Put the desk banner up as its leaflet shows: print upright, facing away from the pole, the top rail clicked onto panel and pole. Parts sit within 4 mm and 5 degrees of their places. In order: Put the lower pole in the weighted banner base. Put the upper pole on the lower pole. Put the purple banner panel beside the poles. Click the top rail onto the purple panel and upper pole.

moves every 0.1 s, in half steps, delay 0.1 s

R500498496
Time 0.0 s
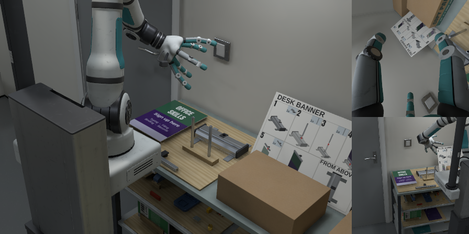C531 R523662614586550493490531594158t500410647i585472647m553573647r447573647l415472647e459568539

Ri502499499l498499499
Ri510497495l490497495
Ri519494489l481494489
Ri518494489l482494489
Ri516495489l484495489
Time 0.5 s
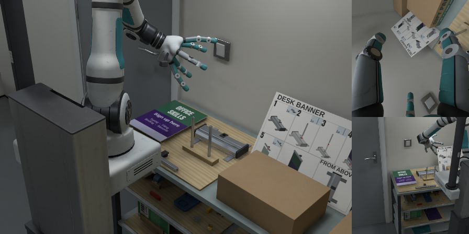C531 R523662614586550493490532594158t500410647i601467639m553573647r447573647l399467639e459568539

Ri512496491l488496491
Ri507498494l493498494
Ri504499496l496499496
hold
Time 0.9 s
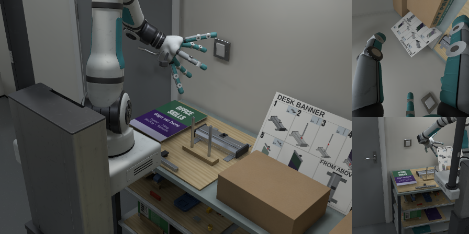C531 R523662614586550493490532594158t500410647i611464630m553573647r447573647l389464630e459568539

B500502499
B499507496
B499514493
B499522490
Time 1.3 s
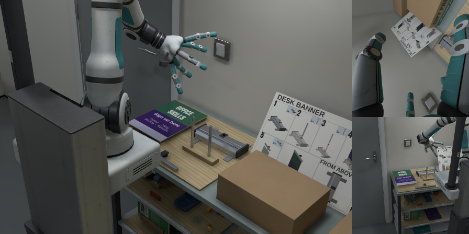C531 R522662614586550492491531595158t500410647i612464629m553573647r447573647l388464629e457568541

B498529486
B498536483
B498541480
B497546477
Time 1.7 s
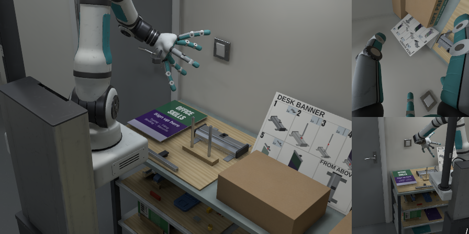C531 R516662620586550487496531595158t500410647i612464629m553573647r447573647l388464629e448568550

B497550475
B497553474
B497556473
B497558472
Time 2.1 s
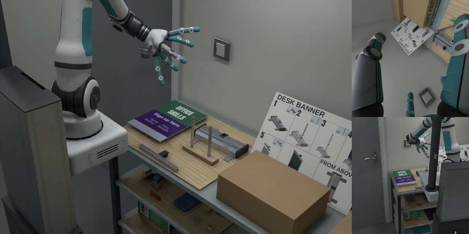C531 R507662629585550481503531595158t500410647i612464629m553573647r447573647l388464629e433568564

B497559471
B497559471
B497558472
B497555473
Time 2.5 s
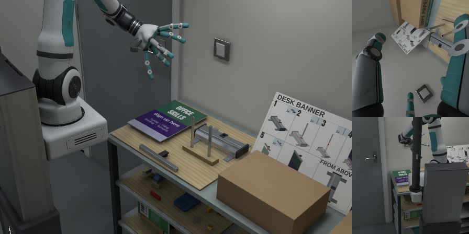C531 R498662640583550473511532594158t500410647i612464629m553573647r447573647l388464629e419568581

B497552474
B497549476
B497545478
B498539481
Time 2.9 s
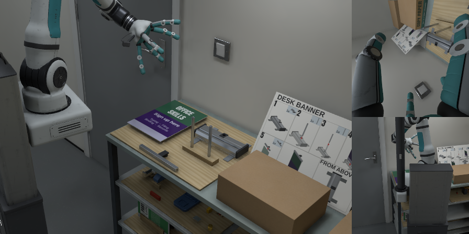C531 R491662649580550467518532593158t500410647i612464629m553573647r447573647l388464629e408568596

B498533484
B498526487
B499520490
B499513494
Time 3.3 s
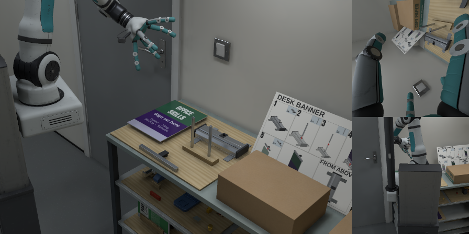C531 R488662655579550464522532592158t500410647i612464629m553573647r447573647l388464629e403568605

B500506497
B499504497
B498510495
B496519491
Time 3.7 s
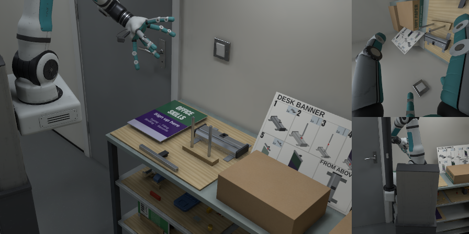C531 R488662655578550463523531592158t500410647i612464629m553573647r447573647l388464629e401568608

B495528487
B493535483
B492541480
B492546478
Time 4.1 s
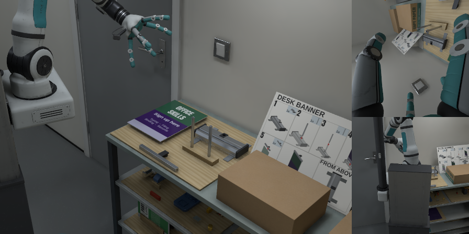C531 R482662662577550459528532591158t500410647i612464629m553573647r447573647l388464629e393568618

B491549477
B490551475
B490552475
B491552475
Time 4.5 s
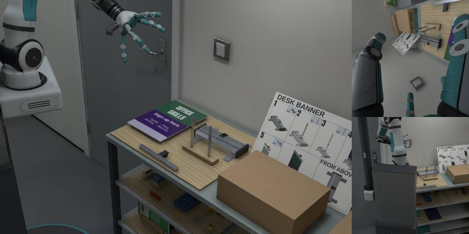C531 R474662672573550454534532588158t500410647i612464629m553573647r447573647l388464629e383568635

B491550476
B492547477
B492542480
B493536483
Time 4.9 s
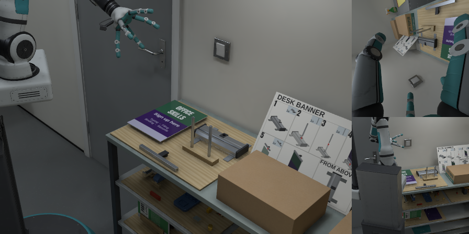C531 R467662682570550449540532586158t500410647i612464629m553573647r447573647l388464629e374568651

B495529486
B496521489
B497512494
B499506497
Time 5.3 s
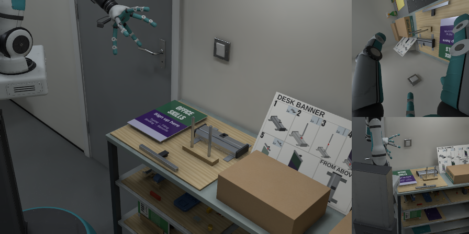C531 R464662686568550446543532584158t500410647i612464629m553573647r447573647l388464629e370568658

B503508496
B508517491
B514528485
B519539480
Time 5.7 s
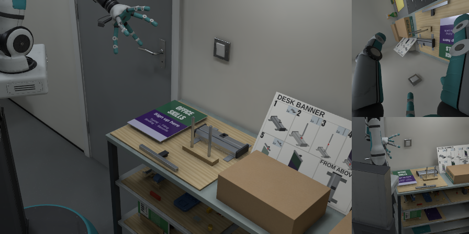C531 R467662689567550445545531583158t500410647i612464629m553573647r447573647l388464629e372568665

B523548476
B525553472
B527556470
B528556470
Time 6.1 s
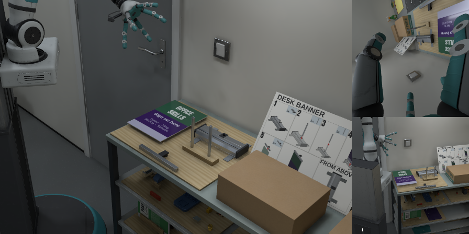C531 R476662704562550439552532579158t500410647i612464629m553573647r447573647l388464629e379568687

B527554471
B524550473
R499498494 B521544476
B517535481
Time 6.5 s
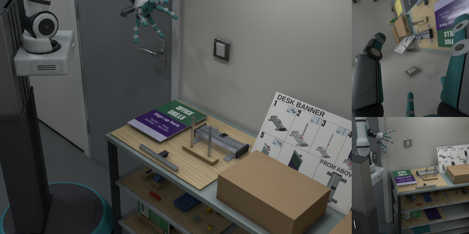C531 R487662717557550434558532575158t500410647i612464629m553573647r447573647l388464629e388568707

B512525487
B506513493
hold
hold
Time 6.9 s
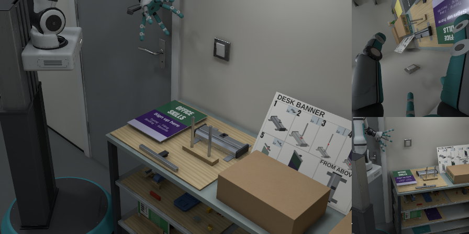C531 R490662720555550433560532573158t500410647i612464629m553573647r447573647l388464629e391568713

hold
hold
hold
hold
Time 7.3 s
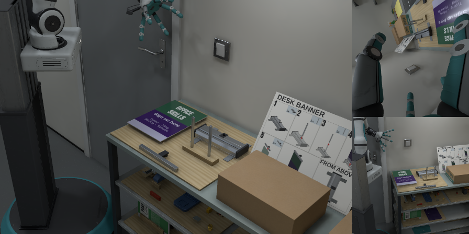C531 R490662720555550433560532573158t500410647i612464629m553573647r447573647l388464629e392568713

hold
hold
R499504490t500504500m498497500r502497500
R502510480502500498500t500507500m496494500r504494500
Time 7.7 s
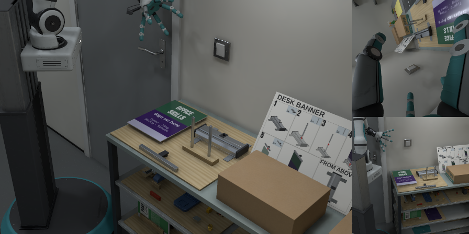C531 R490663720555550433560531573158t500411647i612464629m552572647r448572647l388464629e392568713

R508520463t500510500m494492500r506492500
R511530449504500496500t500510500m494492500r506492500
R513538435505502494500t500509500m494492500r506492500
R513542429507502495500t500507500m494491500r506491500
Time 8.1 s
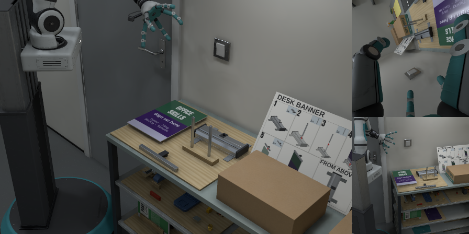C531 R493670707556550434562527574134t500425647i612464629m544561647r456561647l388464629e394568712

R516544427507500495500t500505500m494491500r506491500
R516544427507500495500t500505500m494491500r506491500
R516544427505500494500t500506500m493491500r507491500
R516544427504500496500t500507500m493491500r507491500
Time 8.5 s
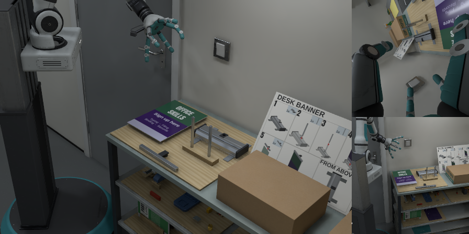C531 R497679694558550436563522574115t500430647i612464629m538552647r462552647l388464629e399569709

R514546427506500497500t500508500m493491500r507491500
R514544425507500495500t500508500m493491500r507491500
R514544425507502495500t500508500m493491500r507491500
R516544427507502495500t500508500m493490500r507490500
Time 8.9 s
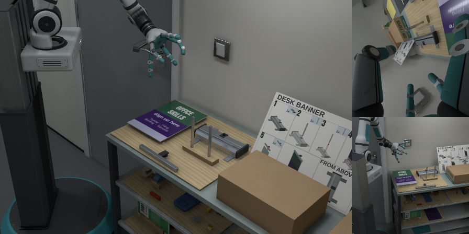C531 R500689678559552438564517575091t500440647i612464629m530541647r470541647l388464629e408572705

R516544427505500494500t500508500m493490500r507490500
R516544427505500494500t500509500m493490500r507490500
R516544425507500495500t500510500m493490500r507490500
R516544427507500495500t500511500m493490500r507490500
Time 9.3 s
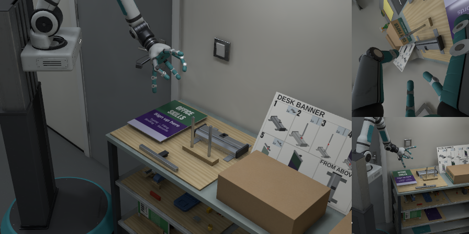C531 R505701660561552440565511575062t500453647i612464629m521528647r479528647l388464629e418577699

R514544427505502494500t500512499m493490499r507490499
R516544427505502494500t500512499m496495499r504495499
R516544427507500495500t500512500m497496500r503496500
R516542427507500495500t500511500m498498500r502498500
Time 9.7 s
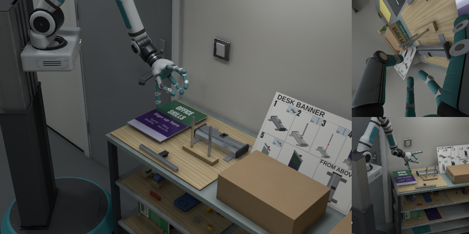C531 R508710647562552442566506575043t500465646i612464629m516522647r484522647l388464629e427584689

R515542431505500494500t500506500m500499500r500499500
R519540436505500494500t500506497i500500501m495493497r505493497l500500501
R522534446t500501500m500499500r500499500
R520528460502502498500t500503500
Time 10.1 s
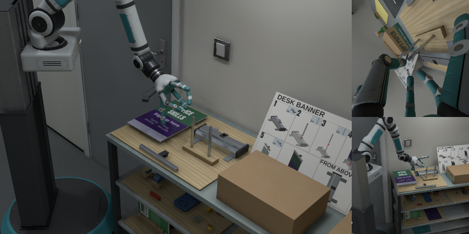C531 R513719633564552443566501575030t500473645i613463629m513517645r487517645l387463629e434593680

R515518475t500505498i498501502m497497498r503497498l502501502
R509508487t500499501i499500500m501501501r499501501l501500500
R503502494t500501501i500500499l500500499
Rt500504499i499500501m498497499r502497499l501500501
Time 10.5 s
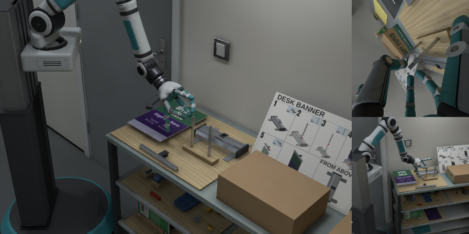C531 R515722629563552443567500574031t500474646i611464630m513518646r487518646l389464630e436596677

Rt500501500i502499499m501502500r499502500l498499499
Rt500500501
Rm502503501r498503501
Rt500499501
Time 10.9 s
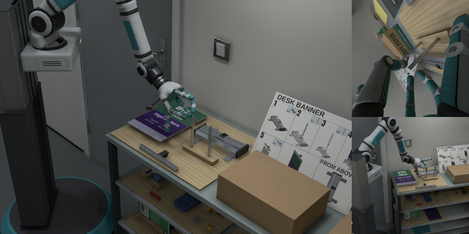C531 R515722629563552443567500574032t500476647i612464630m514519646r486519646l388464630e436596677

hold
R498496500
hold
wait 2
R498504504t500503500m498498500r502498500
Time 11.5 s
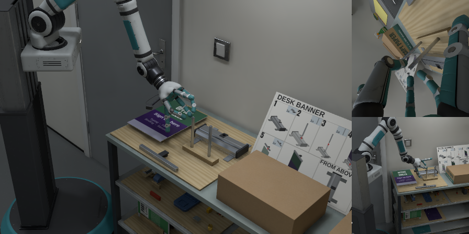C531 R515722629563552443567500574032t500476647i611464631m514520646r486520646l389464631e436596677

R500512504t500504498i501500499m498498499r502498499l499500499
R504520500500498500500t500501500m499499500r501499500
R511526495t500502499m499499499r501499499
R515524489t500506498i500500499m497495498r503495498l500500499
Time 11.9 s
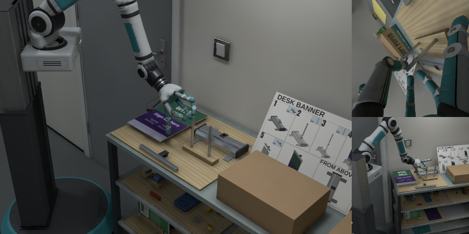C531 R517726629564552444566501575028t500478646i610464631m513518646r487518646l390464631e439599676

R518518486t500500501i502499498m501500500r499500500l498499498
R511512487t500504498i501500499m498496498r502496498l499500499
R505504492t500497502i504499496m501501502r499502502l496499496
R500500496502500498500t500498501r500501501
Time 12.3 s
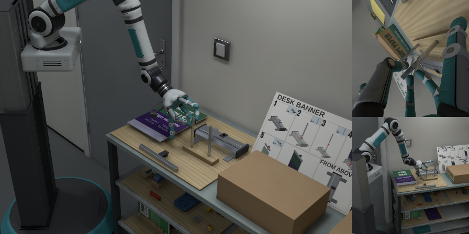C531 R520729627564552444566500575023t500481646i609465632m512516646r488516646l391465632e441603675

hold
R498498500500500500500i502499498m500501500l498499498
Rt500502500i503499497m498498499r500499500l497499497
Rt500505500m496496499r502497500
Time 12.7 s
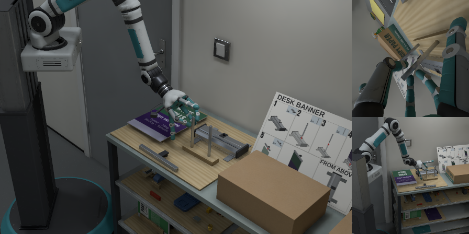C531 R520729627564552444566500575025t500479647i609465633m512517647r488517646l391465633e441603675

Rm497496500
Rt500505500m498496500r503497500
Rt500505500m498496500r503496500
Rt500505500m497496500
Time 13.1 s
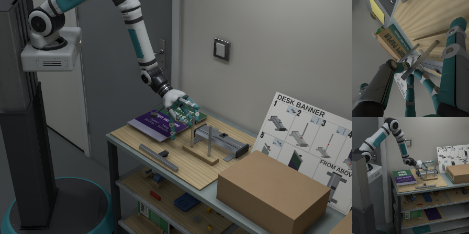C531 R520729627564552444566500575015t500486647i609465633m509512646r490513646l391465633e441603675

Rt500505500m497496500r503496500
Rt500501500m499500500r500499500
Rt500506496i503499497m497496497r503495497l497499497
Rt500512492i499500500m494492493r506491493l501500500
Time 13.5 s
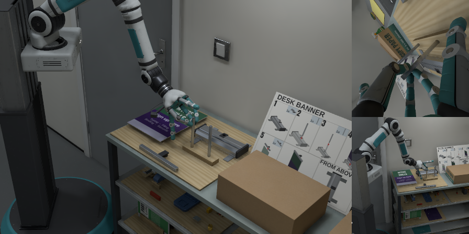C531 R520729627564552444566500575011t500487647i609465633m508511647r491512647l391465633e441603675

Rt500516490i496501503m492489492r508489492l504501503
Rt500514491i495502504m493490493l505502504
Rt500514491i496501503m494490493l504501503
Ri498501501l502501501
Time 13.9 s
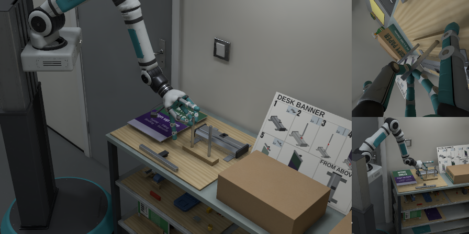C531 R520729627564553444566500575008t500489646i601467639m507510646r493511646l399467639e441603675

Ri499500500m494489493r506489493l501500500
hold
R498492500
R498482500
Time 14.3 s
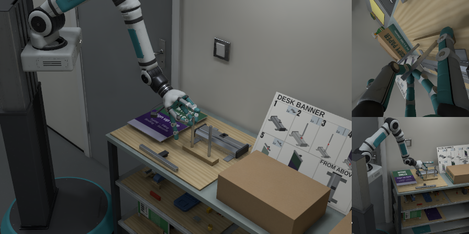C531 R520729627564553444566500575008t500489646i596469643m507510646r493511646l404469643e441603675

R498466500
R500452500
R506446505
R517448510
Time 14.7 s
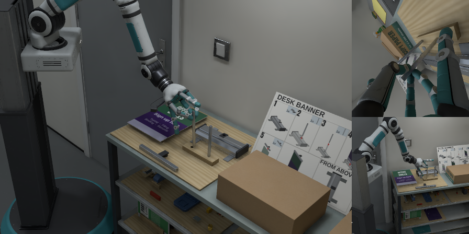C531 R520720627564553444566500575008t500489646i595469643m507510646r493511646l405469643e436596677

R534456518502500502500
R550470525
R563484533502500502500
R573492536502500502500
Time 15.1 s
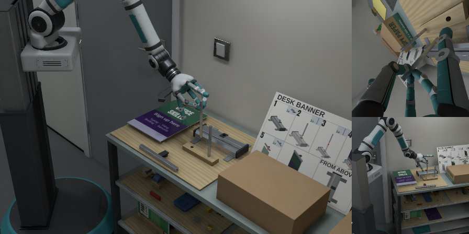C531 R531713632563554444566500575008t500489646i595469643m507510646r493511646l405469643e436595681

R577492538504500502500
R574494540504500504500
R567498535
R553506528502498502500
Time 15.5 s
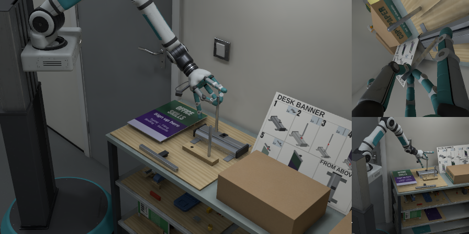C531 R548713640561557445566500575008t500489646i595469643m507510646r493511646l405469643e442601686

R536514518
R521516510
R508514505
R500510502i504499497m495489494r506488493l496499497
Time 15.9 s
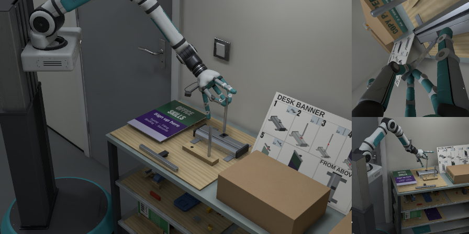C531 R553717643561558446566500575008t500489646i595469643m507510646r493511646l405469643e446606687

R498504500
hold
hold
hold
R498500500502500500500
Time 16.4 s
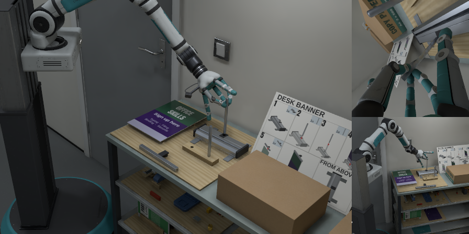C531 R554717643562558446566500575008t500489646i595469643m507509646r493511646l405469643e446606687

R498502500
R496504498502500500500
R496506498502500500500
R498508500502500502500
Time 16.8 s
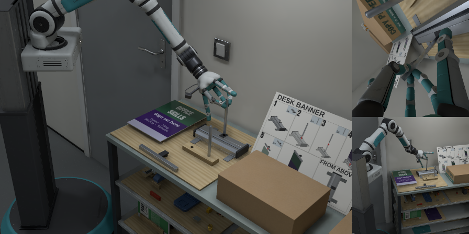C531 R553719643561559447566499575008t500489646i595469643m507509646r493511646l405469643e446607687

R498508500
R498508500502500500500t500514492m495489493r505488493
R498508500
R498510500
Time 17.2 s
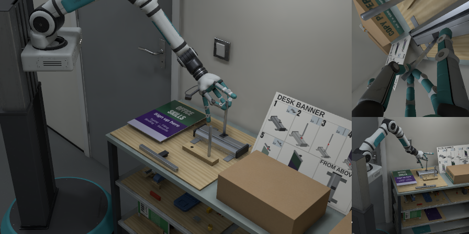C531 R553721643561560448566499575008t500488646i595469643m507509646r493511646l405469643e447608686

R496510500
R498508500
R498508500
R498508500
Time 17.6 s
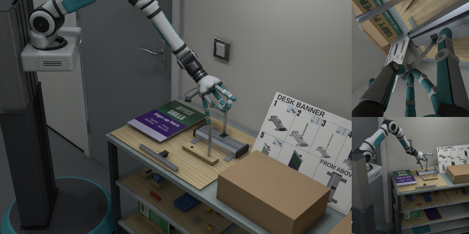C531 R553723644561560448566499575008t500488646i595469643m507509646r493510646l405469643e448610686

R498508500
R498510500
R496510500
R496508500
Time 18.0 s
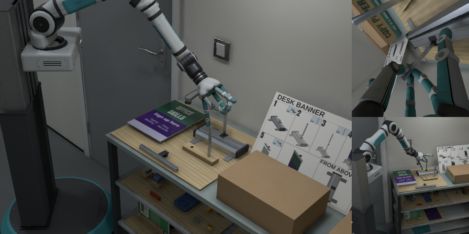C531 R553726644561560448566499575008t500488646i595469643m507509646r493510646l405469643e449611686

R498504500
R498502500
Rt500515491m496489494r504488493
hold
hold
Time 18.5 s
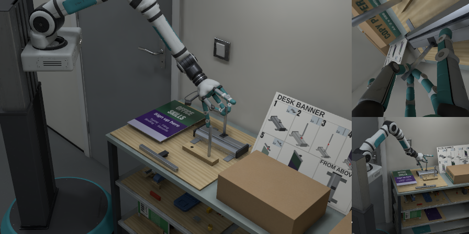C531 R553727644561560448566499575008t500488646i595469643m507509646r492510646l405469643e449612686

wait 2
R498500498t500508496i503499498m498494497r502494497l497499498
Rt500501500i501500500m500499500r501500500l499500500
Rt500499500m500501500r500501500
Rm501501500r500501500
Rt500499499r499500499
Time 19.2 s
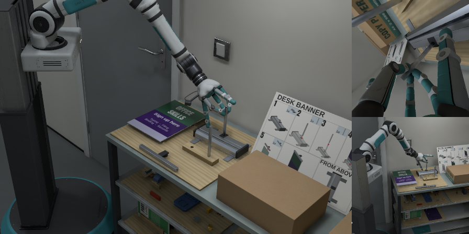C531 R553727644561560448566499575011t500487647i595469643m507510646r492512647l405469643e449612686

Rt500499499m502501500r499501499
Rt500494499i504498497m504505500r497504499l496498497
Rt500493499i510497493r496505500l490497493
Rt500495501i512496491r497504501l488496491
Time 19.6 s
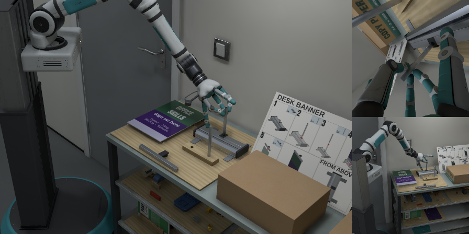C531 R553727644561560448566499575019t500482646i598468641m510513646r489515645l402468641e449612686

Rt500499501i512496490r499501501l488496490
hold
Ri506498494l494498494
Ri504499496l496499496
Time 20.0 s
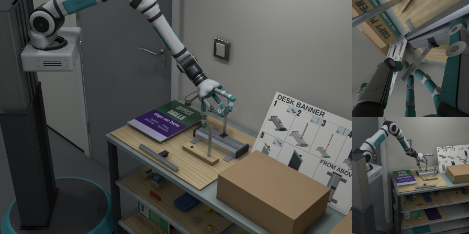C531 R553727644561560448566499575023t500481647i610464632m511515646r488516646l390464632e449612686

hold
hold
R494494503t500497499m502504500r498503500
R487488509t500495499m503505500r497504500
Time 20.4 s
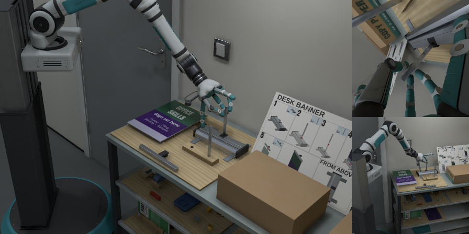C531 R553727644561560448566499575023t500480647i612464629m512515646r488516646l388464629e449612686

R476478514t500495500
R464470514
R453468505
R447470489498500498500
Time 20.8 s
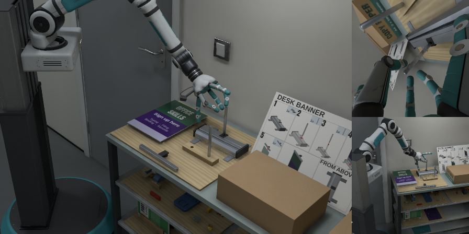C531 R546721646561559448566499575033t500476647i612464629m514520646r486520646l388464629e445604688

R441476466
R439482447496502498500
R439488431494502495500
R443496426494500495500
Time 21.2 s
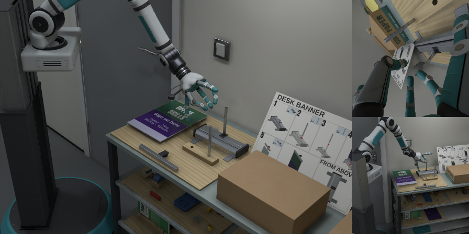C531 R533717636562556446566499575033t500475647i612464629m514520646r485520646l388464629e439597683

R453506425495500493500
R465512430493500493500
R482518444494500495500
R494518459496502498500
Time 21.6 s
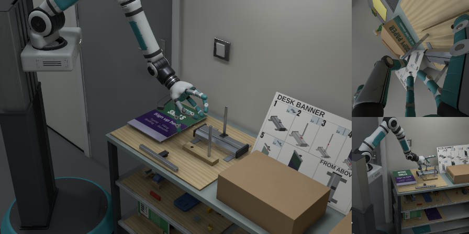C531 R526720621565552444566500575033t500475647i612464629m514520646r485520646l388464629e438599674

R503514474498502498500
R505506486
R504502496
hold
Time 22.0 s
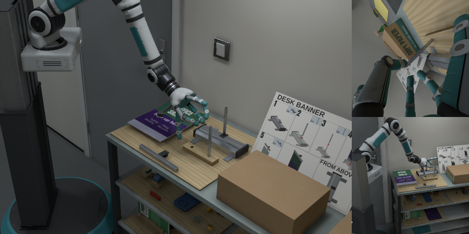C531 R527722618565551443566500575033t500475647i612464629m514520646r485520646l388464629e439602672

R498498500
hold
R498498500t500502500m500499500r501499500
R502502498t500501500m501500500r501500500
R509508493t500505498m498497499r503497499
R520516484t500501500m500500501r501499500
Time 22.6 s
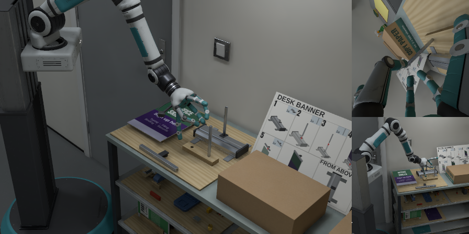C531 R528723617565551443566500575032t500477647i612464629m515519646r486519646l388464629e440603671

R526522479498500498500m499500500
R527522477t500504498i500500501m498497498r502496498l500500501
R525518476t500501500i501500500m499499500r500499500l499500500
R516510484t500502500m499499500r501499500
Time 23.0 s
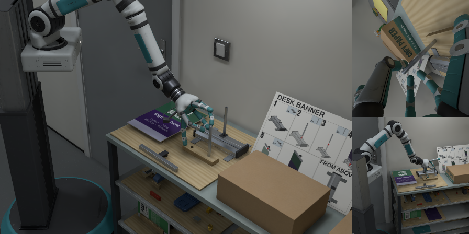C531 R534728613565550442566500575026t500480645i613464629m513518645r488517646l387464629e443610668

R507506493t500505498i496501503m497496498r503496498l504501503
R502500498t500499501i499500500m500500501r500500501l501500500
Rm500500501
hold
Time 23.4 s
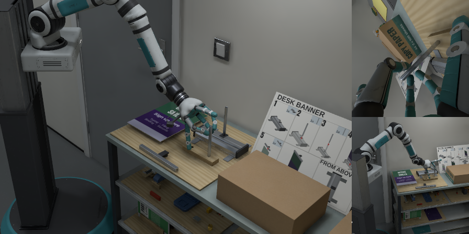C531 R536729611565550442566500575024t500481646i611464630m512517646r489516646l389464630e444612668

R498498500t500500501r500500501
Rt500505500m498497500r503496500
Rm497496500
Rt500505500m497496500r503495500
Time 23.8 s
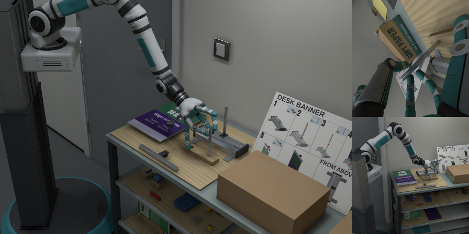C531 R536729611565550442566500575019t500483647i612464629m511515647r490514647l388464629e444612668

Rt500505500m497496500r503495500
Rt500505500m497496500r503496500
Rt500505500m497496500r504495500
Rt500500499m497495500r501499499
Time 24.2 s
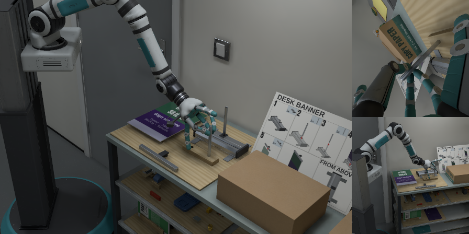C531 R536729611565550442566500575011t500487648i612464629m508512647r492511648l388464629e444612668

Rt500505497m498497498r503495497
Rt500511493i498500502m495493494r506491493l502500502
Rt500517490i496501504m493490491r508488491l504501504
Ri494502505r508488491l506502505
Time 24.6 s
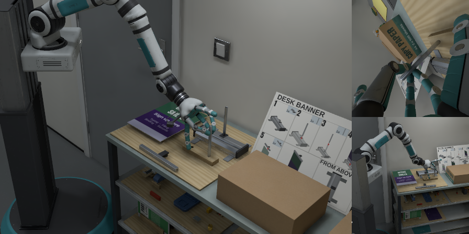C531 R536729611565550442566500575008t500488646i611464630m507510646r493510647l389464630e444612668

Ri494502505r507488492l506502505
Ri494502505l506502505
Ri494502505l506502505
Ri494502504l506502504
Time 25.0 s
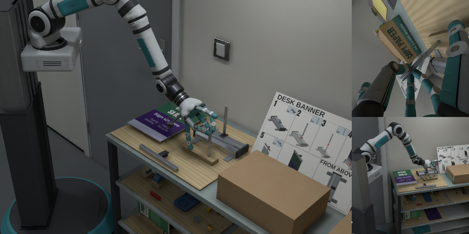C531 R536729611565550442566500575008t500488646i604466636m507510646r494510646l396466636e444612668

Ri494502504l506502504
Ri494502504l506502504
R498490500i493502504m494490494r506488493l507502504
R498480500i493502504l507502504
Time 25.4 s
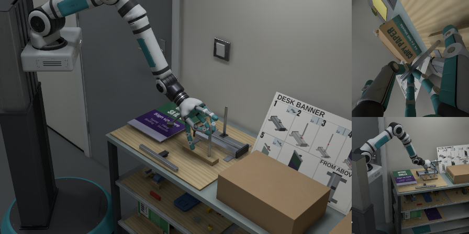C531 R536729611565550442566500575008t500488646i597468641m507510646r494510647l403468641e444612668

R498464502i493502504l507502504
R498448502
R501438510i496501502r506487492l504501502
R504432519
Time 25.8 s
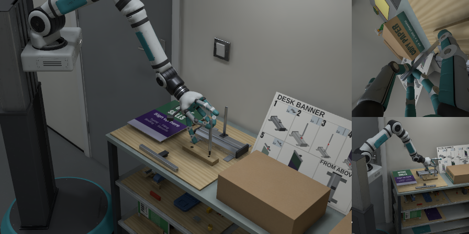C531 R536719611565549442566500575008t500488646i590470645m507510646r493510647l410470645e440605670

R511432533
R515432546
R520432556
R522432561502500502500
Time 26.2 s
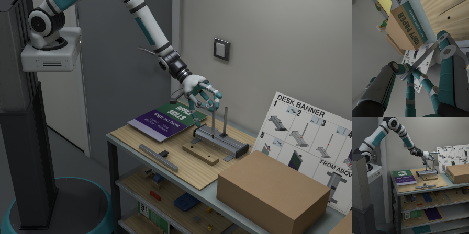C531 R540702622565550442566500575008t500488646i589471645m507510646r493510647l411471645e436595677

R526430559
R529430555502500502500
R531432553502500502500
R533436550504500504500
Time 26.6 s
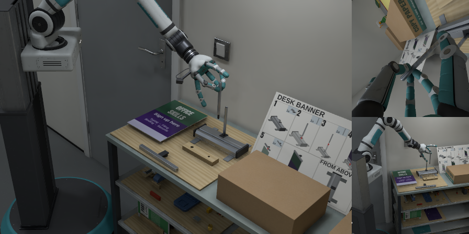C531 R546689633564551443566500575008t500488646i589471645m507510646r493510647l411471645e432589685

R532448545504500504500m495489494r505486492
R528464541504500504500
R519484530
R512500517502500502500
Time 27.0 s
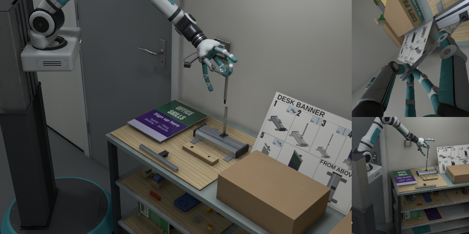C531 R553682642562555444567501575008t500488646i589471645m507510646r493509647l411471645e431588689

R505508509
R500510502
hold
hold
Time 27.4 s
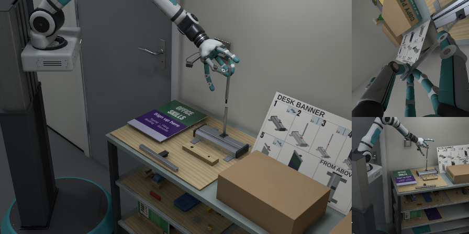C531 R554684643562556444567501575008t500488646i589471645m507510646r493509647l411471645e433589689

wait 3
R498498498
Rm496489493
hold
hold
R496500500
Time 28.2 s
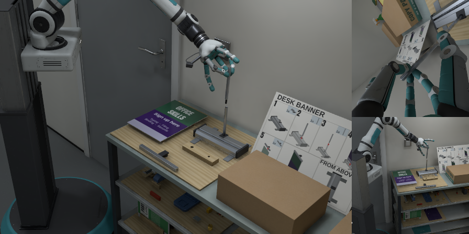C531 R554684643562555444566501575008t500488646i589471645m507510646r493509647l411471645e433589689

R496502500
R498504500498500498500
R500508502496500498500
R500510502494500499500
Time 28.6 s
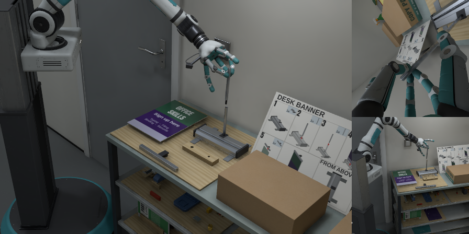C531 R554685643562554444566501575008t500488646i589471645m507510646r493509647l411471645e433590689

R498508502
R496508500498500500500
R496508500
R498510498
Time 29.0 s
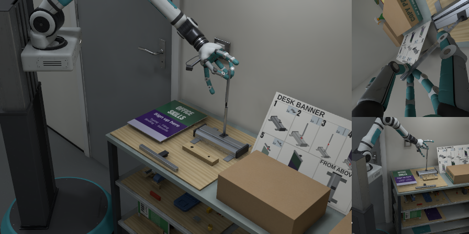C531 R554687644562553442566503575008t500488646i589471645m507510646r493509647l411471645e435591690

R498510498
R496514500m498489494r505486492
R498498500500500500500
hold
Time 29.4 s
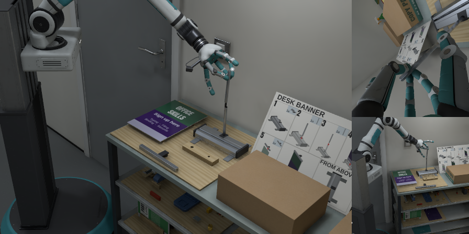C531 R554688644563552442566503575008t500488647i589471645m506509645r492509647l411471645e435592690

hold
hold
hold
Rt499516490m500490495r506487492
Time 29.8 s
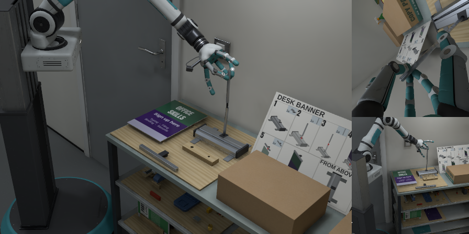C531 R554688644563553442566503575007t500488647i589471645m506509645r492508647l411471645e435591690

hold
R496494498
R496492500
R496490500
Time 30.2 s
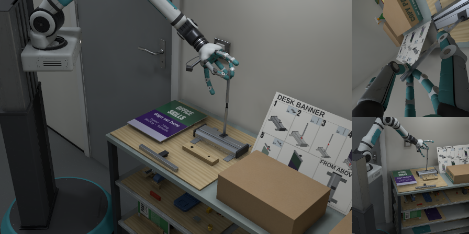C531 R554687644563553442566503575008t500488647i589471645m507510645r492509647l411471645e434591690

R498490500
R498490498
R498492498
hold
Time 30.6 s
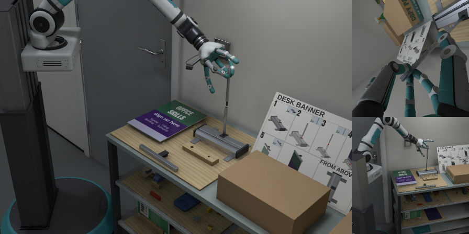C531 R554685644563553442566503575008t500488647i589471645m507510645r492509647l411471645e434590690

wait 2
R498500500
R498502500502500500500
R498506500504500502500t499516490m500490496
R498508498
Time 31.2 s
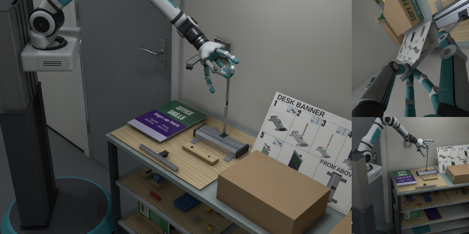C531 R554686644562553443566502575008t500488647i589471645m507509645r492509647l411471645e434591690

R498508498t499517489
R498508500t499517490
R498508500t499517490
R498510500t499516490r505486491
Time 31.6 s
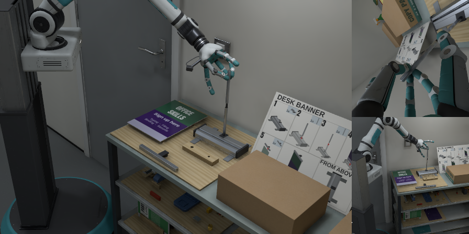C531 R554688644562554443566502575008t500488646i589471645m507510645r493509647l411471645e435591690

R498514500t499516490r506486491
R498498498t499516490
Rt499516490
Rt499516490
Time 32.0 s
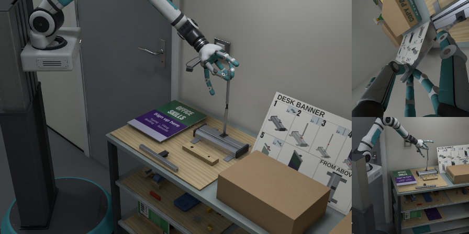C531 R554688644562554443566503575008t500488646i589471645m507510646r493509647l411471645e435592690

Rt499516490
Rt499516490
Rt499516490
Rt499516490
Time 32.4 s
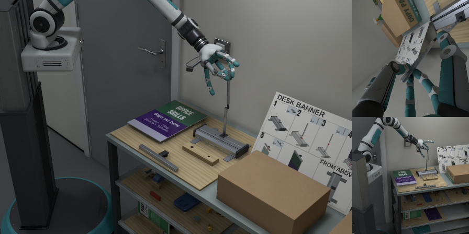C531 R554688644562554443566502575008t500488646i589471645m508510646r493509647l411471645e435591689

R498496500t499516490
R498494500t499516490
R498492500t499516490
R496490500t499516490
R496490500t499516490
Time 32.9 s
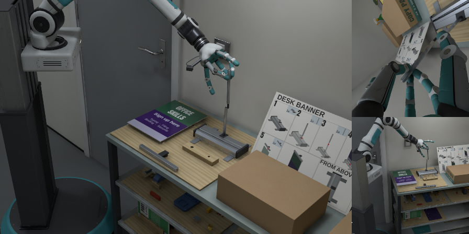C531 R554687644562554443566502575008t500488646i589471645m508510646r493509647l411471645e434591690

R498490500t499516490
Rt499516490
R498496498t499516490
Rt499516490
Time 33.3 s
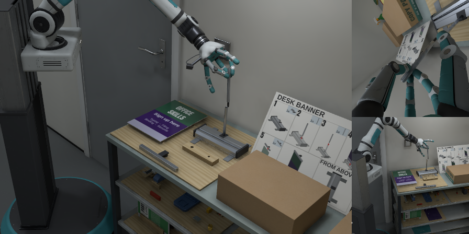C531 R554686644562554443566502575008t500488646i589471645m508510646r493509647l411471645e434590690

Rt499516490
Rt499516490
R498498500502500500500t499516490m499491496
R498500500506500503500t499516490
R496500498510500505500t499516490
R496502498512500505500t498516490
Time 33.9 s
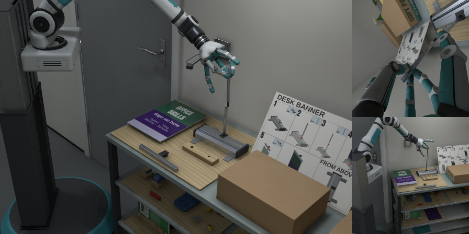C531 R554686644561557445566501575008t500488646i589471645m507510646r493509647l411471645e433590689

R498502498512500503500t498516490
R498504500t498516490
Rt498516490
Rt498516490
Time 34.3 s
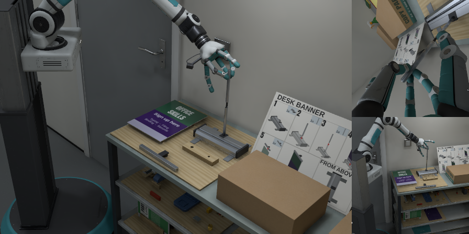C531 R554687644560561448567498575008t500488646i589471645m507510646r493509647l411471645e433590688

Rt498516490
Rt498516490r507486491
Rt498516490
R498500498t498516490
R498502498t498516490r506486491
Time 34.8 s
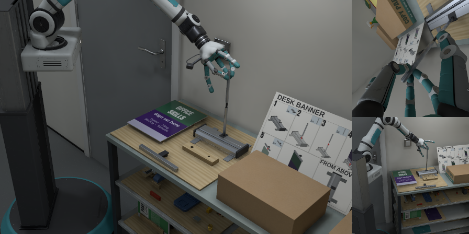C531 R554687644560561448566498575008t500488646i589471645m508510646r493509647l411471645e433590688

R498504500t498516490
R498506500t498516490
R496506500t498516490
R496506500t498516490
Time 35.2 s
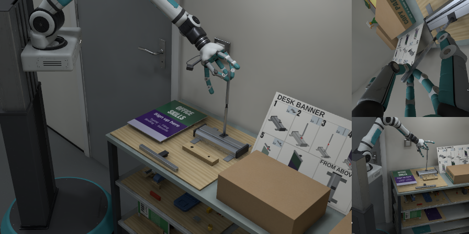C531 R554689644560561448567498575008t500488646i589471645m508510646r493509647l411471645e434591688

R498506500t498516490
R498506500t498516490
R498504498t498516490
R496506498t498516490
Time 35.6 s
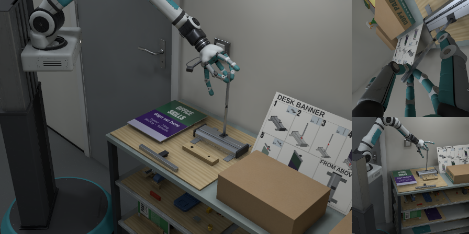C531 R554690644560561448567498575008t500488646i589471645m508510646r493509647l411471645e435592688

R498506500t498516490
R498506500t498516490
R498506500t498516490
R496506500t498516490
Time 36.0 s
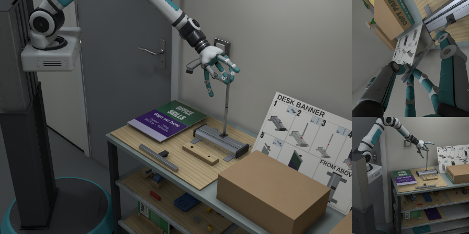C531 R554692644560561448566498575008t500488646i589471645m508510646r493509647l411471645e435592688

R496506500t498516490
R498506498t498516490
R498506498t498516490
R498506500t498516490
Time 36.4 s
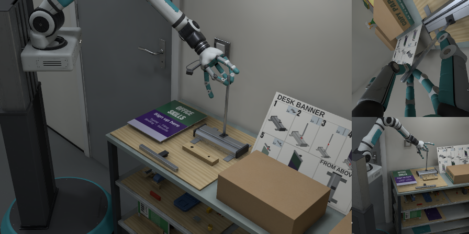C531 R554693644560561448566498575007t500488646i589471645m507510646r493509647l411471645e436593688

R498506500t498516490
Rt498516490m500491497r507486491
R496504498t498516490
R496502496t498516490
Rt498517489
R496500500t498517489
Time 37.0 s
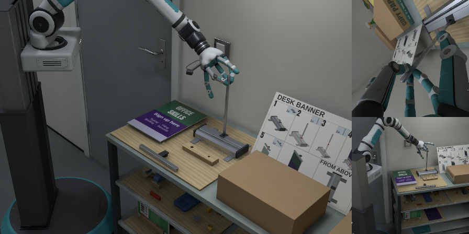C531 R554693643560561448566498575008t500488646i589471645m507510646r492509647l411471645e436593688

Rt498516489
R496500502t498516489m500491496
R498498502t498516490
R500498500t498516490
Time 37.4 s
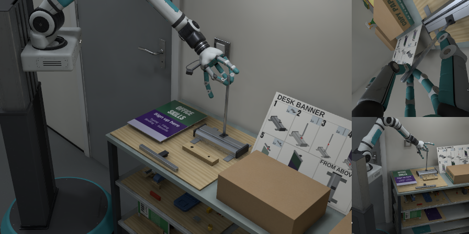C531 R554693644560561448566498575008t500488646i589471645m507510646r493509647l411471645e436593688

R500502498t498516490
R498504498t498516490
Rt498516490
R498504500t498516490
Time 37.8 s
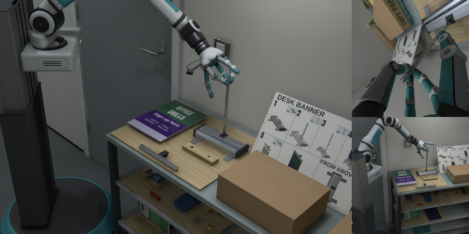C531 R554693644560561448566498575007t500488646i589471645m507510646r493509647l411471645e436593688

R498504498t498516490
R498500496t498516490
R500502496t498516490
R498500498t498516490
R496498496t498516490r508487491
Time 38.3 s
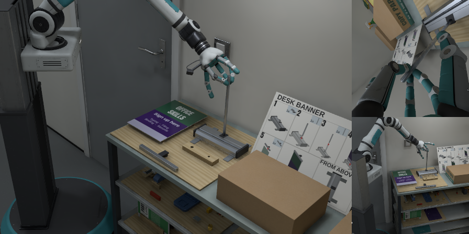C531 R554693643560561448567498575008t500488646i589471645m507510646r493509647l411471645e436593688

R496500496t498516490
R496498498t498516490
R494498497t498516490r507486490
R494500497t498516490
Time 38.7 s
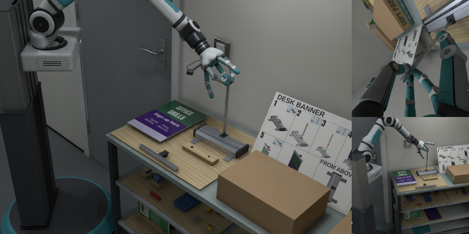C531 R554693643560561448566498575008t500488646i589471645m508510646r493509647l411471645e436593688

R498502500t498516490
Rt498516490
R498504500t498516490
Rt498516490
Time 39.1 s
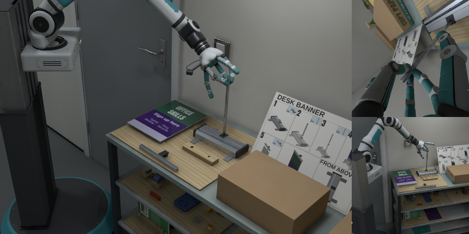C531 R554693643560561448566498575007t500488646i589471645m507510646r493509647l411471645e436593688

R498506498t498516490
R496504498t498516490r508487491
R494502499t498516490
R496502500t498516490
Rt498516490
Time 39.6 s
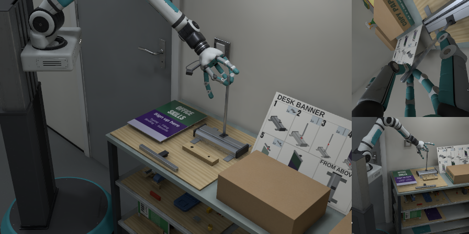C531 R554693643560561448566498575007t500488646i589471645m507510646r493509647l411471645e436593688

R498504500t498516490
R498506500t498516490
Rt498516490
Rt498516490
R494502499t498516490
R494502501t498516490
R498502502t498516490
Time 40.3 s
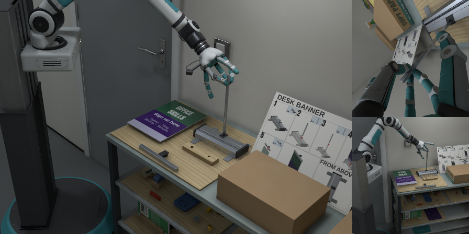C531 R553693644560561448566498575007t500488646i589471645m507510646r493509647l411471645e436592688

R500500502t498516490
Rt498516490
R498500502t498516490
R500498502t498516490
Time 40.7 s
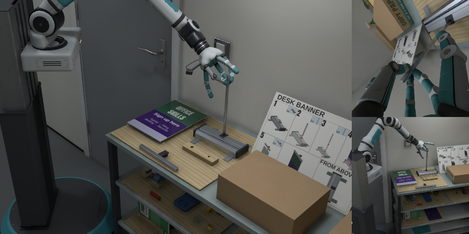C531 R554693644560561448566498575008t500488646i589471645m507510646r493509647l411471645e436593688

R500500500t498516490
R498504498t498516490
Rt498516490
R496504498t498516490
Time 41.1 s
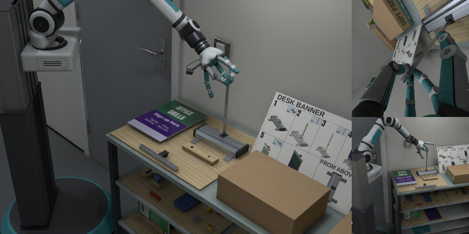C531 R554693644560561448566498575008t500488646i589471645m508510646r493509647l411471645e436593688

R498504500t498516490
R500502500t498516490
R502502498t498516490
Rt498516490m500492497
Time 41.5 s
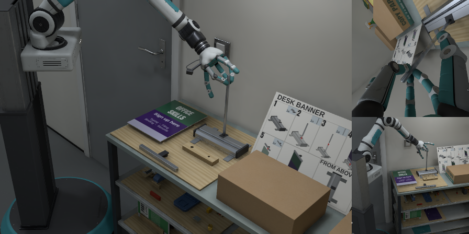C531 R554693644560561448567498575008t500488646i589471645m508510646r493509647l411471645e436593688

R498498496t498516490
R498500498t498516490
R500500498t498516490
R500496496t498516490
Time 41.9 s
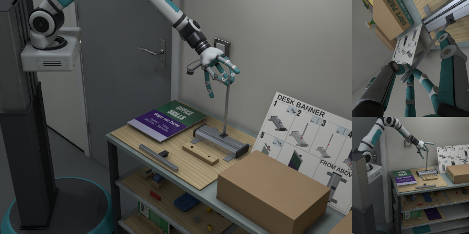C531 R555693644560561448566498575008t500488646i589471645m508510646r493509647l411471645e436593688

R498498496t498516490
R496502498t498516490m499491496
Rt498516490
R498504500t498516490
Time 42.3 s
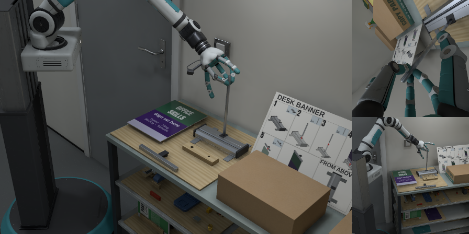C531 R554693644560561448567498575008t500488646i589471645m508510646r493509647l411471645e436593688

Rt498516490
R498502498t498516490
R496500496t498516490m500492497
Rt498516490
R498500496t498516490
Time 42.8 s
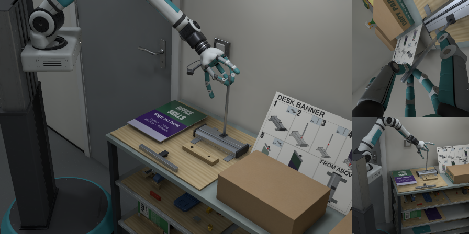C531 R554693643560561448566498575008t500488646i589471645m508510646r493509647l411471645e436593688

R496498496t498516490
Rt498516490
R494498497t498516490
R494496499t498516490m499492496
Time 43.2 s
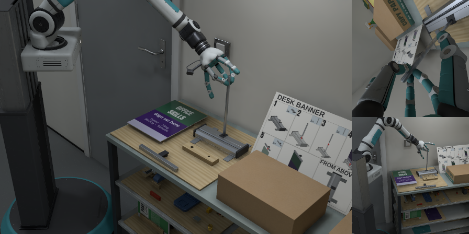C531 R554693643560561448567498575008t500488646i589471645m508510646r493509647l411471645e436593688

R496500500t498516490
R498502498t498516490
R498504498t498516490r507486491
R498506498t498516490
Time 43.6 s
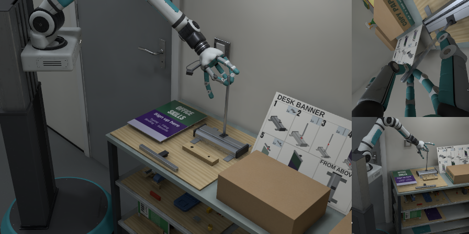C531 R554693643560561448566498575008t500488646i589471645m507510646r493509647l411471645e436593688

R498506500t498516490
Rt498516490m500492497
R496502500t498516490
R494502499t498516490r508486490
Rt498516490
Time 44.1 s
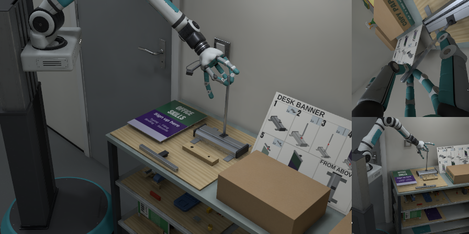C531 R554693643560561448566498575008t500488646i589471645m507510646r493509647l411471645e436593688

Rt498516490
R498506498t498516490
Rt498516490
Rt498516490
R494504501t498516490
R492502501t498516490
Rt498516490
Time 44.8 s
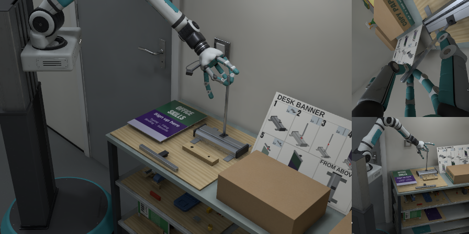C531 R553693643560561448566498575008t500488646i589471645m507510646r493509647l411471645e436592688

R498500500t498516490
R498500502t498516490
Rt498516490
R496498502t498516490
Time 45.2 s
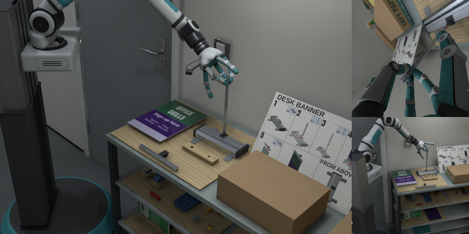C531 R553693644560561448566498575008t500488646i589471645m508510646r493509646l411471645e435592688

R498500502t498516490
R498502500t498516490
R498504498t498516490
Rt498516490
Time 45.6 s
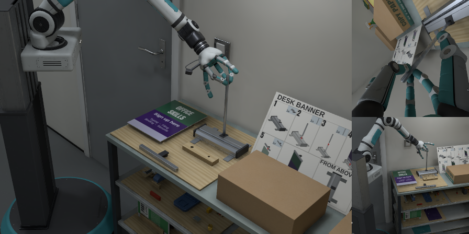C531 R553693644560561448567498575008t500488646i589471645m508510646r493509646l411471645e436592688

R496506500t498516490
R498504500t498516490
R500502500t498516490
R500502502t498516490
Rt498516490
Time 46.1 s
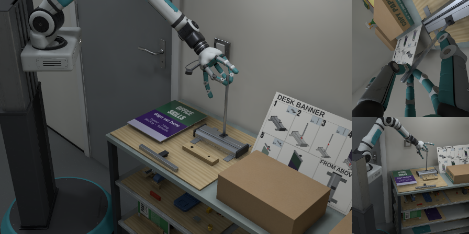C531 R553693644560561448566498575008t500488646i589471645m508510646r493509646l411471645e436593688

R498498502t498516490
R500500500t498516490
Rt498516490
R500498500t498516490
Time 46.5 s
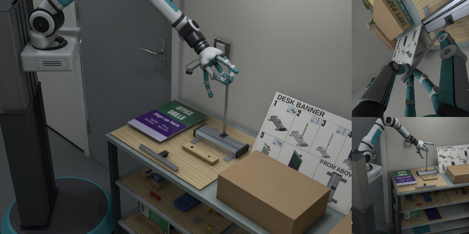C531 R554693644560561448567498575008t500488646i589471645m508510646r493509646l411471645e436593688

Rt498516490
R498502498t498516490m499492497
R498504498t498516490
Rt498516490
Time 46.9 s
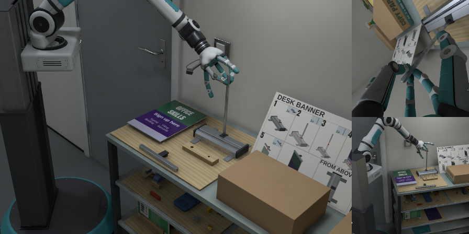C531 R554693644560561448567498575008t500488646i589471645m508510646r493509646l411471645e436593688

R496504500t498516490
R498502500t498516490
R502500498t498516490
Rt498516490
Rt498516490
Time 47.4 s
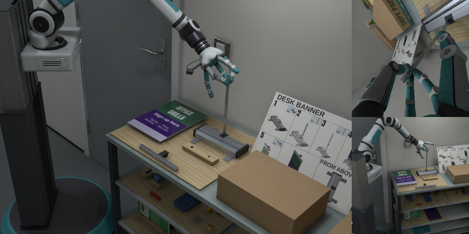C531 R554693644560561448567498575008t500488646i589471645m508510646r493509646l411471645e436593688

R498498498t498516490
Rt498516490
R500498496t498516490
R503496494t498516490
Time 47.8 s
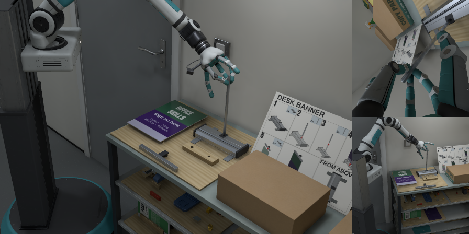C531 R555693644560561448566498575008t500488646i589471645m508510646r493509646l411471645e436593688

R500500496t498516490m498492496
R496502500t498516490
R496504502t498516490
R496504502t498516490
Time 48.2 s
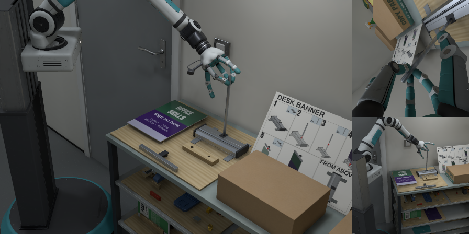C531 R555693644560561448567498575008t500488646i589471645m508510646r493509646l411471645e436593688

R498504500t498516490
R498504498t498516490m499492497
R500502496t498516490
R499500494t498516490
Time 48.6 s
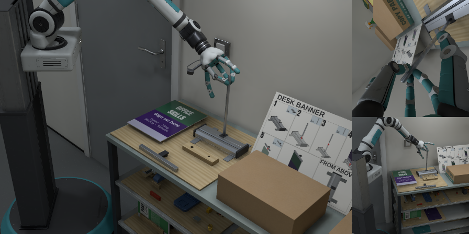C531 R555693644560561448567498575008t500488646i589471645m508510646r493509646l411471645e437593688

Rt498516490
R496500498t498516490
R496500498t498516490
Rt498516490
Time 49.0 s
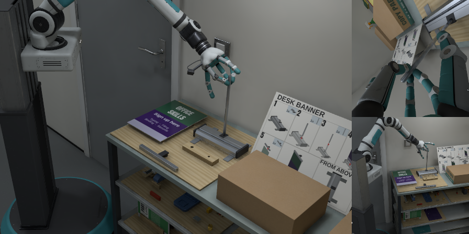C531 R555693643560561448566498575008t500488646i589471645m508510646r493509646l411471645e436593688

R498504498t498516490
Rt498516490
R496504500t498516490
Rt498516490
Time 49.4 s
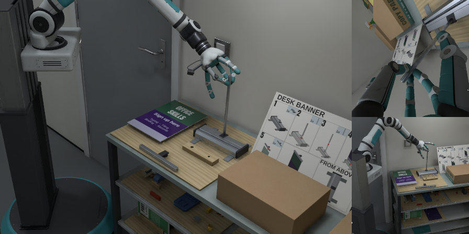C531 R555693643560561448566498575008t500488646i589471645m508510646r493509647l411471645e436593688

R496502496t498516490
Rt498516490r508487490
R498500496t498516490
R496498496t498516490
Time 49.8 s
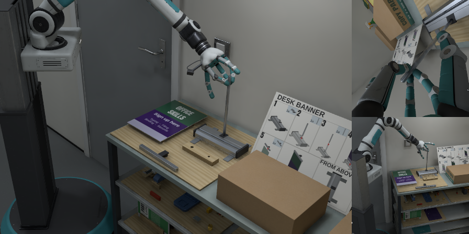C531 R555693643560561448566498575008t500488646i589471645m508510646r493509646l411471645e436593688

Rt498516490r508487491
R494498497t498516490m498492496
R494498497t498516490
Rt498516490
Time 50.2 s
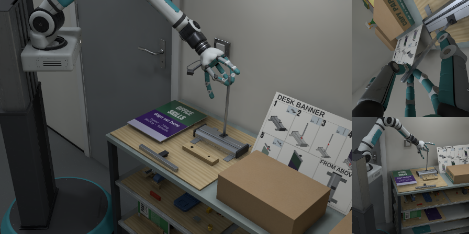C531 R554693643560561448566498575008t500488646i589471645m508510646r493509646l411471645e436593688

R498502498t498516490
Rt498516490
R498504500t498516490
Rt498516490
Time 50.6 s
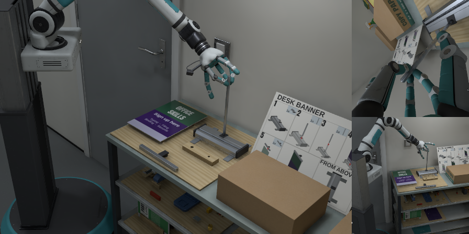C531 R554693643560561448567498575008t500488646i589471645m507510646r493509646l411471645e436593687

R498504500t498516490
Rt498516490
R496502498t498516490
R494502499t498516490
R494500499t498516490
R494498499t498516490
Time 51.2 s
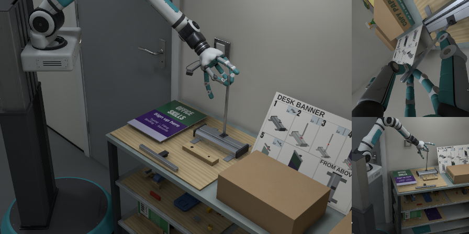C531 R554693643560561448566498575008t500488646i589471645m507510646r493509646l411471645e436593688

R496500498t498516490
R496500500t498516490m499491496
R494498501t498516490
Rt498516490
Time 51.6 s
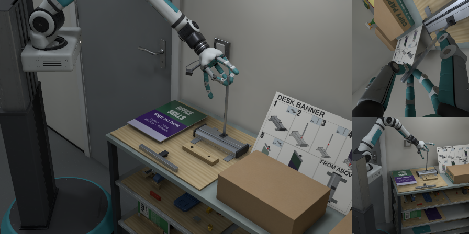C531 R553693643560561448566498575008t500488646i589471645m508510646r493509646l411471645e435592688

R498502500t498516490
R500504498t498516490
Rt498516490
R498506500t498516490
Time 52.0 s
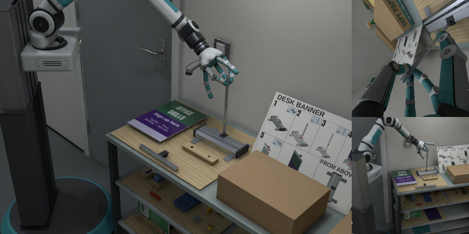C531 R553693643560561448567498575008t500488646i589471645m508510646r493509646l411471645e436593688

R496504500t498516490
R496502500t498516490
R496502500t498516490
Rt498516490
R498504500t498516490
Rt498516490
R498506500t498516490
Rt498516490
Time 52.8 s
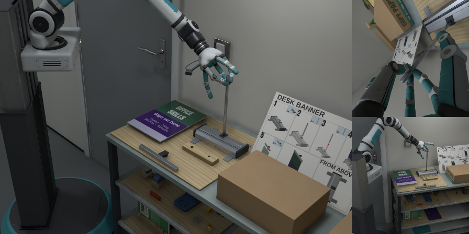C531 R553693643560561448567498575008t500488646i589471645m507510646r493509646l411471645e436593688

Rt498516490
Rt498516490
Rt498516490
R498498498500500500500t498516490
Rt498516490
Rt498516490
Rt498516490
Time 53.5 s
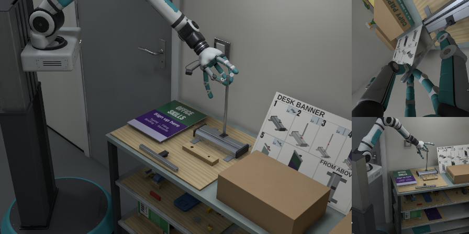C531 R553693643560561448567498575008t500488646i589471645m508510646r493509646l411471645e436592688

R498498500t498516490
Rt498516490
Rt498516490m498491496
Rt498516490
Rt498516490
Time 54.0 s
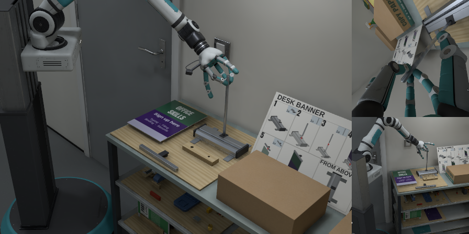C531 R553693643560561448567498575008t500488646i589471645m508510646r493509646l411471645e435592688

Rt499509495m499495498r504493495
Rt500501500m500499500r500499500
Rt500499500m500501500r500501500
Rm501501500
Rt500500499r500500499
Rt500499499r499501499
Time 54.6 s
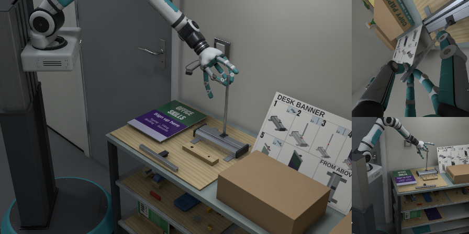C531 R553693643560561448567498575011t500486647i589471645m508512646r492511647l411471645e436592688

Rt500496499m503503499r497503499
Rt500494500i511497494m504505500r496505500l489497494
Ri516495491l484495491
Ri517495489m501502501l482495489
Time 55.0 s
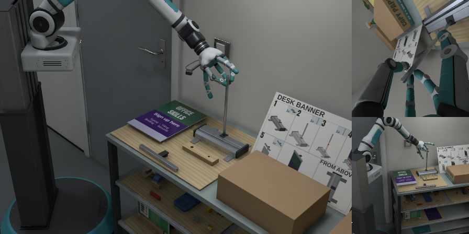C531 R553693643560561448567498575021t500481646i597468641m511515646r489515646l403468641e436592688

Ri512496491l488496491
Ri509497492l492497493
Rl494498495
Ri504499496
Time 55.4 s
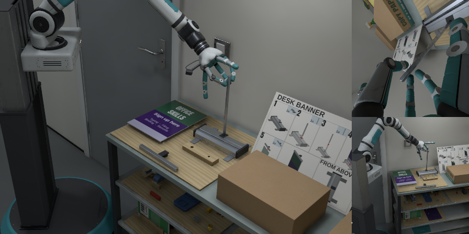C531 R553693643560561448567498575023t500480646i610464631m511515647r488516647l390464631e436592688

hold
Rl499500499
Ri501500500
Ri500500501
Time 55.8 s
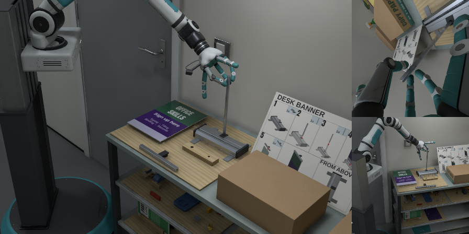C531 R553693643560561448567498575023t500480646i613463629m511515647r488516647l388464629e436592688

Ri500500501
hold
hold
Ri501500499
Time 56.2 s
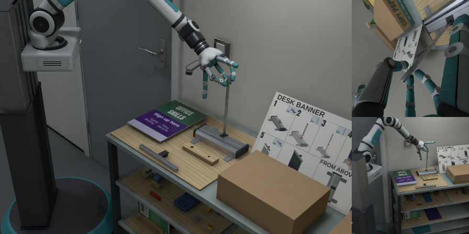C531 R553693643560561448567498575023t500480646i612464630m511515647r488516647l387463629e436592688

hold
R494498501t500496500m503504500r498503500
R487496505i502499498r497504500
R479492512500498502500
R467486523498496504500r499502500
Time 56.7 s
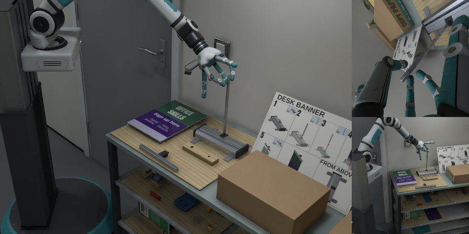C531 R551693645560561449566498575031t500476646i612464630m514519646r486519646l387463629e434591688

R457494532493492509500t500501500i500500499m499500500r501500500
R446512539488488517500m499499500r501499500
R440534540483482524500
R435552542479478532500
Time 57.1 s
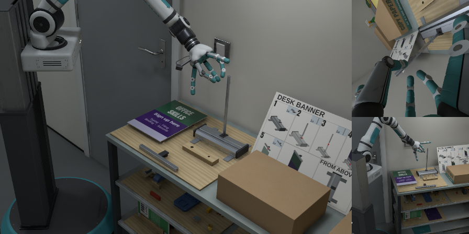C531 R540695653558564449558512580030t500477646i612464629m513519647r487519647l387463629e429586692

R431564543474474534500i500500501
R431568545474474536500
R431568543474474536500i500500501
R431568543476474536500
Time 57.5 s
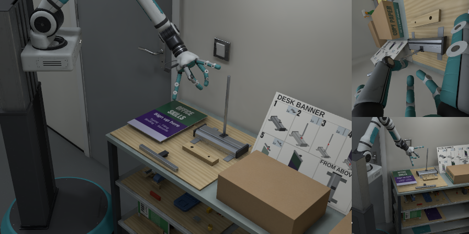C531 R526710663550568446535541584029t500477646i613463629m513518647r487519647l387463629e431587697

R431568543476474534500
R431566541474474534500i501500499
R431568541474474536500
R431568543476474536500
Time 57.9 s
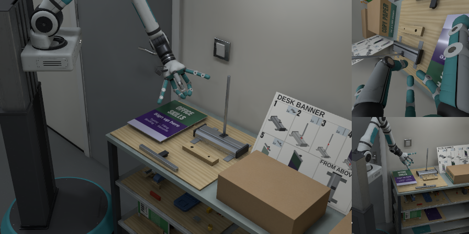C531 R511725672543570443504562578029t500477646i612464630m513518647r487519647l387463629e435592703

R433566543476474534500i502499498
R436566540476476534500
R444564532479478530500
R460560522484484522500i500500499
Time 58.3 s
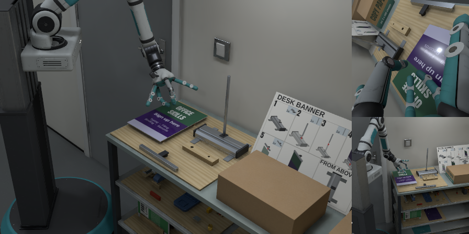C531 R497740681537569438474572564029t500477646i613463629m513518647r487519647l387463629e441600713

R475552509491490513500
R490544497497494506500
R499530492500498502500
R501520492i500500501
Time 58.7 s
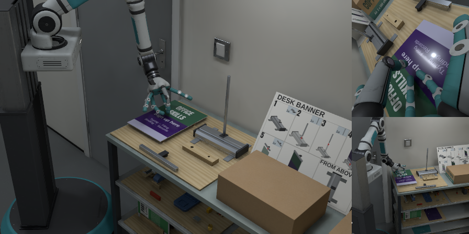C531 R494749682536568436466573559029t500477646i612464629m513518647r487519647l387463629e446608715

R498510496
Ri500500501
hold
hold
R500504498i501500499
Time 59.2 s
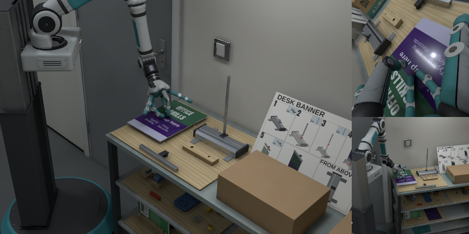C531 R494751681536568436466573559029t500477646i612464630m513518647r487519647l387463629e447609715

R502510496
R502512496500500498500
R500510498i502499498
R491506505
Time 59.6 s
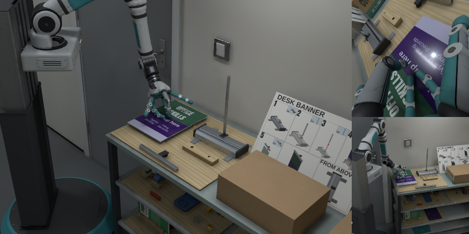C531 R495753681536568436467573559027t500477646i611464631m513516646r487516646l387463629e448611715

R485504511m500504501r499503501
R476504516i500500499r499505501
R472502519m501506502r500506502
R476500516m501507502r500507502
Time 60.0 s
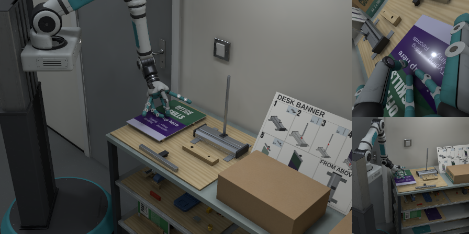C531 R492753684536568437467573560025t500477646i612464630m512514645r487514645l387463629e447611718

R485496511m502508503r500507503
R489490507i500500501m502508502r500507502
R487484511
R474484534498502498500i500500501m501504501
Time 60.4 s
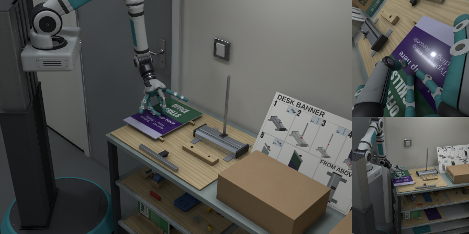C531 R489751687536568437467573560033t500477646i613463629m514522647r487521647l387463629e445609720

R462490556494502497500m500498500r500498500
R450494573490500495500m499496499r500497499
R443498583489500493500i501500499
R443500583489500493500r500498499
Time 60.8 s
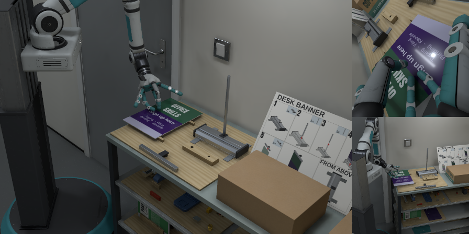C531 R481750700538564433469577556031t500477646i612464630m514520647r487520647l387463629e439610736

R448506575490500495500
R465520549492500497500
R484536520i502499498
R496538502
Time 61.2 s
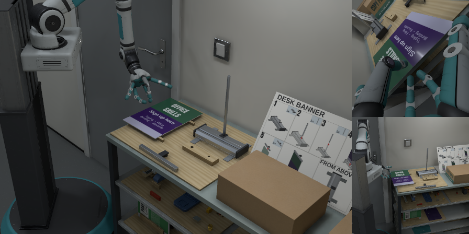C531 R472753714540557429472582550030t500477646i611464631m513519647r487519647l387463629e435617749

R500530496
R500516496
hold
hold
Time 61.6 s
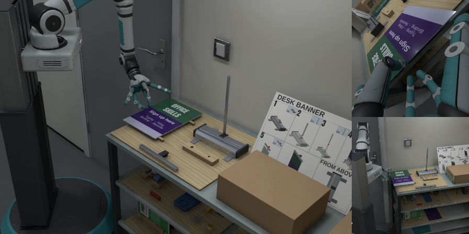C531 R472758714540558429472582550030t500477646i613463629m513519647r487519647l387463629e436621750

hold
R503500492
R508500485500502498500
R512500477
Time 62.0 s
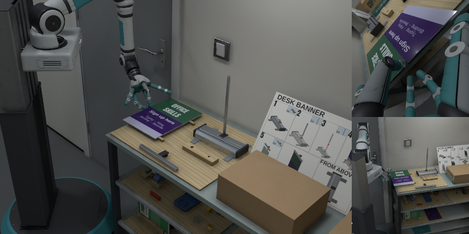C531 R473759712540557429473582550030t500477646i613463629m513519647r487519647l387463629e437621749

R515500471
R515498469
R515498469
R511498473
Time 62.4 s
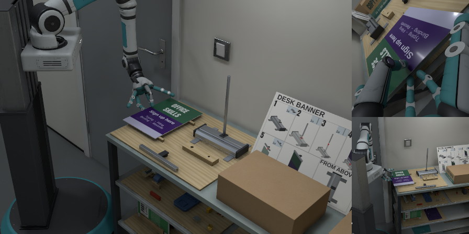C531 R477759706540557429473582551030t500477646i613463629m513519647r487519647l387463629e441622744

R506498481
R503498490
hold
hold
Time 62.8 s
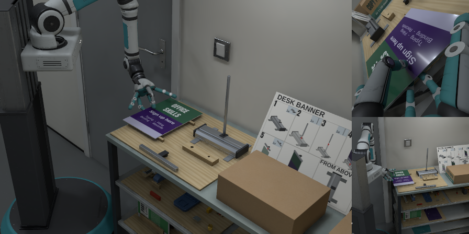C531 R478759704540557429473582551030t500477646i613463629m513519647r487518646l387463629e442622742

Rt500501500m499498500r501499500
Rt500504500m497496500r503496500
Rt500504500m497496500
Rt500505500m497496500r503496500
Rt500505500m497495500r503496500
Rt500504500m497495500r503495500
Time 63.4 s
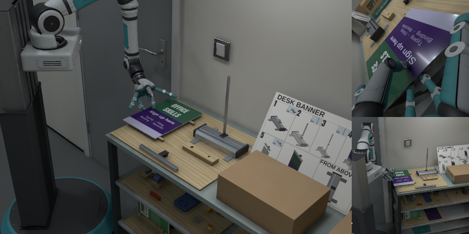C531 R478759704540557429473582551020t500482646i613463629m510515647r489515647l387463629e442622742

Rt500505500m497495500r503495500
Rt500505500m496495499r503495499
Rt500505500m496495499r503495499
Rt500505500m496495500r503495500
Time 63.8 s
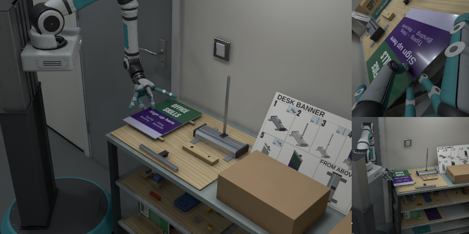C531 R478759704540557428473582551008t500488647i613463629m507509647r492510647l387463629e442622742

Rt500504497i499500501m497496497r503496497
Rt500514490i497501503m492489491r509489491l505501504
Rt500523482i494502505m487482483r514482483l506502505
Rt500525481i492503507m486482483r514482483l506502505
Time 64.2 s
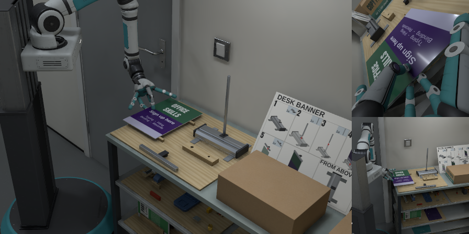C531 R478759704540557428473582550003t500490645i612463630m506507646r494508646l389464631e442622742

Rt500523483r514482484l506502505
Ri494502505l506502505
Ri494502505l506502504
Ri494502504l506502504
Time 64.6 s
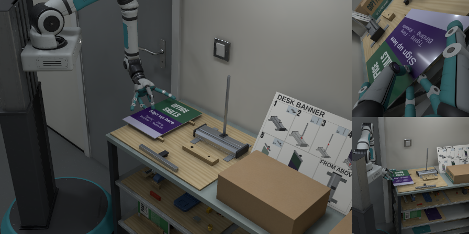C531 R478759704540557428473582550002t500492644i604466637m505507646r494507645l396466637e442622742

Rl506502504
R498496498l507502504
R498488498i496501502l507502504
R498474498i495502503l507502504
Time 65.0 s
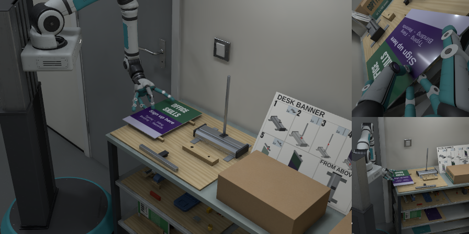C531 R478758704540557428473582550002t500492644i598468640m505507646r494507645l404469641e441621742

R498450498t500521484i495502503l506502503
R498430498i495501502m487483485r514482484
R498418498
R498414498500500502500i497501501
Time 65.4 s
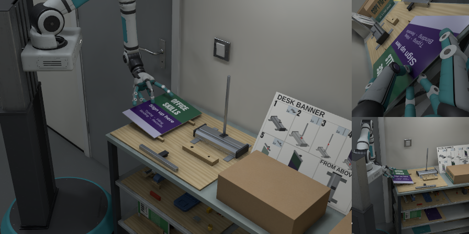C531 R478746704540557429473582550000t500492644i592470644m506506645r495507645l410471645e436608738

R496412498i497501501m486485486r514484485
R496414496
R498418498
R498424498
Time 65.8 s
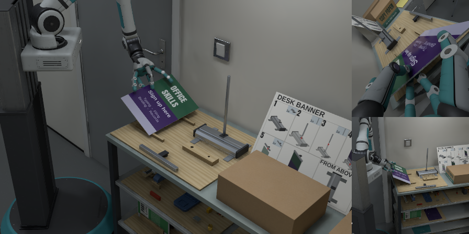C531 R477728704540558429472582551000t500492644i589471645m505505644r495506644l411471645e426592732

R498442498t500522483m487487487
R498464498
R498482498
hold
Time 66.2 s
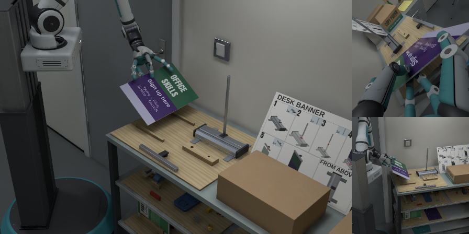C531 R477717704540558429472582551000t500492644i589471645m505505644r495505644l411471645e421586729

hold
hold
R503490494500500496500m486488488
R505480488503502492500
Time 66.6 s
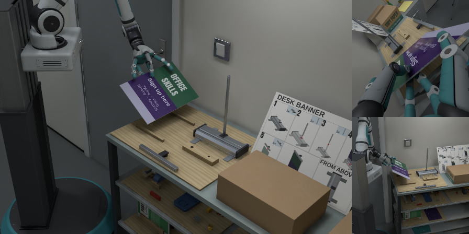C531 R478716703540557429473582550000t500492644i589471645m505505644r495505644l411471645e421586728

R510468481506504484500
R517456476508506479500
R523444472511508473500
R526440466513510469500
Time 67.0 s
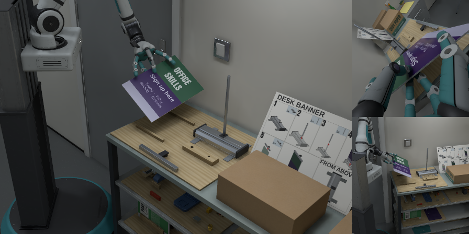C531 R482707699545555430487582556000t500492644i589471645m505505644r494505644l411471645e416580722

R528442465513510469500
R528446465511510469500t500523483m487488489r515486486
R530452463511510469500
R530456461511510469500
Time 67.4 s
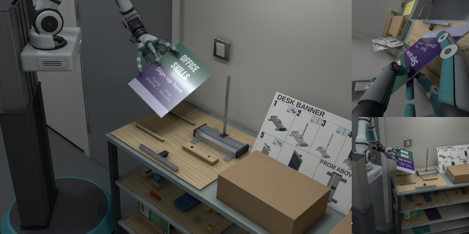C531 R488696691552551432510576564000t500492645i589471645m505505645r495506644l411471645e410575715

R532460459511510469500
R532464459511510467500
R535470457511510467500
R535476455511510469500
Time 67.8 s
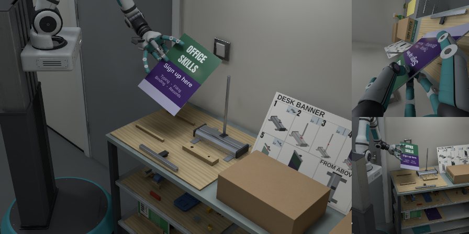C531 R496688683558544432533565569000t500492645i589471645m505505645r495506644l411471645e409574710

R537482452513510469500t501523482m486489489r515486486
R540488448513510469500
R542496446513510469500
R542502446515508469500t501523482m487484486
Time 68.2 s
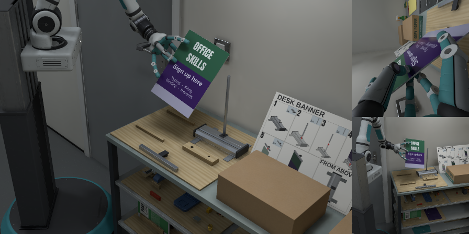C531 R506686672562537431551548571000t500492645i589471645m505505645r495506644l411471645e414576706

R542510444515506469500
R542516444515506469500
R544524444517506472500
R546530444519506472500
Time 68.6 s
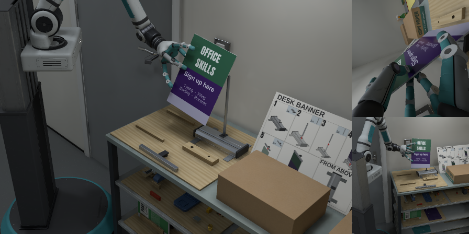C531 R516689660566531432563526573000t500492645i589471645m506505645r495506644l411471645e424581700

R544534442519504472500t501523482m486484485
R542536446519502474500
R541540456516502478500
R537540470514502481500
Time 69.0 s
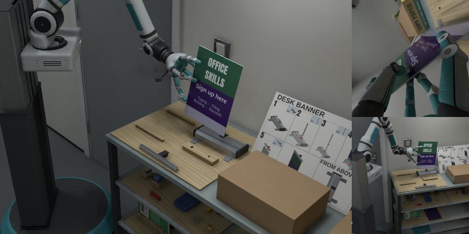C531 R526697649570527434568503573000t500492645i589471645m506505644r495506644l411471645e434590694

R531538489509500489500
R524536504505500494500t501523482m486483484r515487487
R517528514
R513522513
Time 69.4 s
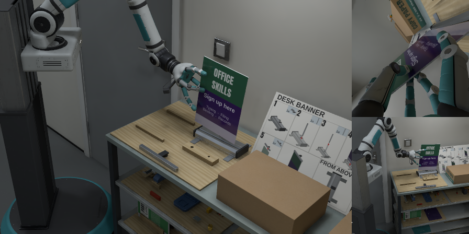C531 R532705649571526435568496573000t500492645i589471645m506505644r495506644l411471645e441598693

R507512509
R502508504t501523482m485483484r513484486
hold
hold
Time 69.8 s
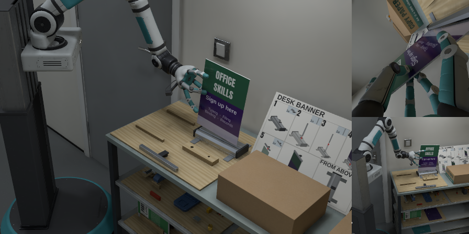C531 R534708650571526435568496573000t500492645i589471645m505505644r494505644l411471645e443600694

hold
R498498498500498498500
R500502498
R500504498500500496500
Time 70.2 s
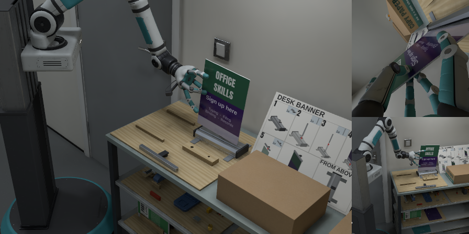C531 R534708650572526435568495573000t500492645i589471645m505505644r494505644l411471645e443601693

R500506498
R500508498498500496500t501522483m485483483r514484485
R500508498
R498508500
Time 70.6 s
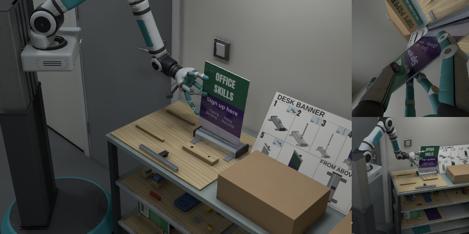C531 R534710650572524435568494573000t500492645i589471645m505505644r494505644l411471645e445603693

R498508500
R498510498
R498510498
R500506498
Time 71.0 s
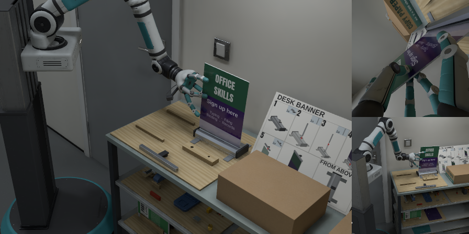C531 R534712650572524435568494573000t500492645i589471645m505505644r494505644l411471645e446605693

R502504496
R503504494
R503506492
R503508492
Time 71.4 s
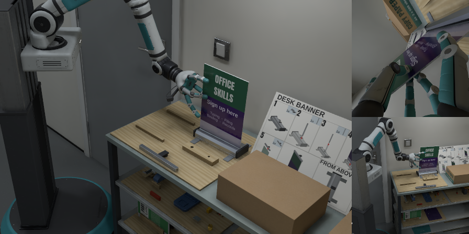C531 R535713650572523435568494573000t500492645i589471645m505505644r494505644l411471645e446606693

R498498498500500500500
hold
hold
R498500496t500521484r515484484
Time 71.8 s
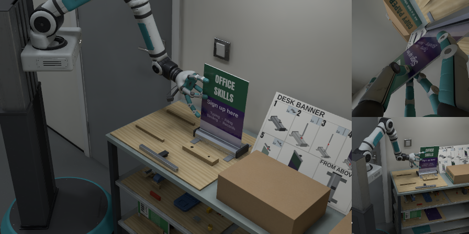C531 R535713650572523435568494573000t500492645i589471645m505505644r494505644l411471645e446606693

hold
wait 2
R500496496
R500494496
R498490496
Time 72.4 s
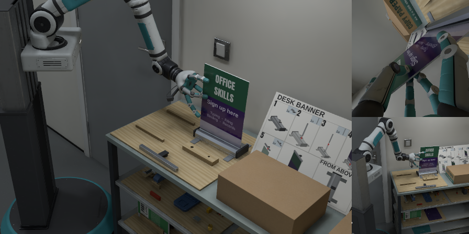C531 R535712650572523435568494573000t500491645i589471645m505505644r494505644l411471645e446605693

R496486496
R498484498
R498486498
R498488498
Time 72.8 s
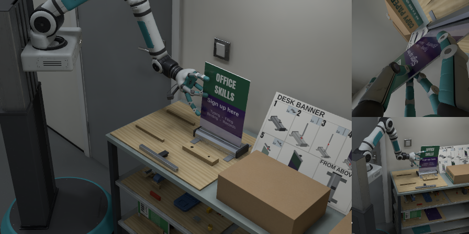C531 R535710650572523435568494573000t500491645i589471645m505505644r494505644l411471645e445603693

R498490498
hold
hold
Rt500521485m485483483r515483483
hold
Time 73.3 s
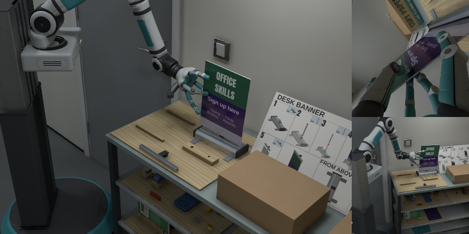C531 R535709649572523435568494573000t500491645i589471645m505505644r494505644l411471645e444603693

hold
R496498500500502502500
R496500500
R496502502500502502500
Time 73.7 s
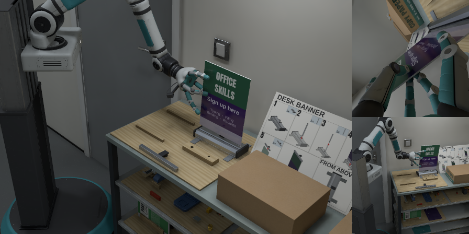C531 R535709649572524434568495573000t500491645i589471645m505504644r494505644l411471645e444602693

R496506502500502502500
R496508502
R496508500
R498508500
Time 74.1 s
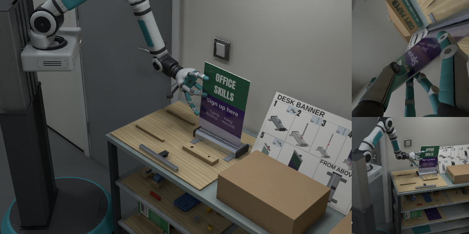C531 R534711650571525434569496572000t500491645i589471645m505504644r494505644l411471645e445604694

R498508500
R500508498
R502506496
R503504494
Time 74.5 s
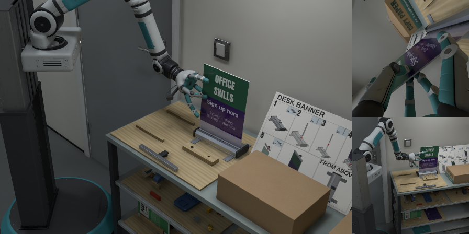C531 R535712650571524434569496572000t500491645i589471645m505504644r494505644l411471645e446605694

R503506492
R503508492
R498498498500500500500
Rt500520486r516483483
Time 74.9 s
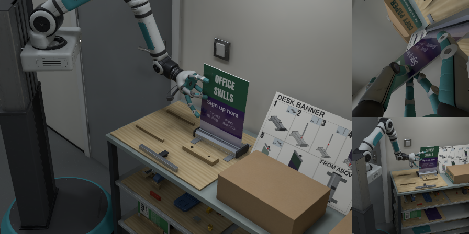C531 R535713650571524434569496572000t500491645i589471645m505504644r494505644l411471645e446606694

R500498496
hold
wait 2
R498498496
R498496496
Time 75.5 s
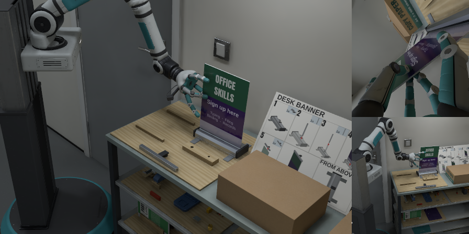C531 R535712650571524434569496572000t500491645i589471645m505504644r494505644l411471645e446605694

R498492496
R498486498
R498484498
R498484498m485483483r513485487
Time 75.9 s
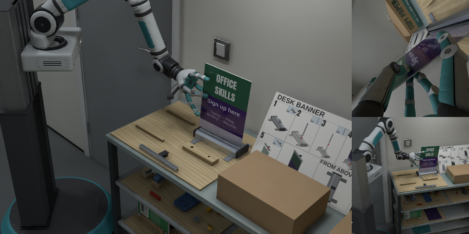C531 R535710649571524434569496572000t500491645i589471645m505504644r494505644l411471645e445604693

R498488498
R498492498
hold
R498496498
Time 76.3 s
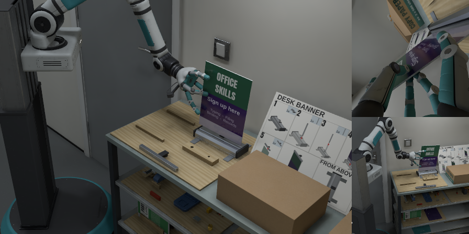C531 R535709649571524434569496572000t500491645i589471645m505504644r494504644l411471645e444603693

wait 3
R498500500
R498500502498502500500r513484485
R498500504496506500500
R496502504496508502500
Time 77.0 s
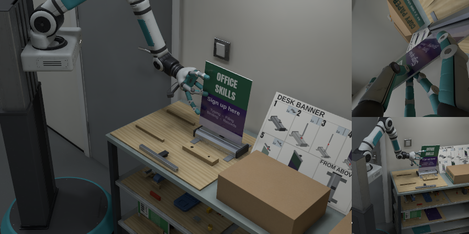C531 R535709649570524433570497571000t500491645i589471645m505504644r494504644l411471645e445603694

R496504504496506502500
R496504502498504500500
R498506500498504500500
R498506498
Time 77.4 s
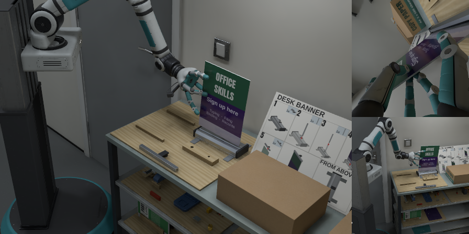C531 R534710650567523429573499568000t500491645i589471645m505504644r494504644l411471645e446605696

R498508500
R498508500
R498508498
R500506496t499520486m485484484r513483484
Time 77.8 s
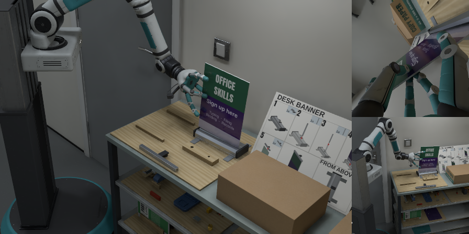C531 R535712650566522429573499568000t500491645i589471645m505504644r494504644l411471645e447607696

R502504496
R503504494
R501504494
R500504496500500498500
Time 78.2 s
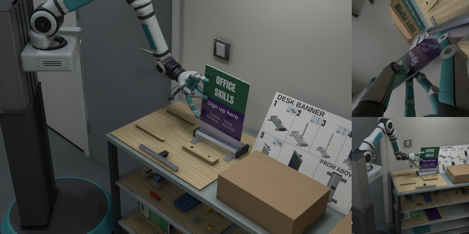C531 R535714649566522429573499568000t500491645i589471645m505504644r494504644l411471645e448608695

R498504500
R496506502498500498500
R494508501
R496510502498500498500
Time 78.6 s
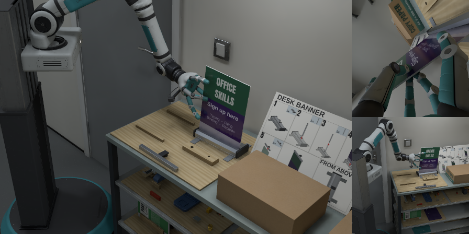C531 R535715650567521428573499568000t500491645i589471645m505504644r494504644l411471645e449610696

R496510502
R496508502498500498500t499520486r513482483
R494508501
R494508501498500498500
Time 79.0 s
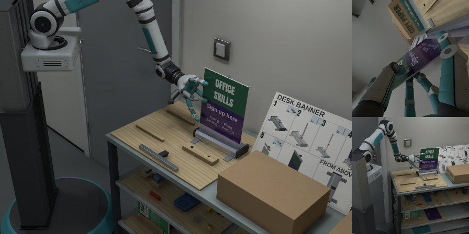C531 R535717650567520428573499568000t500491646i589471645m505504644r494504644l411471645e450613696

R494508501
R496508502498500498500
R496508502498500496500
R496508502t499520487m486485485
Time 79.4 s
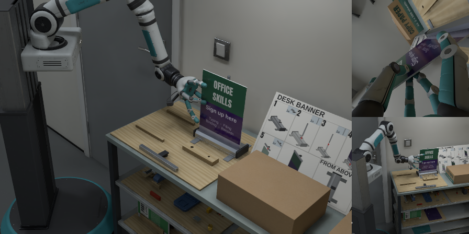C531 R534720651567518428573499568000t500491646i589471645m505504644r494504644l411471645e452615696

R496506502
R496504502
hold
hold
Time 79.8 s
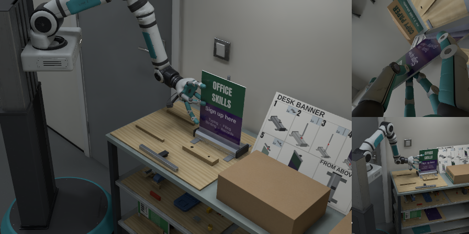C531 R533721651567517428573498568000t500490646i589471645m505504643r494504644l411471645e452616697

R498502498500498500500t499520486r513481482
hold
R498502498500500500500
hold
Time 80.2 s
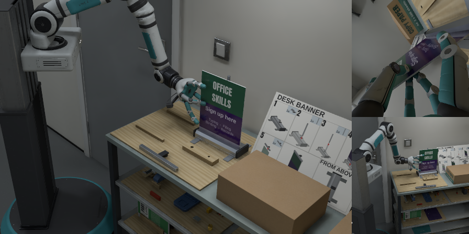C531 R534721651567516428573498568000t500490646i589471645m505504643r494504644l411471645e452616697

R498498498
hold
hold
Rt499520486m487486486
Rt499517489m489488489r511483485
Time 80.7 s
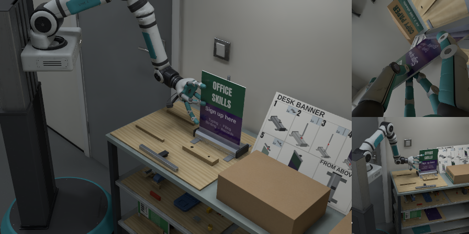C531 R534721651567517428573498568000t500490646i589471645m505504644r494504644l411471645e452616697

Rt500507496m495495496r505492495
Rt500499500m500500499r499500500
Rm501500500
Rm501501499r499501499
Rt500500499r499501499
Rt500498500i502500499m501502500r499502500l498500499
Rt500495500i507498497m502505501r498506501l493498497
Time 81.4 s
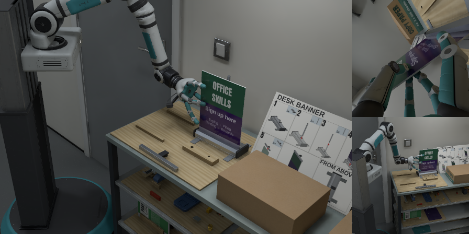C531 R534721651567517428573498568005t500487646i589471645m507506644r492506644l411471645e452616696

R498498500t500494500i512496493m503507502r498507502l485495492
Rt500496500i517494490m503507502l485495490
Ri515495489m502505502r499504501l488496492
Ri512496491r499502501
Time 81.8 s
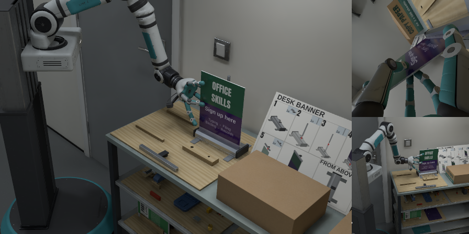C531 R534721651567517428573498568017t500482646i606465635m510513646r490513646l396466637e452616697

Rr500502501l495498496
hold
Ri503499497l496499497
Rt500499500m501502500r499501500l496499496
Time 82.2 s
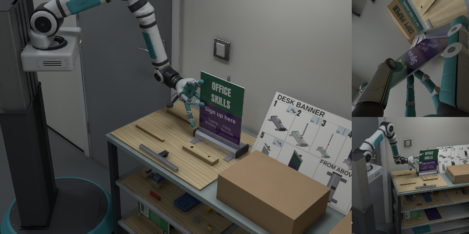C531 R534721651567517428573498568019t500482646i611464631m510514646r490514647l391465633e452616697

R494498503t500497500m502503500r498503500l496499496
R489500509i503499497m502503500
R480496518l498499498
R469494525
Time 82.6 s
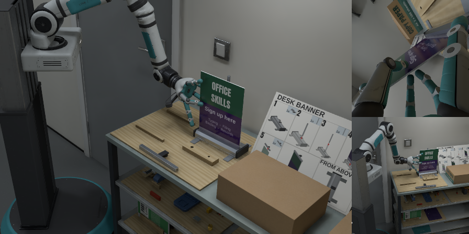C531 R532721653568517428573498568025t500479647i611464631m512516646r488517647l391465633e452615698

R457494524497504506500t500497500m503503500r498503500
R448496517497506512500l496499496
R442500498496510520500t500497500r498502500
R438506478495516526500
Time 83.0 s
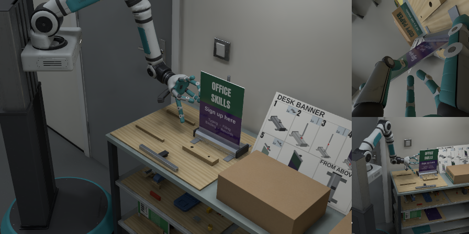C531 R521720657563521425576506565031t500476646i612463630m514519646r486519647l391465633e449611702

R442508456495520528500
R446510438495524528500
R451510429497526528500
R455508425501528526500
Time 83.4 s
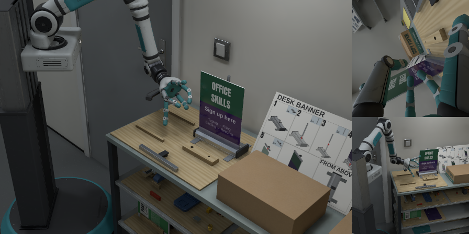C531 R509723645544529415582525551032t500476646i612463630m515519646r486519647l391465633e448608698

R459508427504526524500
R461510434506526525500
R463510450507522525500
R469506469510518523500
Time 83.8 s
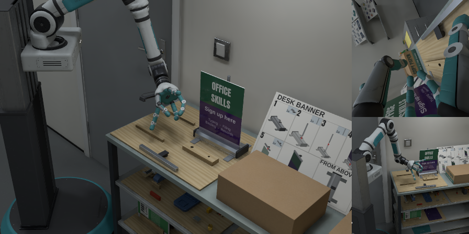C531 R500726631522539411584539537032t500476646i612463630m515519646r486519647l391465633e447607691

R475504485508512519500
R484502496505506513500
R492500501501502506500
hold
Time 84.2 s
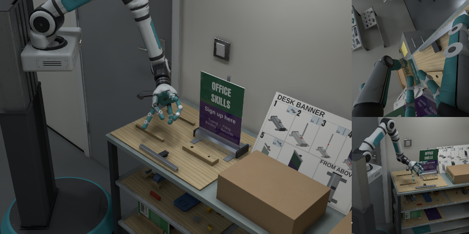C531 R496727629512544411582546534032t500476646i612463630m515519646r486519647l391465633e446606689

hold
hold
R498492500e500494500
R498478500e500482500
R498464500e500466500
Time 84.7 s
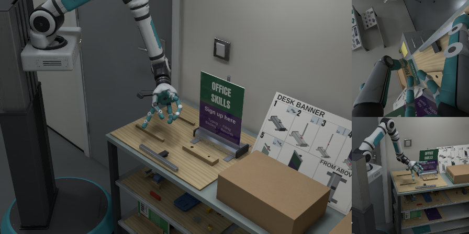C531 R496725629512544411582546534032t500476646i612463630m515519646r486519647l391465633e446604690

R498454498e498456500
R498448498e496452500
R498450500e496454500
R498456500e500458500
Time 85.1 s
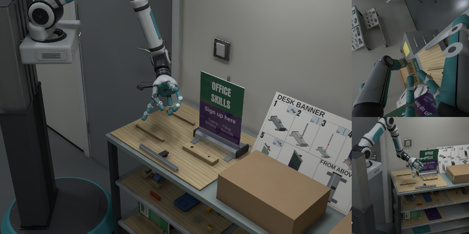C531 R496714629512544411582546534032t500476646i612463630m515519646r486519647l391465633e445594690

R498458500e502460500
R498458498e502460500
R498460500e502460500
R498458500e500458500
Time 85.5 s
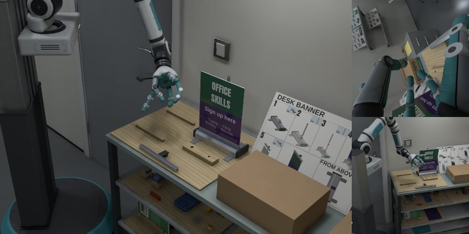C531 R496705629512544411582546534032t500476646i612463630m515519646r486519647l391465633e445585690

R498460500e502460500
R498470498e506470499
R498486498e506486499
hold
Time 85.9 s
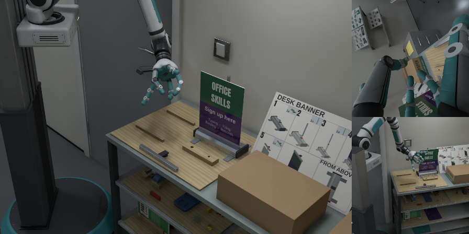C531 R496699629512544411582546534032t500476646i612463630m515519646r486519647l391465633e446579689

hold
hold
hold
R496496496506500501500
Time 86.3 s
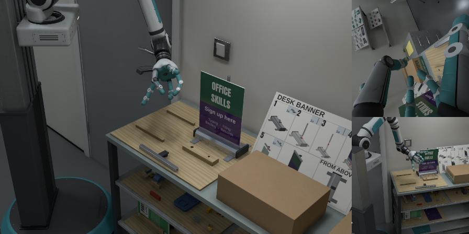C531 R496699629512544411582546534032t500476646i612463630m515519646r486519647l391465633e446579689

R497494490512500503500
R496496479522498504500
R497498474532498505500
R495504469539498508500
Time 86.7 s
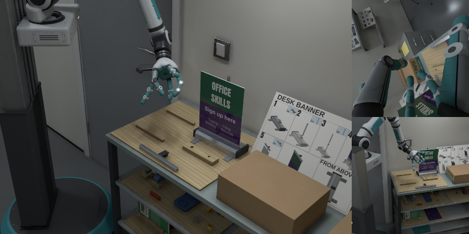C531 R496699626511558419580543542032t500476646i612463630m515519646r486519647l391465633e442573685

R495512467543498508500
R495524471546496507500
R493536475548496507500
R486546480545498509500
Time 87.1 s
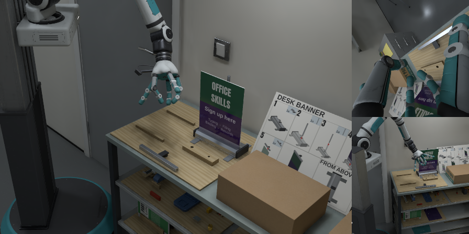C531 R495706621508582443577531556033t500476646i612463630m515519646r486519647l392465633e436569675

R484552484541498508500
R479558488540496506500
R473564491538496506500
R468570495536496506500
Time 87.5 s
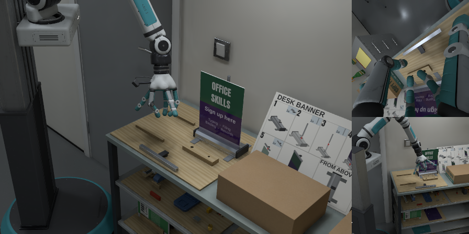C531 R491719618504595470574517565033t500476646i612463630m515519646r486519647l392465633e436575664

R462576498536496506500
R458580502534498505500
R460578502528498503500
R468572503522498502500
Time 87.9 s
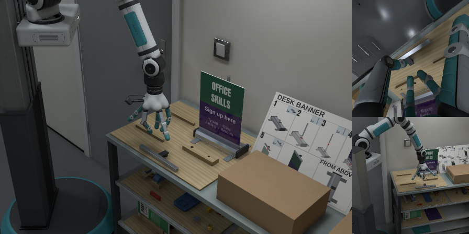C531 R483737619501600493573504568033t500476646i612463630m515519646r486519647l392465633e438587653

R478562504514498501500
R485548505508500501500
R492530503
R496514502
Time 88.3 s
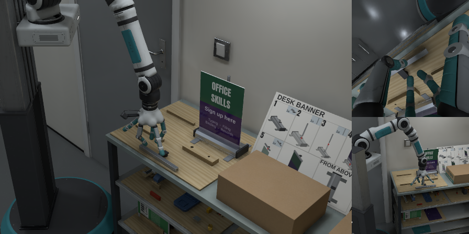C531 R479748619500600501573500569033t500476646i612463630m515519646r486519647l392465633e439596648

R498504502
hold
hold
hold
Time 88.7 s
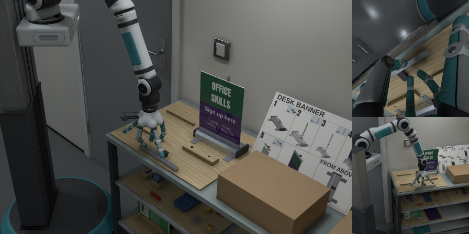C531 R479748619500600500573500569033t500476646i612463630m515519646r486519647l392465633e439597648

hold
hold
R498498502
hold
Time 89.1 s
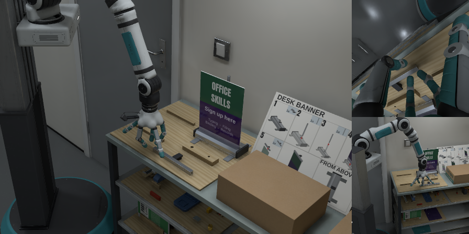C531 R479748619500600500573500569033t500476646i612463630m515519646r486519647l392465633e439597648

hold
hold
R506498501
R516498498
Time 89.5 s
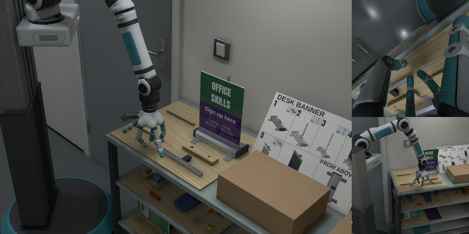C531 R480748619500600500573500569033t500476646i612463630m515519646r486519647l392465633e439597648

R531498491
R541498488
R556500486500498500500
R564498482
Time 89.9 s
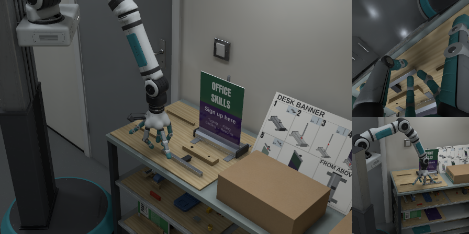C531 R489749617500600500572500569033t500476646i612463630m515519646r486519647l392465633e442602649

R560498482
R550498485500500500500
R533498491
R521498496
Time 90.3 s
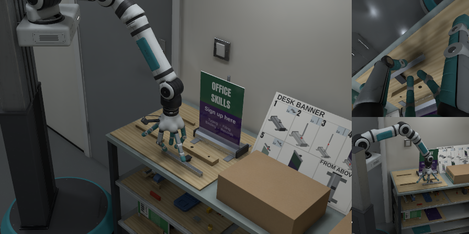C531 R501749613499600501572500569033t500476646i612463630m515519646r486519647l392465633e444609650

R508498499
hold
hold
R500504500t500501500i501500499m499500500
R502512498498502500500
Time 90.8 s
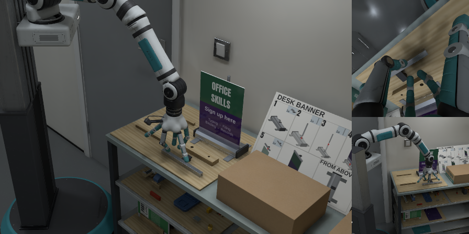C531 R502749613499600501572500569033t500476646i612463630m515519646r486519647l392465633e445611650

R502522498
R502530498498502498500i502499498
R500534498
R498532500
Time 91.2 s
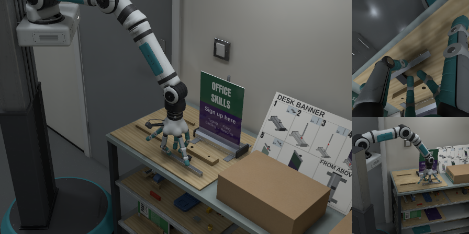C531 R503755612500600500573500568032t500476646i611464631m514519646r486519647l392465633e445617650

R498522500i501500499
R500510500
R498502502
hold
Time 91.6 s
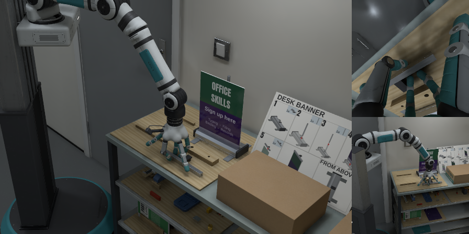C531 R503759612500600500573500568032t500476646i612464630m514519646r486519647l392465633e445620649

R498498502i502499498
Rt500501500i502499498m500499500r501498500
Rt500505500m498496500r503496500
hold
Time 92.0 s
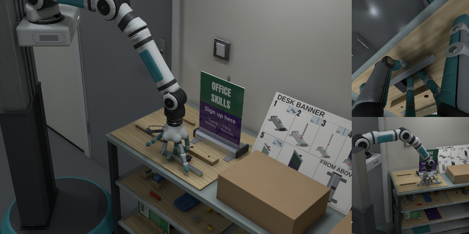C531 R503759612500600499573500568029t500478647i613463629m514519646r487518647l392465633e445620649

Rt500505500m497497500r503496500
Rt500505500m497496500r503496500
Rt500505500r503496500
Rt500505500m497496500r504495500
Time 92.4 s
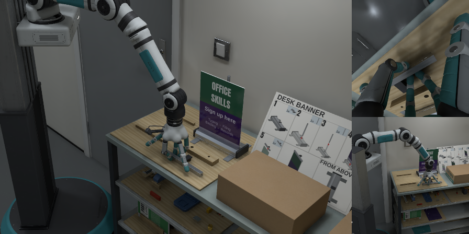C531 R503759612500600499573500568018t500484647i613463629m510514647r490514647l392465633e445620649

Rt500500499m497496500r501499499
Rt500502499m499499500r502498499
Rt500512493i498501502m495492494r506490493l497499497
Rt500523487i495502504m490486489r511484489l500499500
Rt500528480i493502506m487481484r514479483l503501503
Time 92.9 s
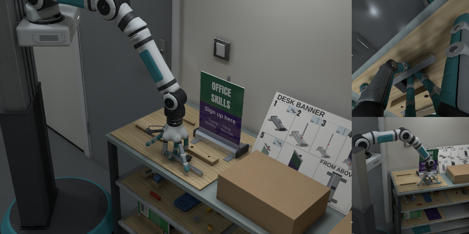C531 R503759612500600499573500568014t500485647i612463630m508512646r492512647l392465633e445620649

Rt500526481i494502505r513480484l505502504
Ri494502505m489481486r512479485l506502504
Rt500525482i494502505l505502504
Ri494502504r511479485l506502504
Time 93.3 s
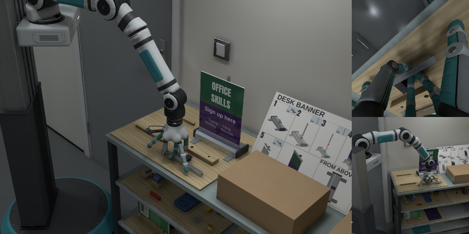C531 R503759612500600499573500568012t500487646i605466636m507513645r493512646l398467638e445620649

Ri494502504m490480486l506502504
R498496502i495502503r511478485l503501502
R498488502i494502504l503501502
R500478502
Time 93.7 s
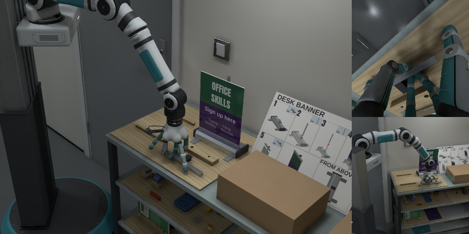C531 R503758612500600499573500568012t500487646i597468641m507512645r493512646l402468641e445620650

R500462502
R502442502
R505424507
R509414511m491480486r510478484
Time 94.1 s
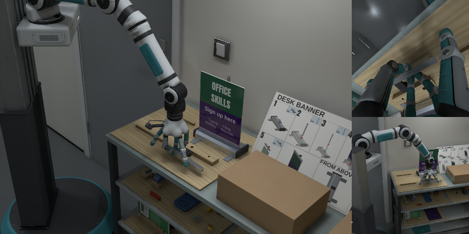C531 R503749612500600499573500568012t500487646i594470644m507512645r493512646l404469643e445610651

R514406516
R516404518
R520402518
R522402520m492479486r509477484
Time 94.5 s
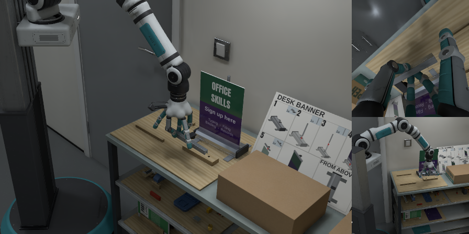C531 R507730616500600499573500568012t500487646i594470644m507512645r493512646l404469643e443595655

R522402522
R524404525
R527404527
R529406527502500500500
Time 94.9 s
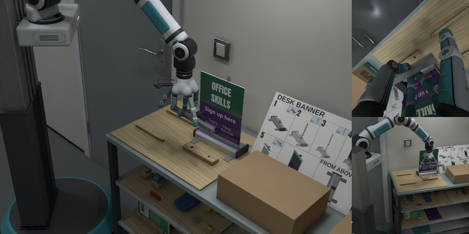C531 R513709620500600499573500568012t500486646i594470644m508512645r493512646l404469643e440583661

R533408532502498500500
R537412536
R542418539502498498500m492479486r508477484
R546426543
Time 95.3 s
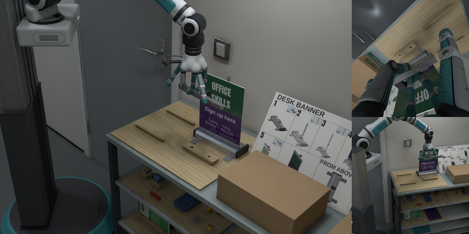C531 R522687628501600500572499569012t500486646i594470644m508512645r493512646l404469643e439577666

R552438546504496498500
R555448550504494496500
R549468547507496495500
R542484541507496493500
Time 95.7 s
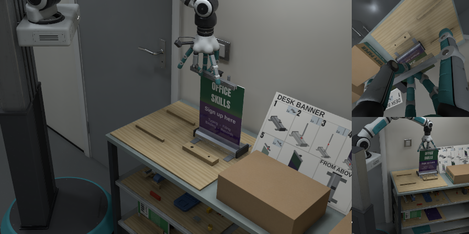C531 R533677638502600503570496571012t500486646i594470644m508512645r493512646l404469643e442579671

R528502525509496493500m493479486r507477485
R515514514509498491500
R504516504507500493500
R498510500505500494500
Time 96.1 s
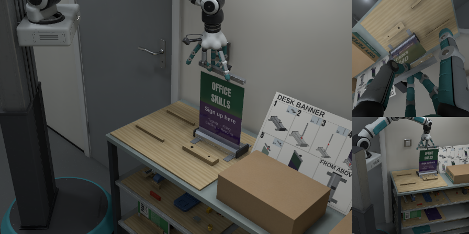C531 R539678643508599509569489572012t500486646i594470644m508512645r492512646l404469643e443581671

hold
hold
R498498502500500498500m494479487r507477485
hold
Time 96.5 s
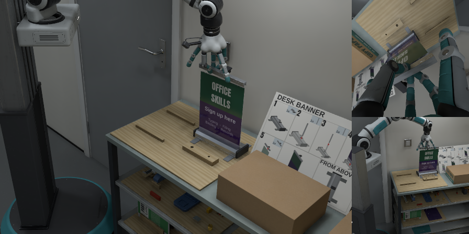C531 R538679643509599510568486572012t500486646i594470644m508512645r492512646l404469643e443581670

hold
hold
R498500500
R498502500498500500500
R498504500496502500500m495479487r506477486
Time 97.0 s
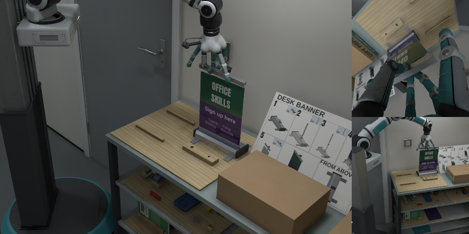C531 R539680643510599510568486572012t500486646i594470644m508512645r492512646l404469643e443581670

R498506500494502497500
R498508500494500497500
R496508500496500500500
R498508500
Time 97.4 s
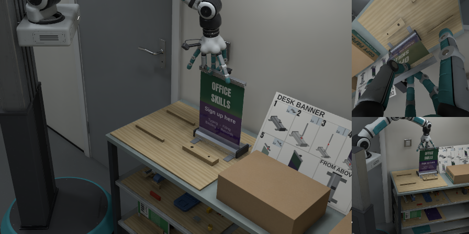C531 R539682642511599507569488572012t500486646i594470644m508512645r492512646l404469643e443581671

R498508500
R500506502
R500504502
R502500504r505477485
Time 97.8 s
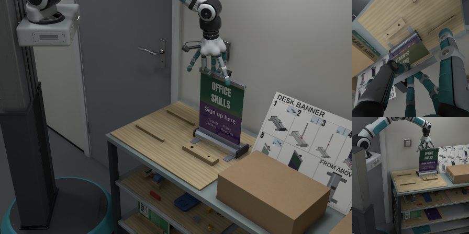C531 R539684643510599506569488572012t500486646i594470644m508512645r492512646l404469643e444582671

R503498506498500500500
R503500508494500503500
R501500506491500509500
R501500506489500511500
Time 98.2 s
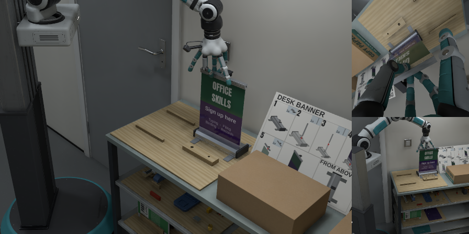C531 R540684644508600503569492572012t500486646i594470644m508511645r492511646l404469643e445584673

R502500504489500511500t500526481m496479487r504477486
R500502502491500507500
R498506502496500504500
R496506502
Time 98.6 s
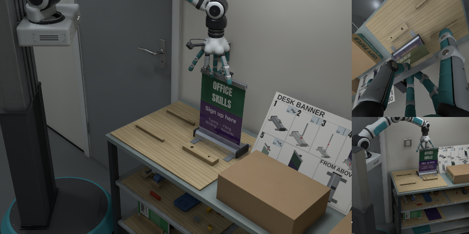C531 R541685644502600496569502572012t500486646i594470644m508511645r492511646l404469643e448587674

R496508502
R498506500
R498506500m497479488
hold
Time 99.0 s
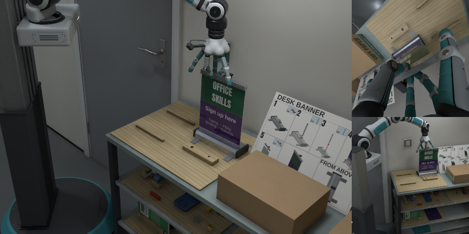C531 R540686644501600496569502572012t500486646i594470644m508511645r492511646l404469643e448587674

R496506502
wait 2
R496504500
R496502500
R496500500
R496496502
R496494502
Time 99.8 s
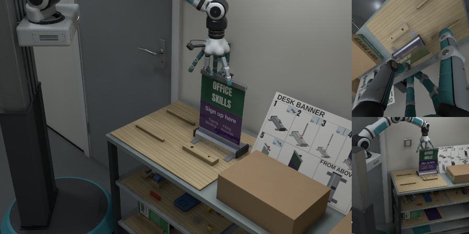C531 R540686644501600496569502572012t500486646i594470644m508511645r492511646l404469643e448587674

hold
R498494500t500527481m498480489r503477487
hold
hold
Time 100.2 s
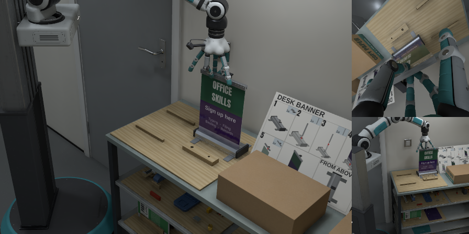C531 R540685644501600496569502572012t500486646i594470644m508511645r492511646l404469643e448587674

hold
R498500500
R498502500
R496504500
R496504502t500521486m495486492r506484490
Rt500508496m500494498r501494497
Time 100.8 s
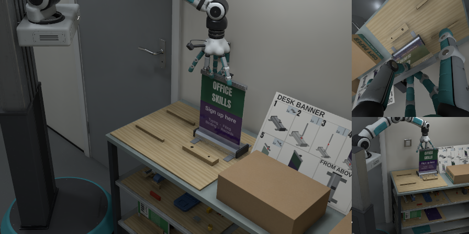C531 R540686644501600496569502572012t500486646i594470644m508511645r492511646l404469643e448587674

Rt500499500m501500500r499500500
Rm501500500r499500500
Rt500499500m501501500r499500500
Rt500500499m501501500r499501500
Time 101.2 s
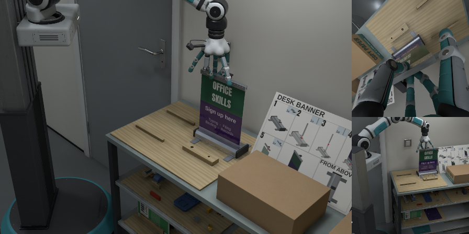C531 R540686644501600496569502572016t500483647i594470644m509513646r491513647l404469643e448587674

R498500500t500498499m503502500r498502500
Rt500494499i506498496m505506500r494507500l494498496
Rt500492500i510497493m506507501r494507500l491497493
Rt500494500i514495490m504505501r496505500l491497493
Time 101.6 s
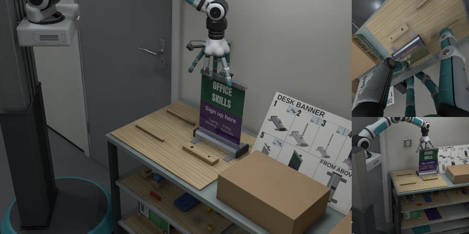C531 R540687644501600496569502572027t500478646i598468641m513517646r487517646l400468640e448588674

Rt500498501i511496492l491497493
Ri510497492l491497492
Rl492498494
Ri504499496l495498496
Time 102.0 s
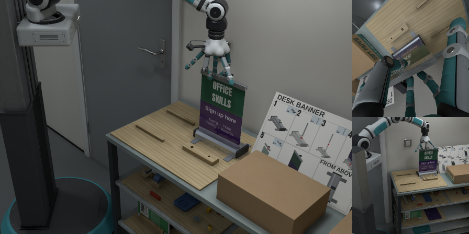C531 R540686644501600496569502572032t500476647i611464631m514519646r486520646l390464631e448588674

hold
hold
R496492500i503499497
R496486500
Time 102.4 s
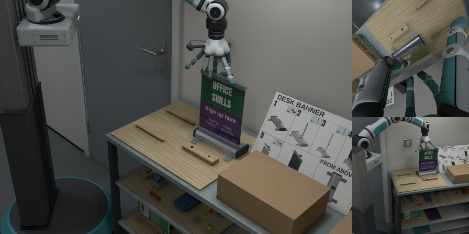C531 R540686644501600496569502572032t500476647i610464632m514519646r486520646l388463630e448587674

R496476500l499500499
R496468502
R488460503
R475460507
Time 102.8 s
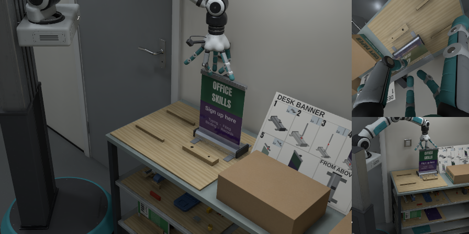C531 R539680644501600496569502572032t500476647i611464631m514519646r486520646l389464631e446583675

R459466512l498499498
R442472516
R428478519
R419484522500500502500l499500499
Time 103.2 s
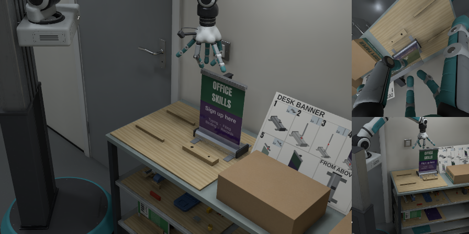C531 R528674648502600496569502572032t500476647i611464631m514519646r486520646l387463629e437570677

R415486523
R417486524
R426488520
R438490518
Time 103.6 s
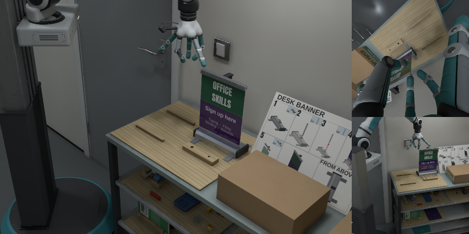C531 R511672653501600496569502572032t500476647i611464631m514519646r486520646l389464631e426557681

R457492512l498499498
R471496507
R486498503
Rl499500499
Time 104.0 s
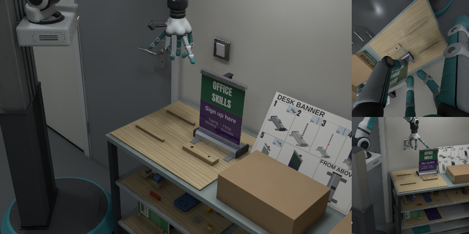C531 R504671655501600496569502572032t500476647i611464631m514519646r486520646l387463629e421554682

hold
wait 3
Rl498499498
R496498498
hold
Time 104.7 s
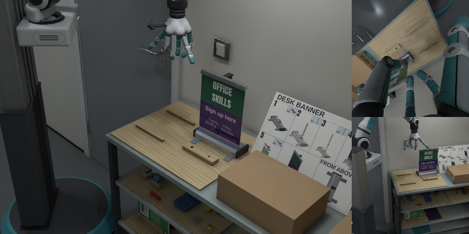C531 R504671655501600496569502572032t500476647i611464631m514519646r486520646l388464630e421554682

Rl499500499
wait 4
Rl498499498
hold
hold
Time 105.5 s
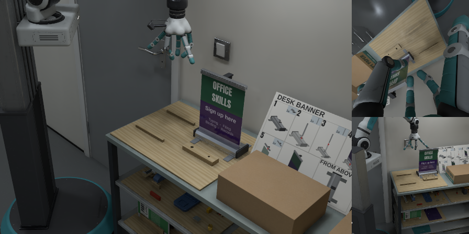C531 R504671654501600496569502572032t500476647i611464631m514519646r486520646l388464630e421554682

hold
hold
hold
hold
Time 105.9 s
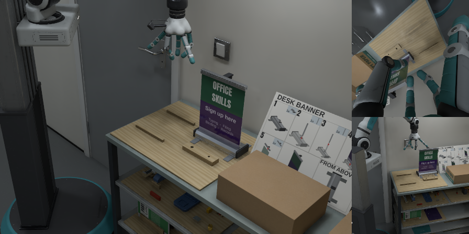C531 R504671654501600496569502572032t500476647i611464631m514519646r486520646l387463629e421554682

hold
hold
hold
hold
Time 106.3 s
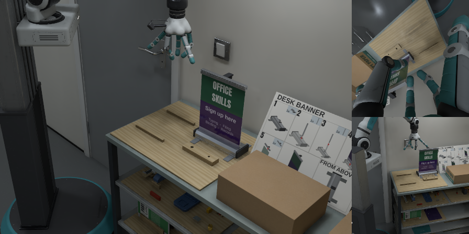C531 R504671654501600496569502572032t500476647i611464631m514519646r486520646l387463629e421554682

done
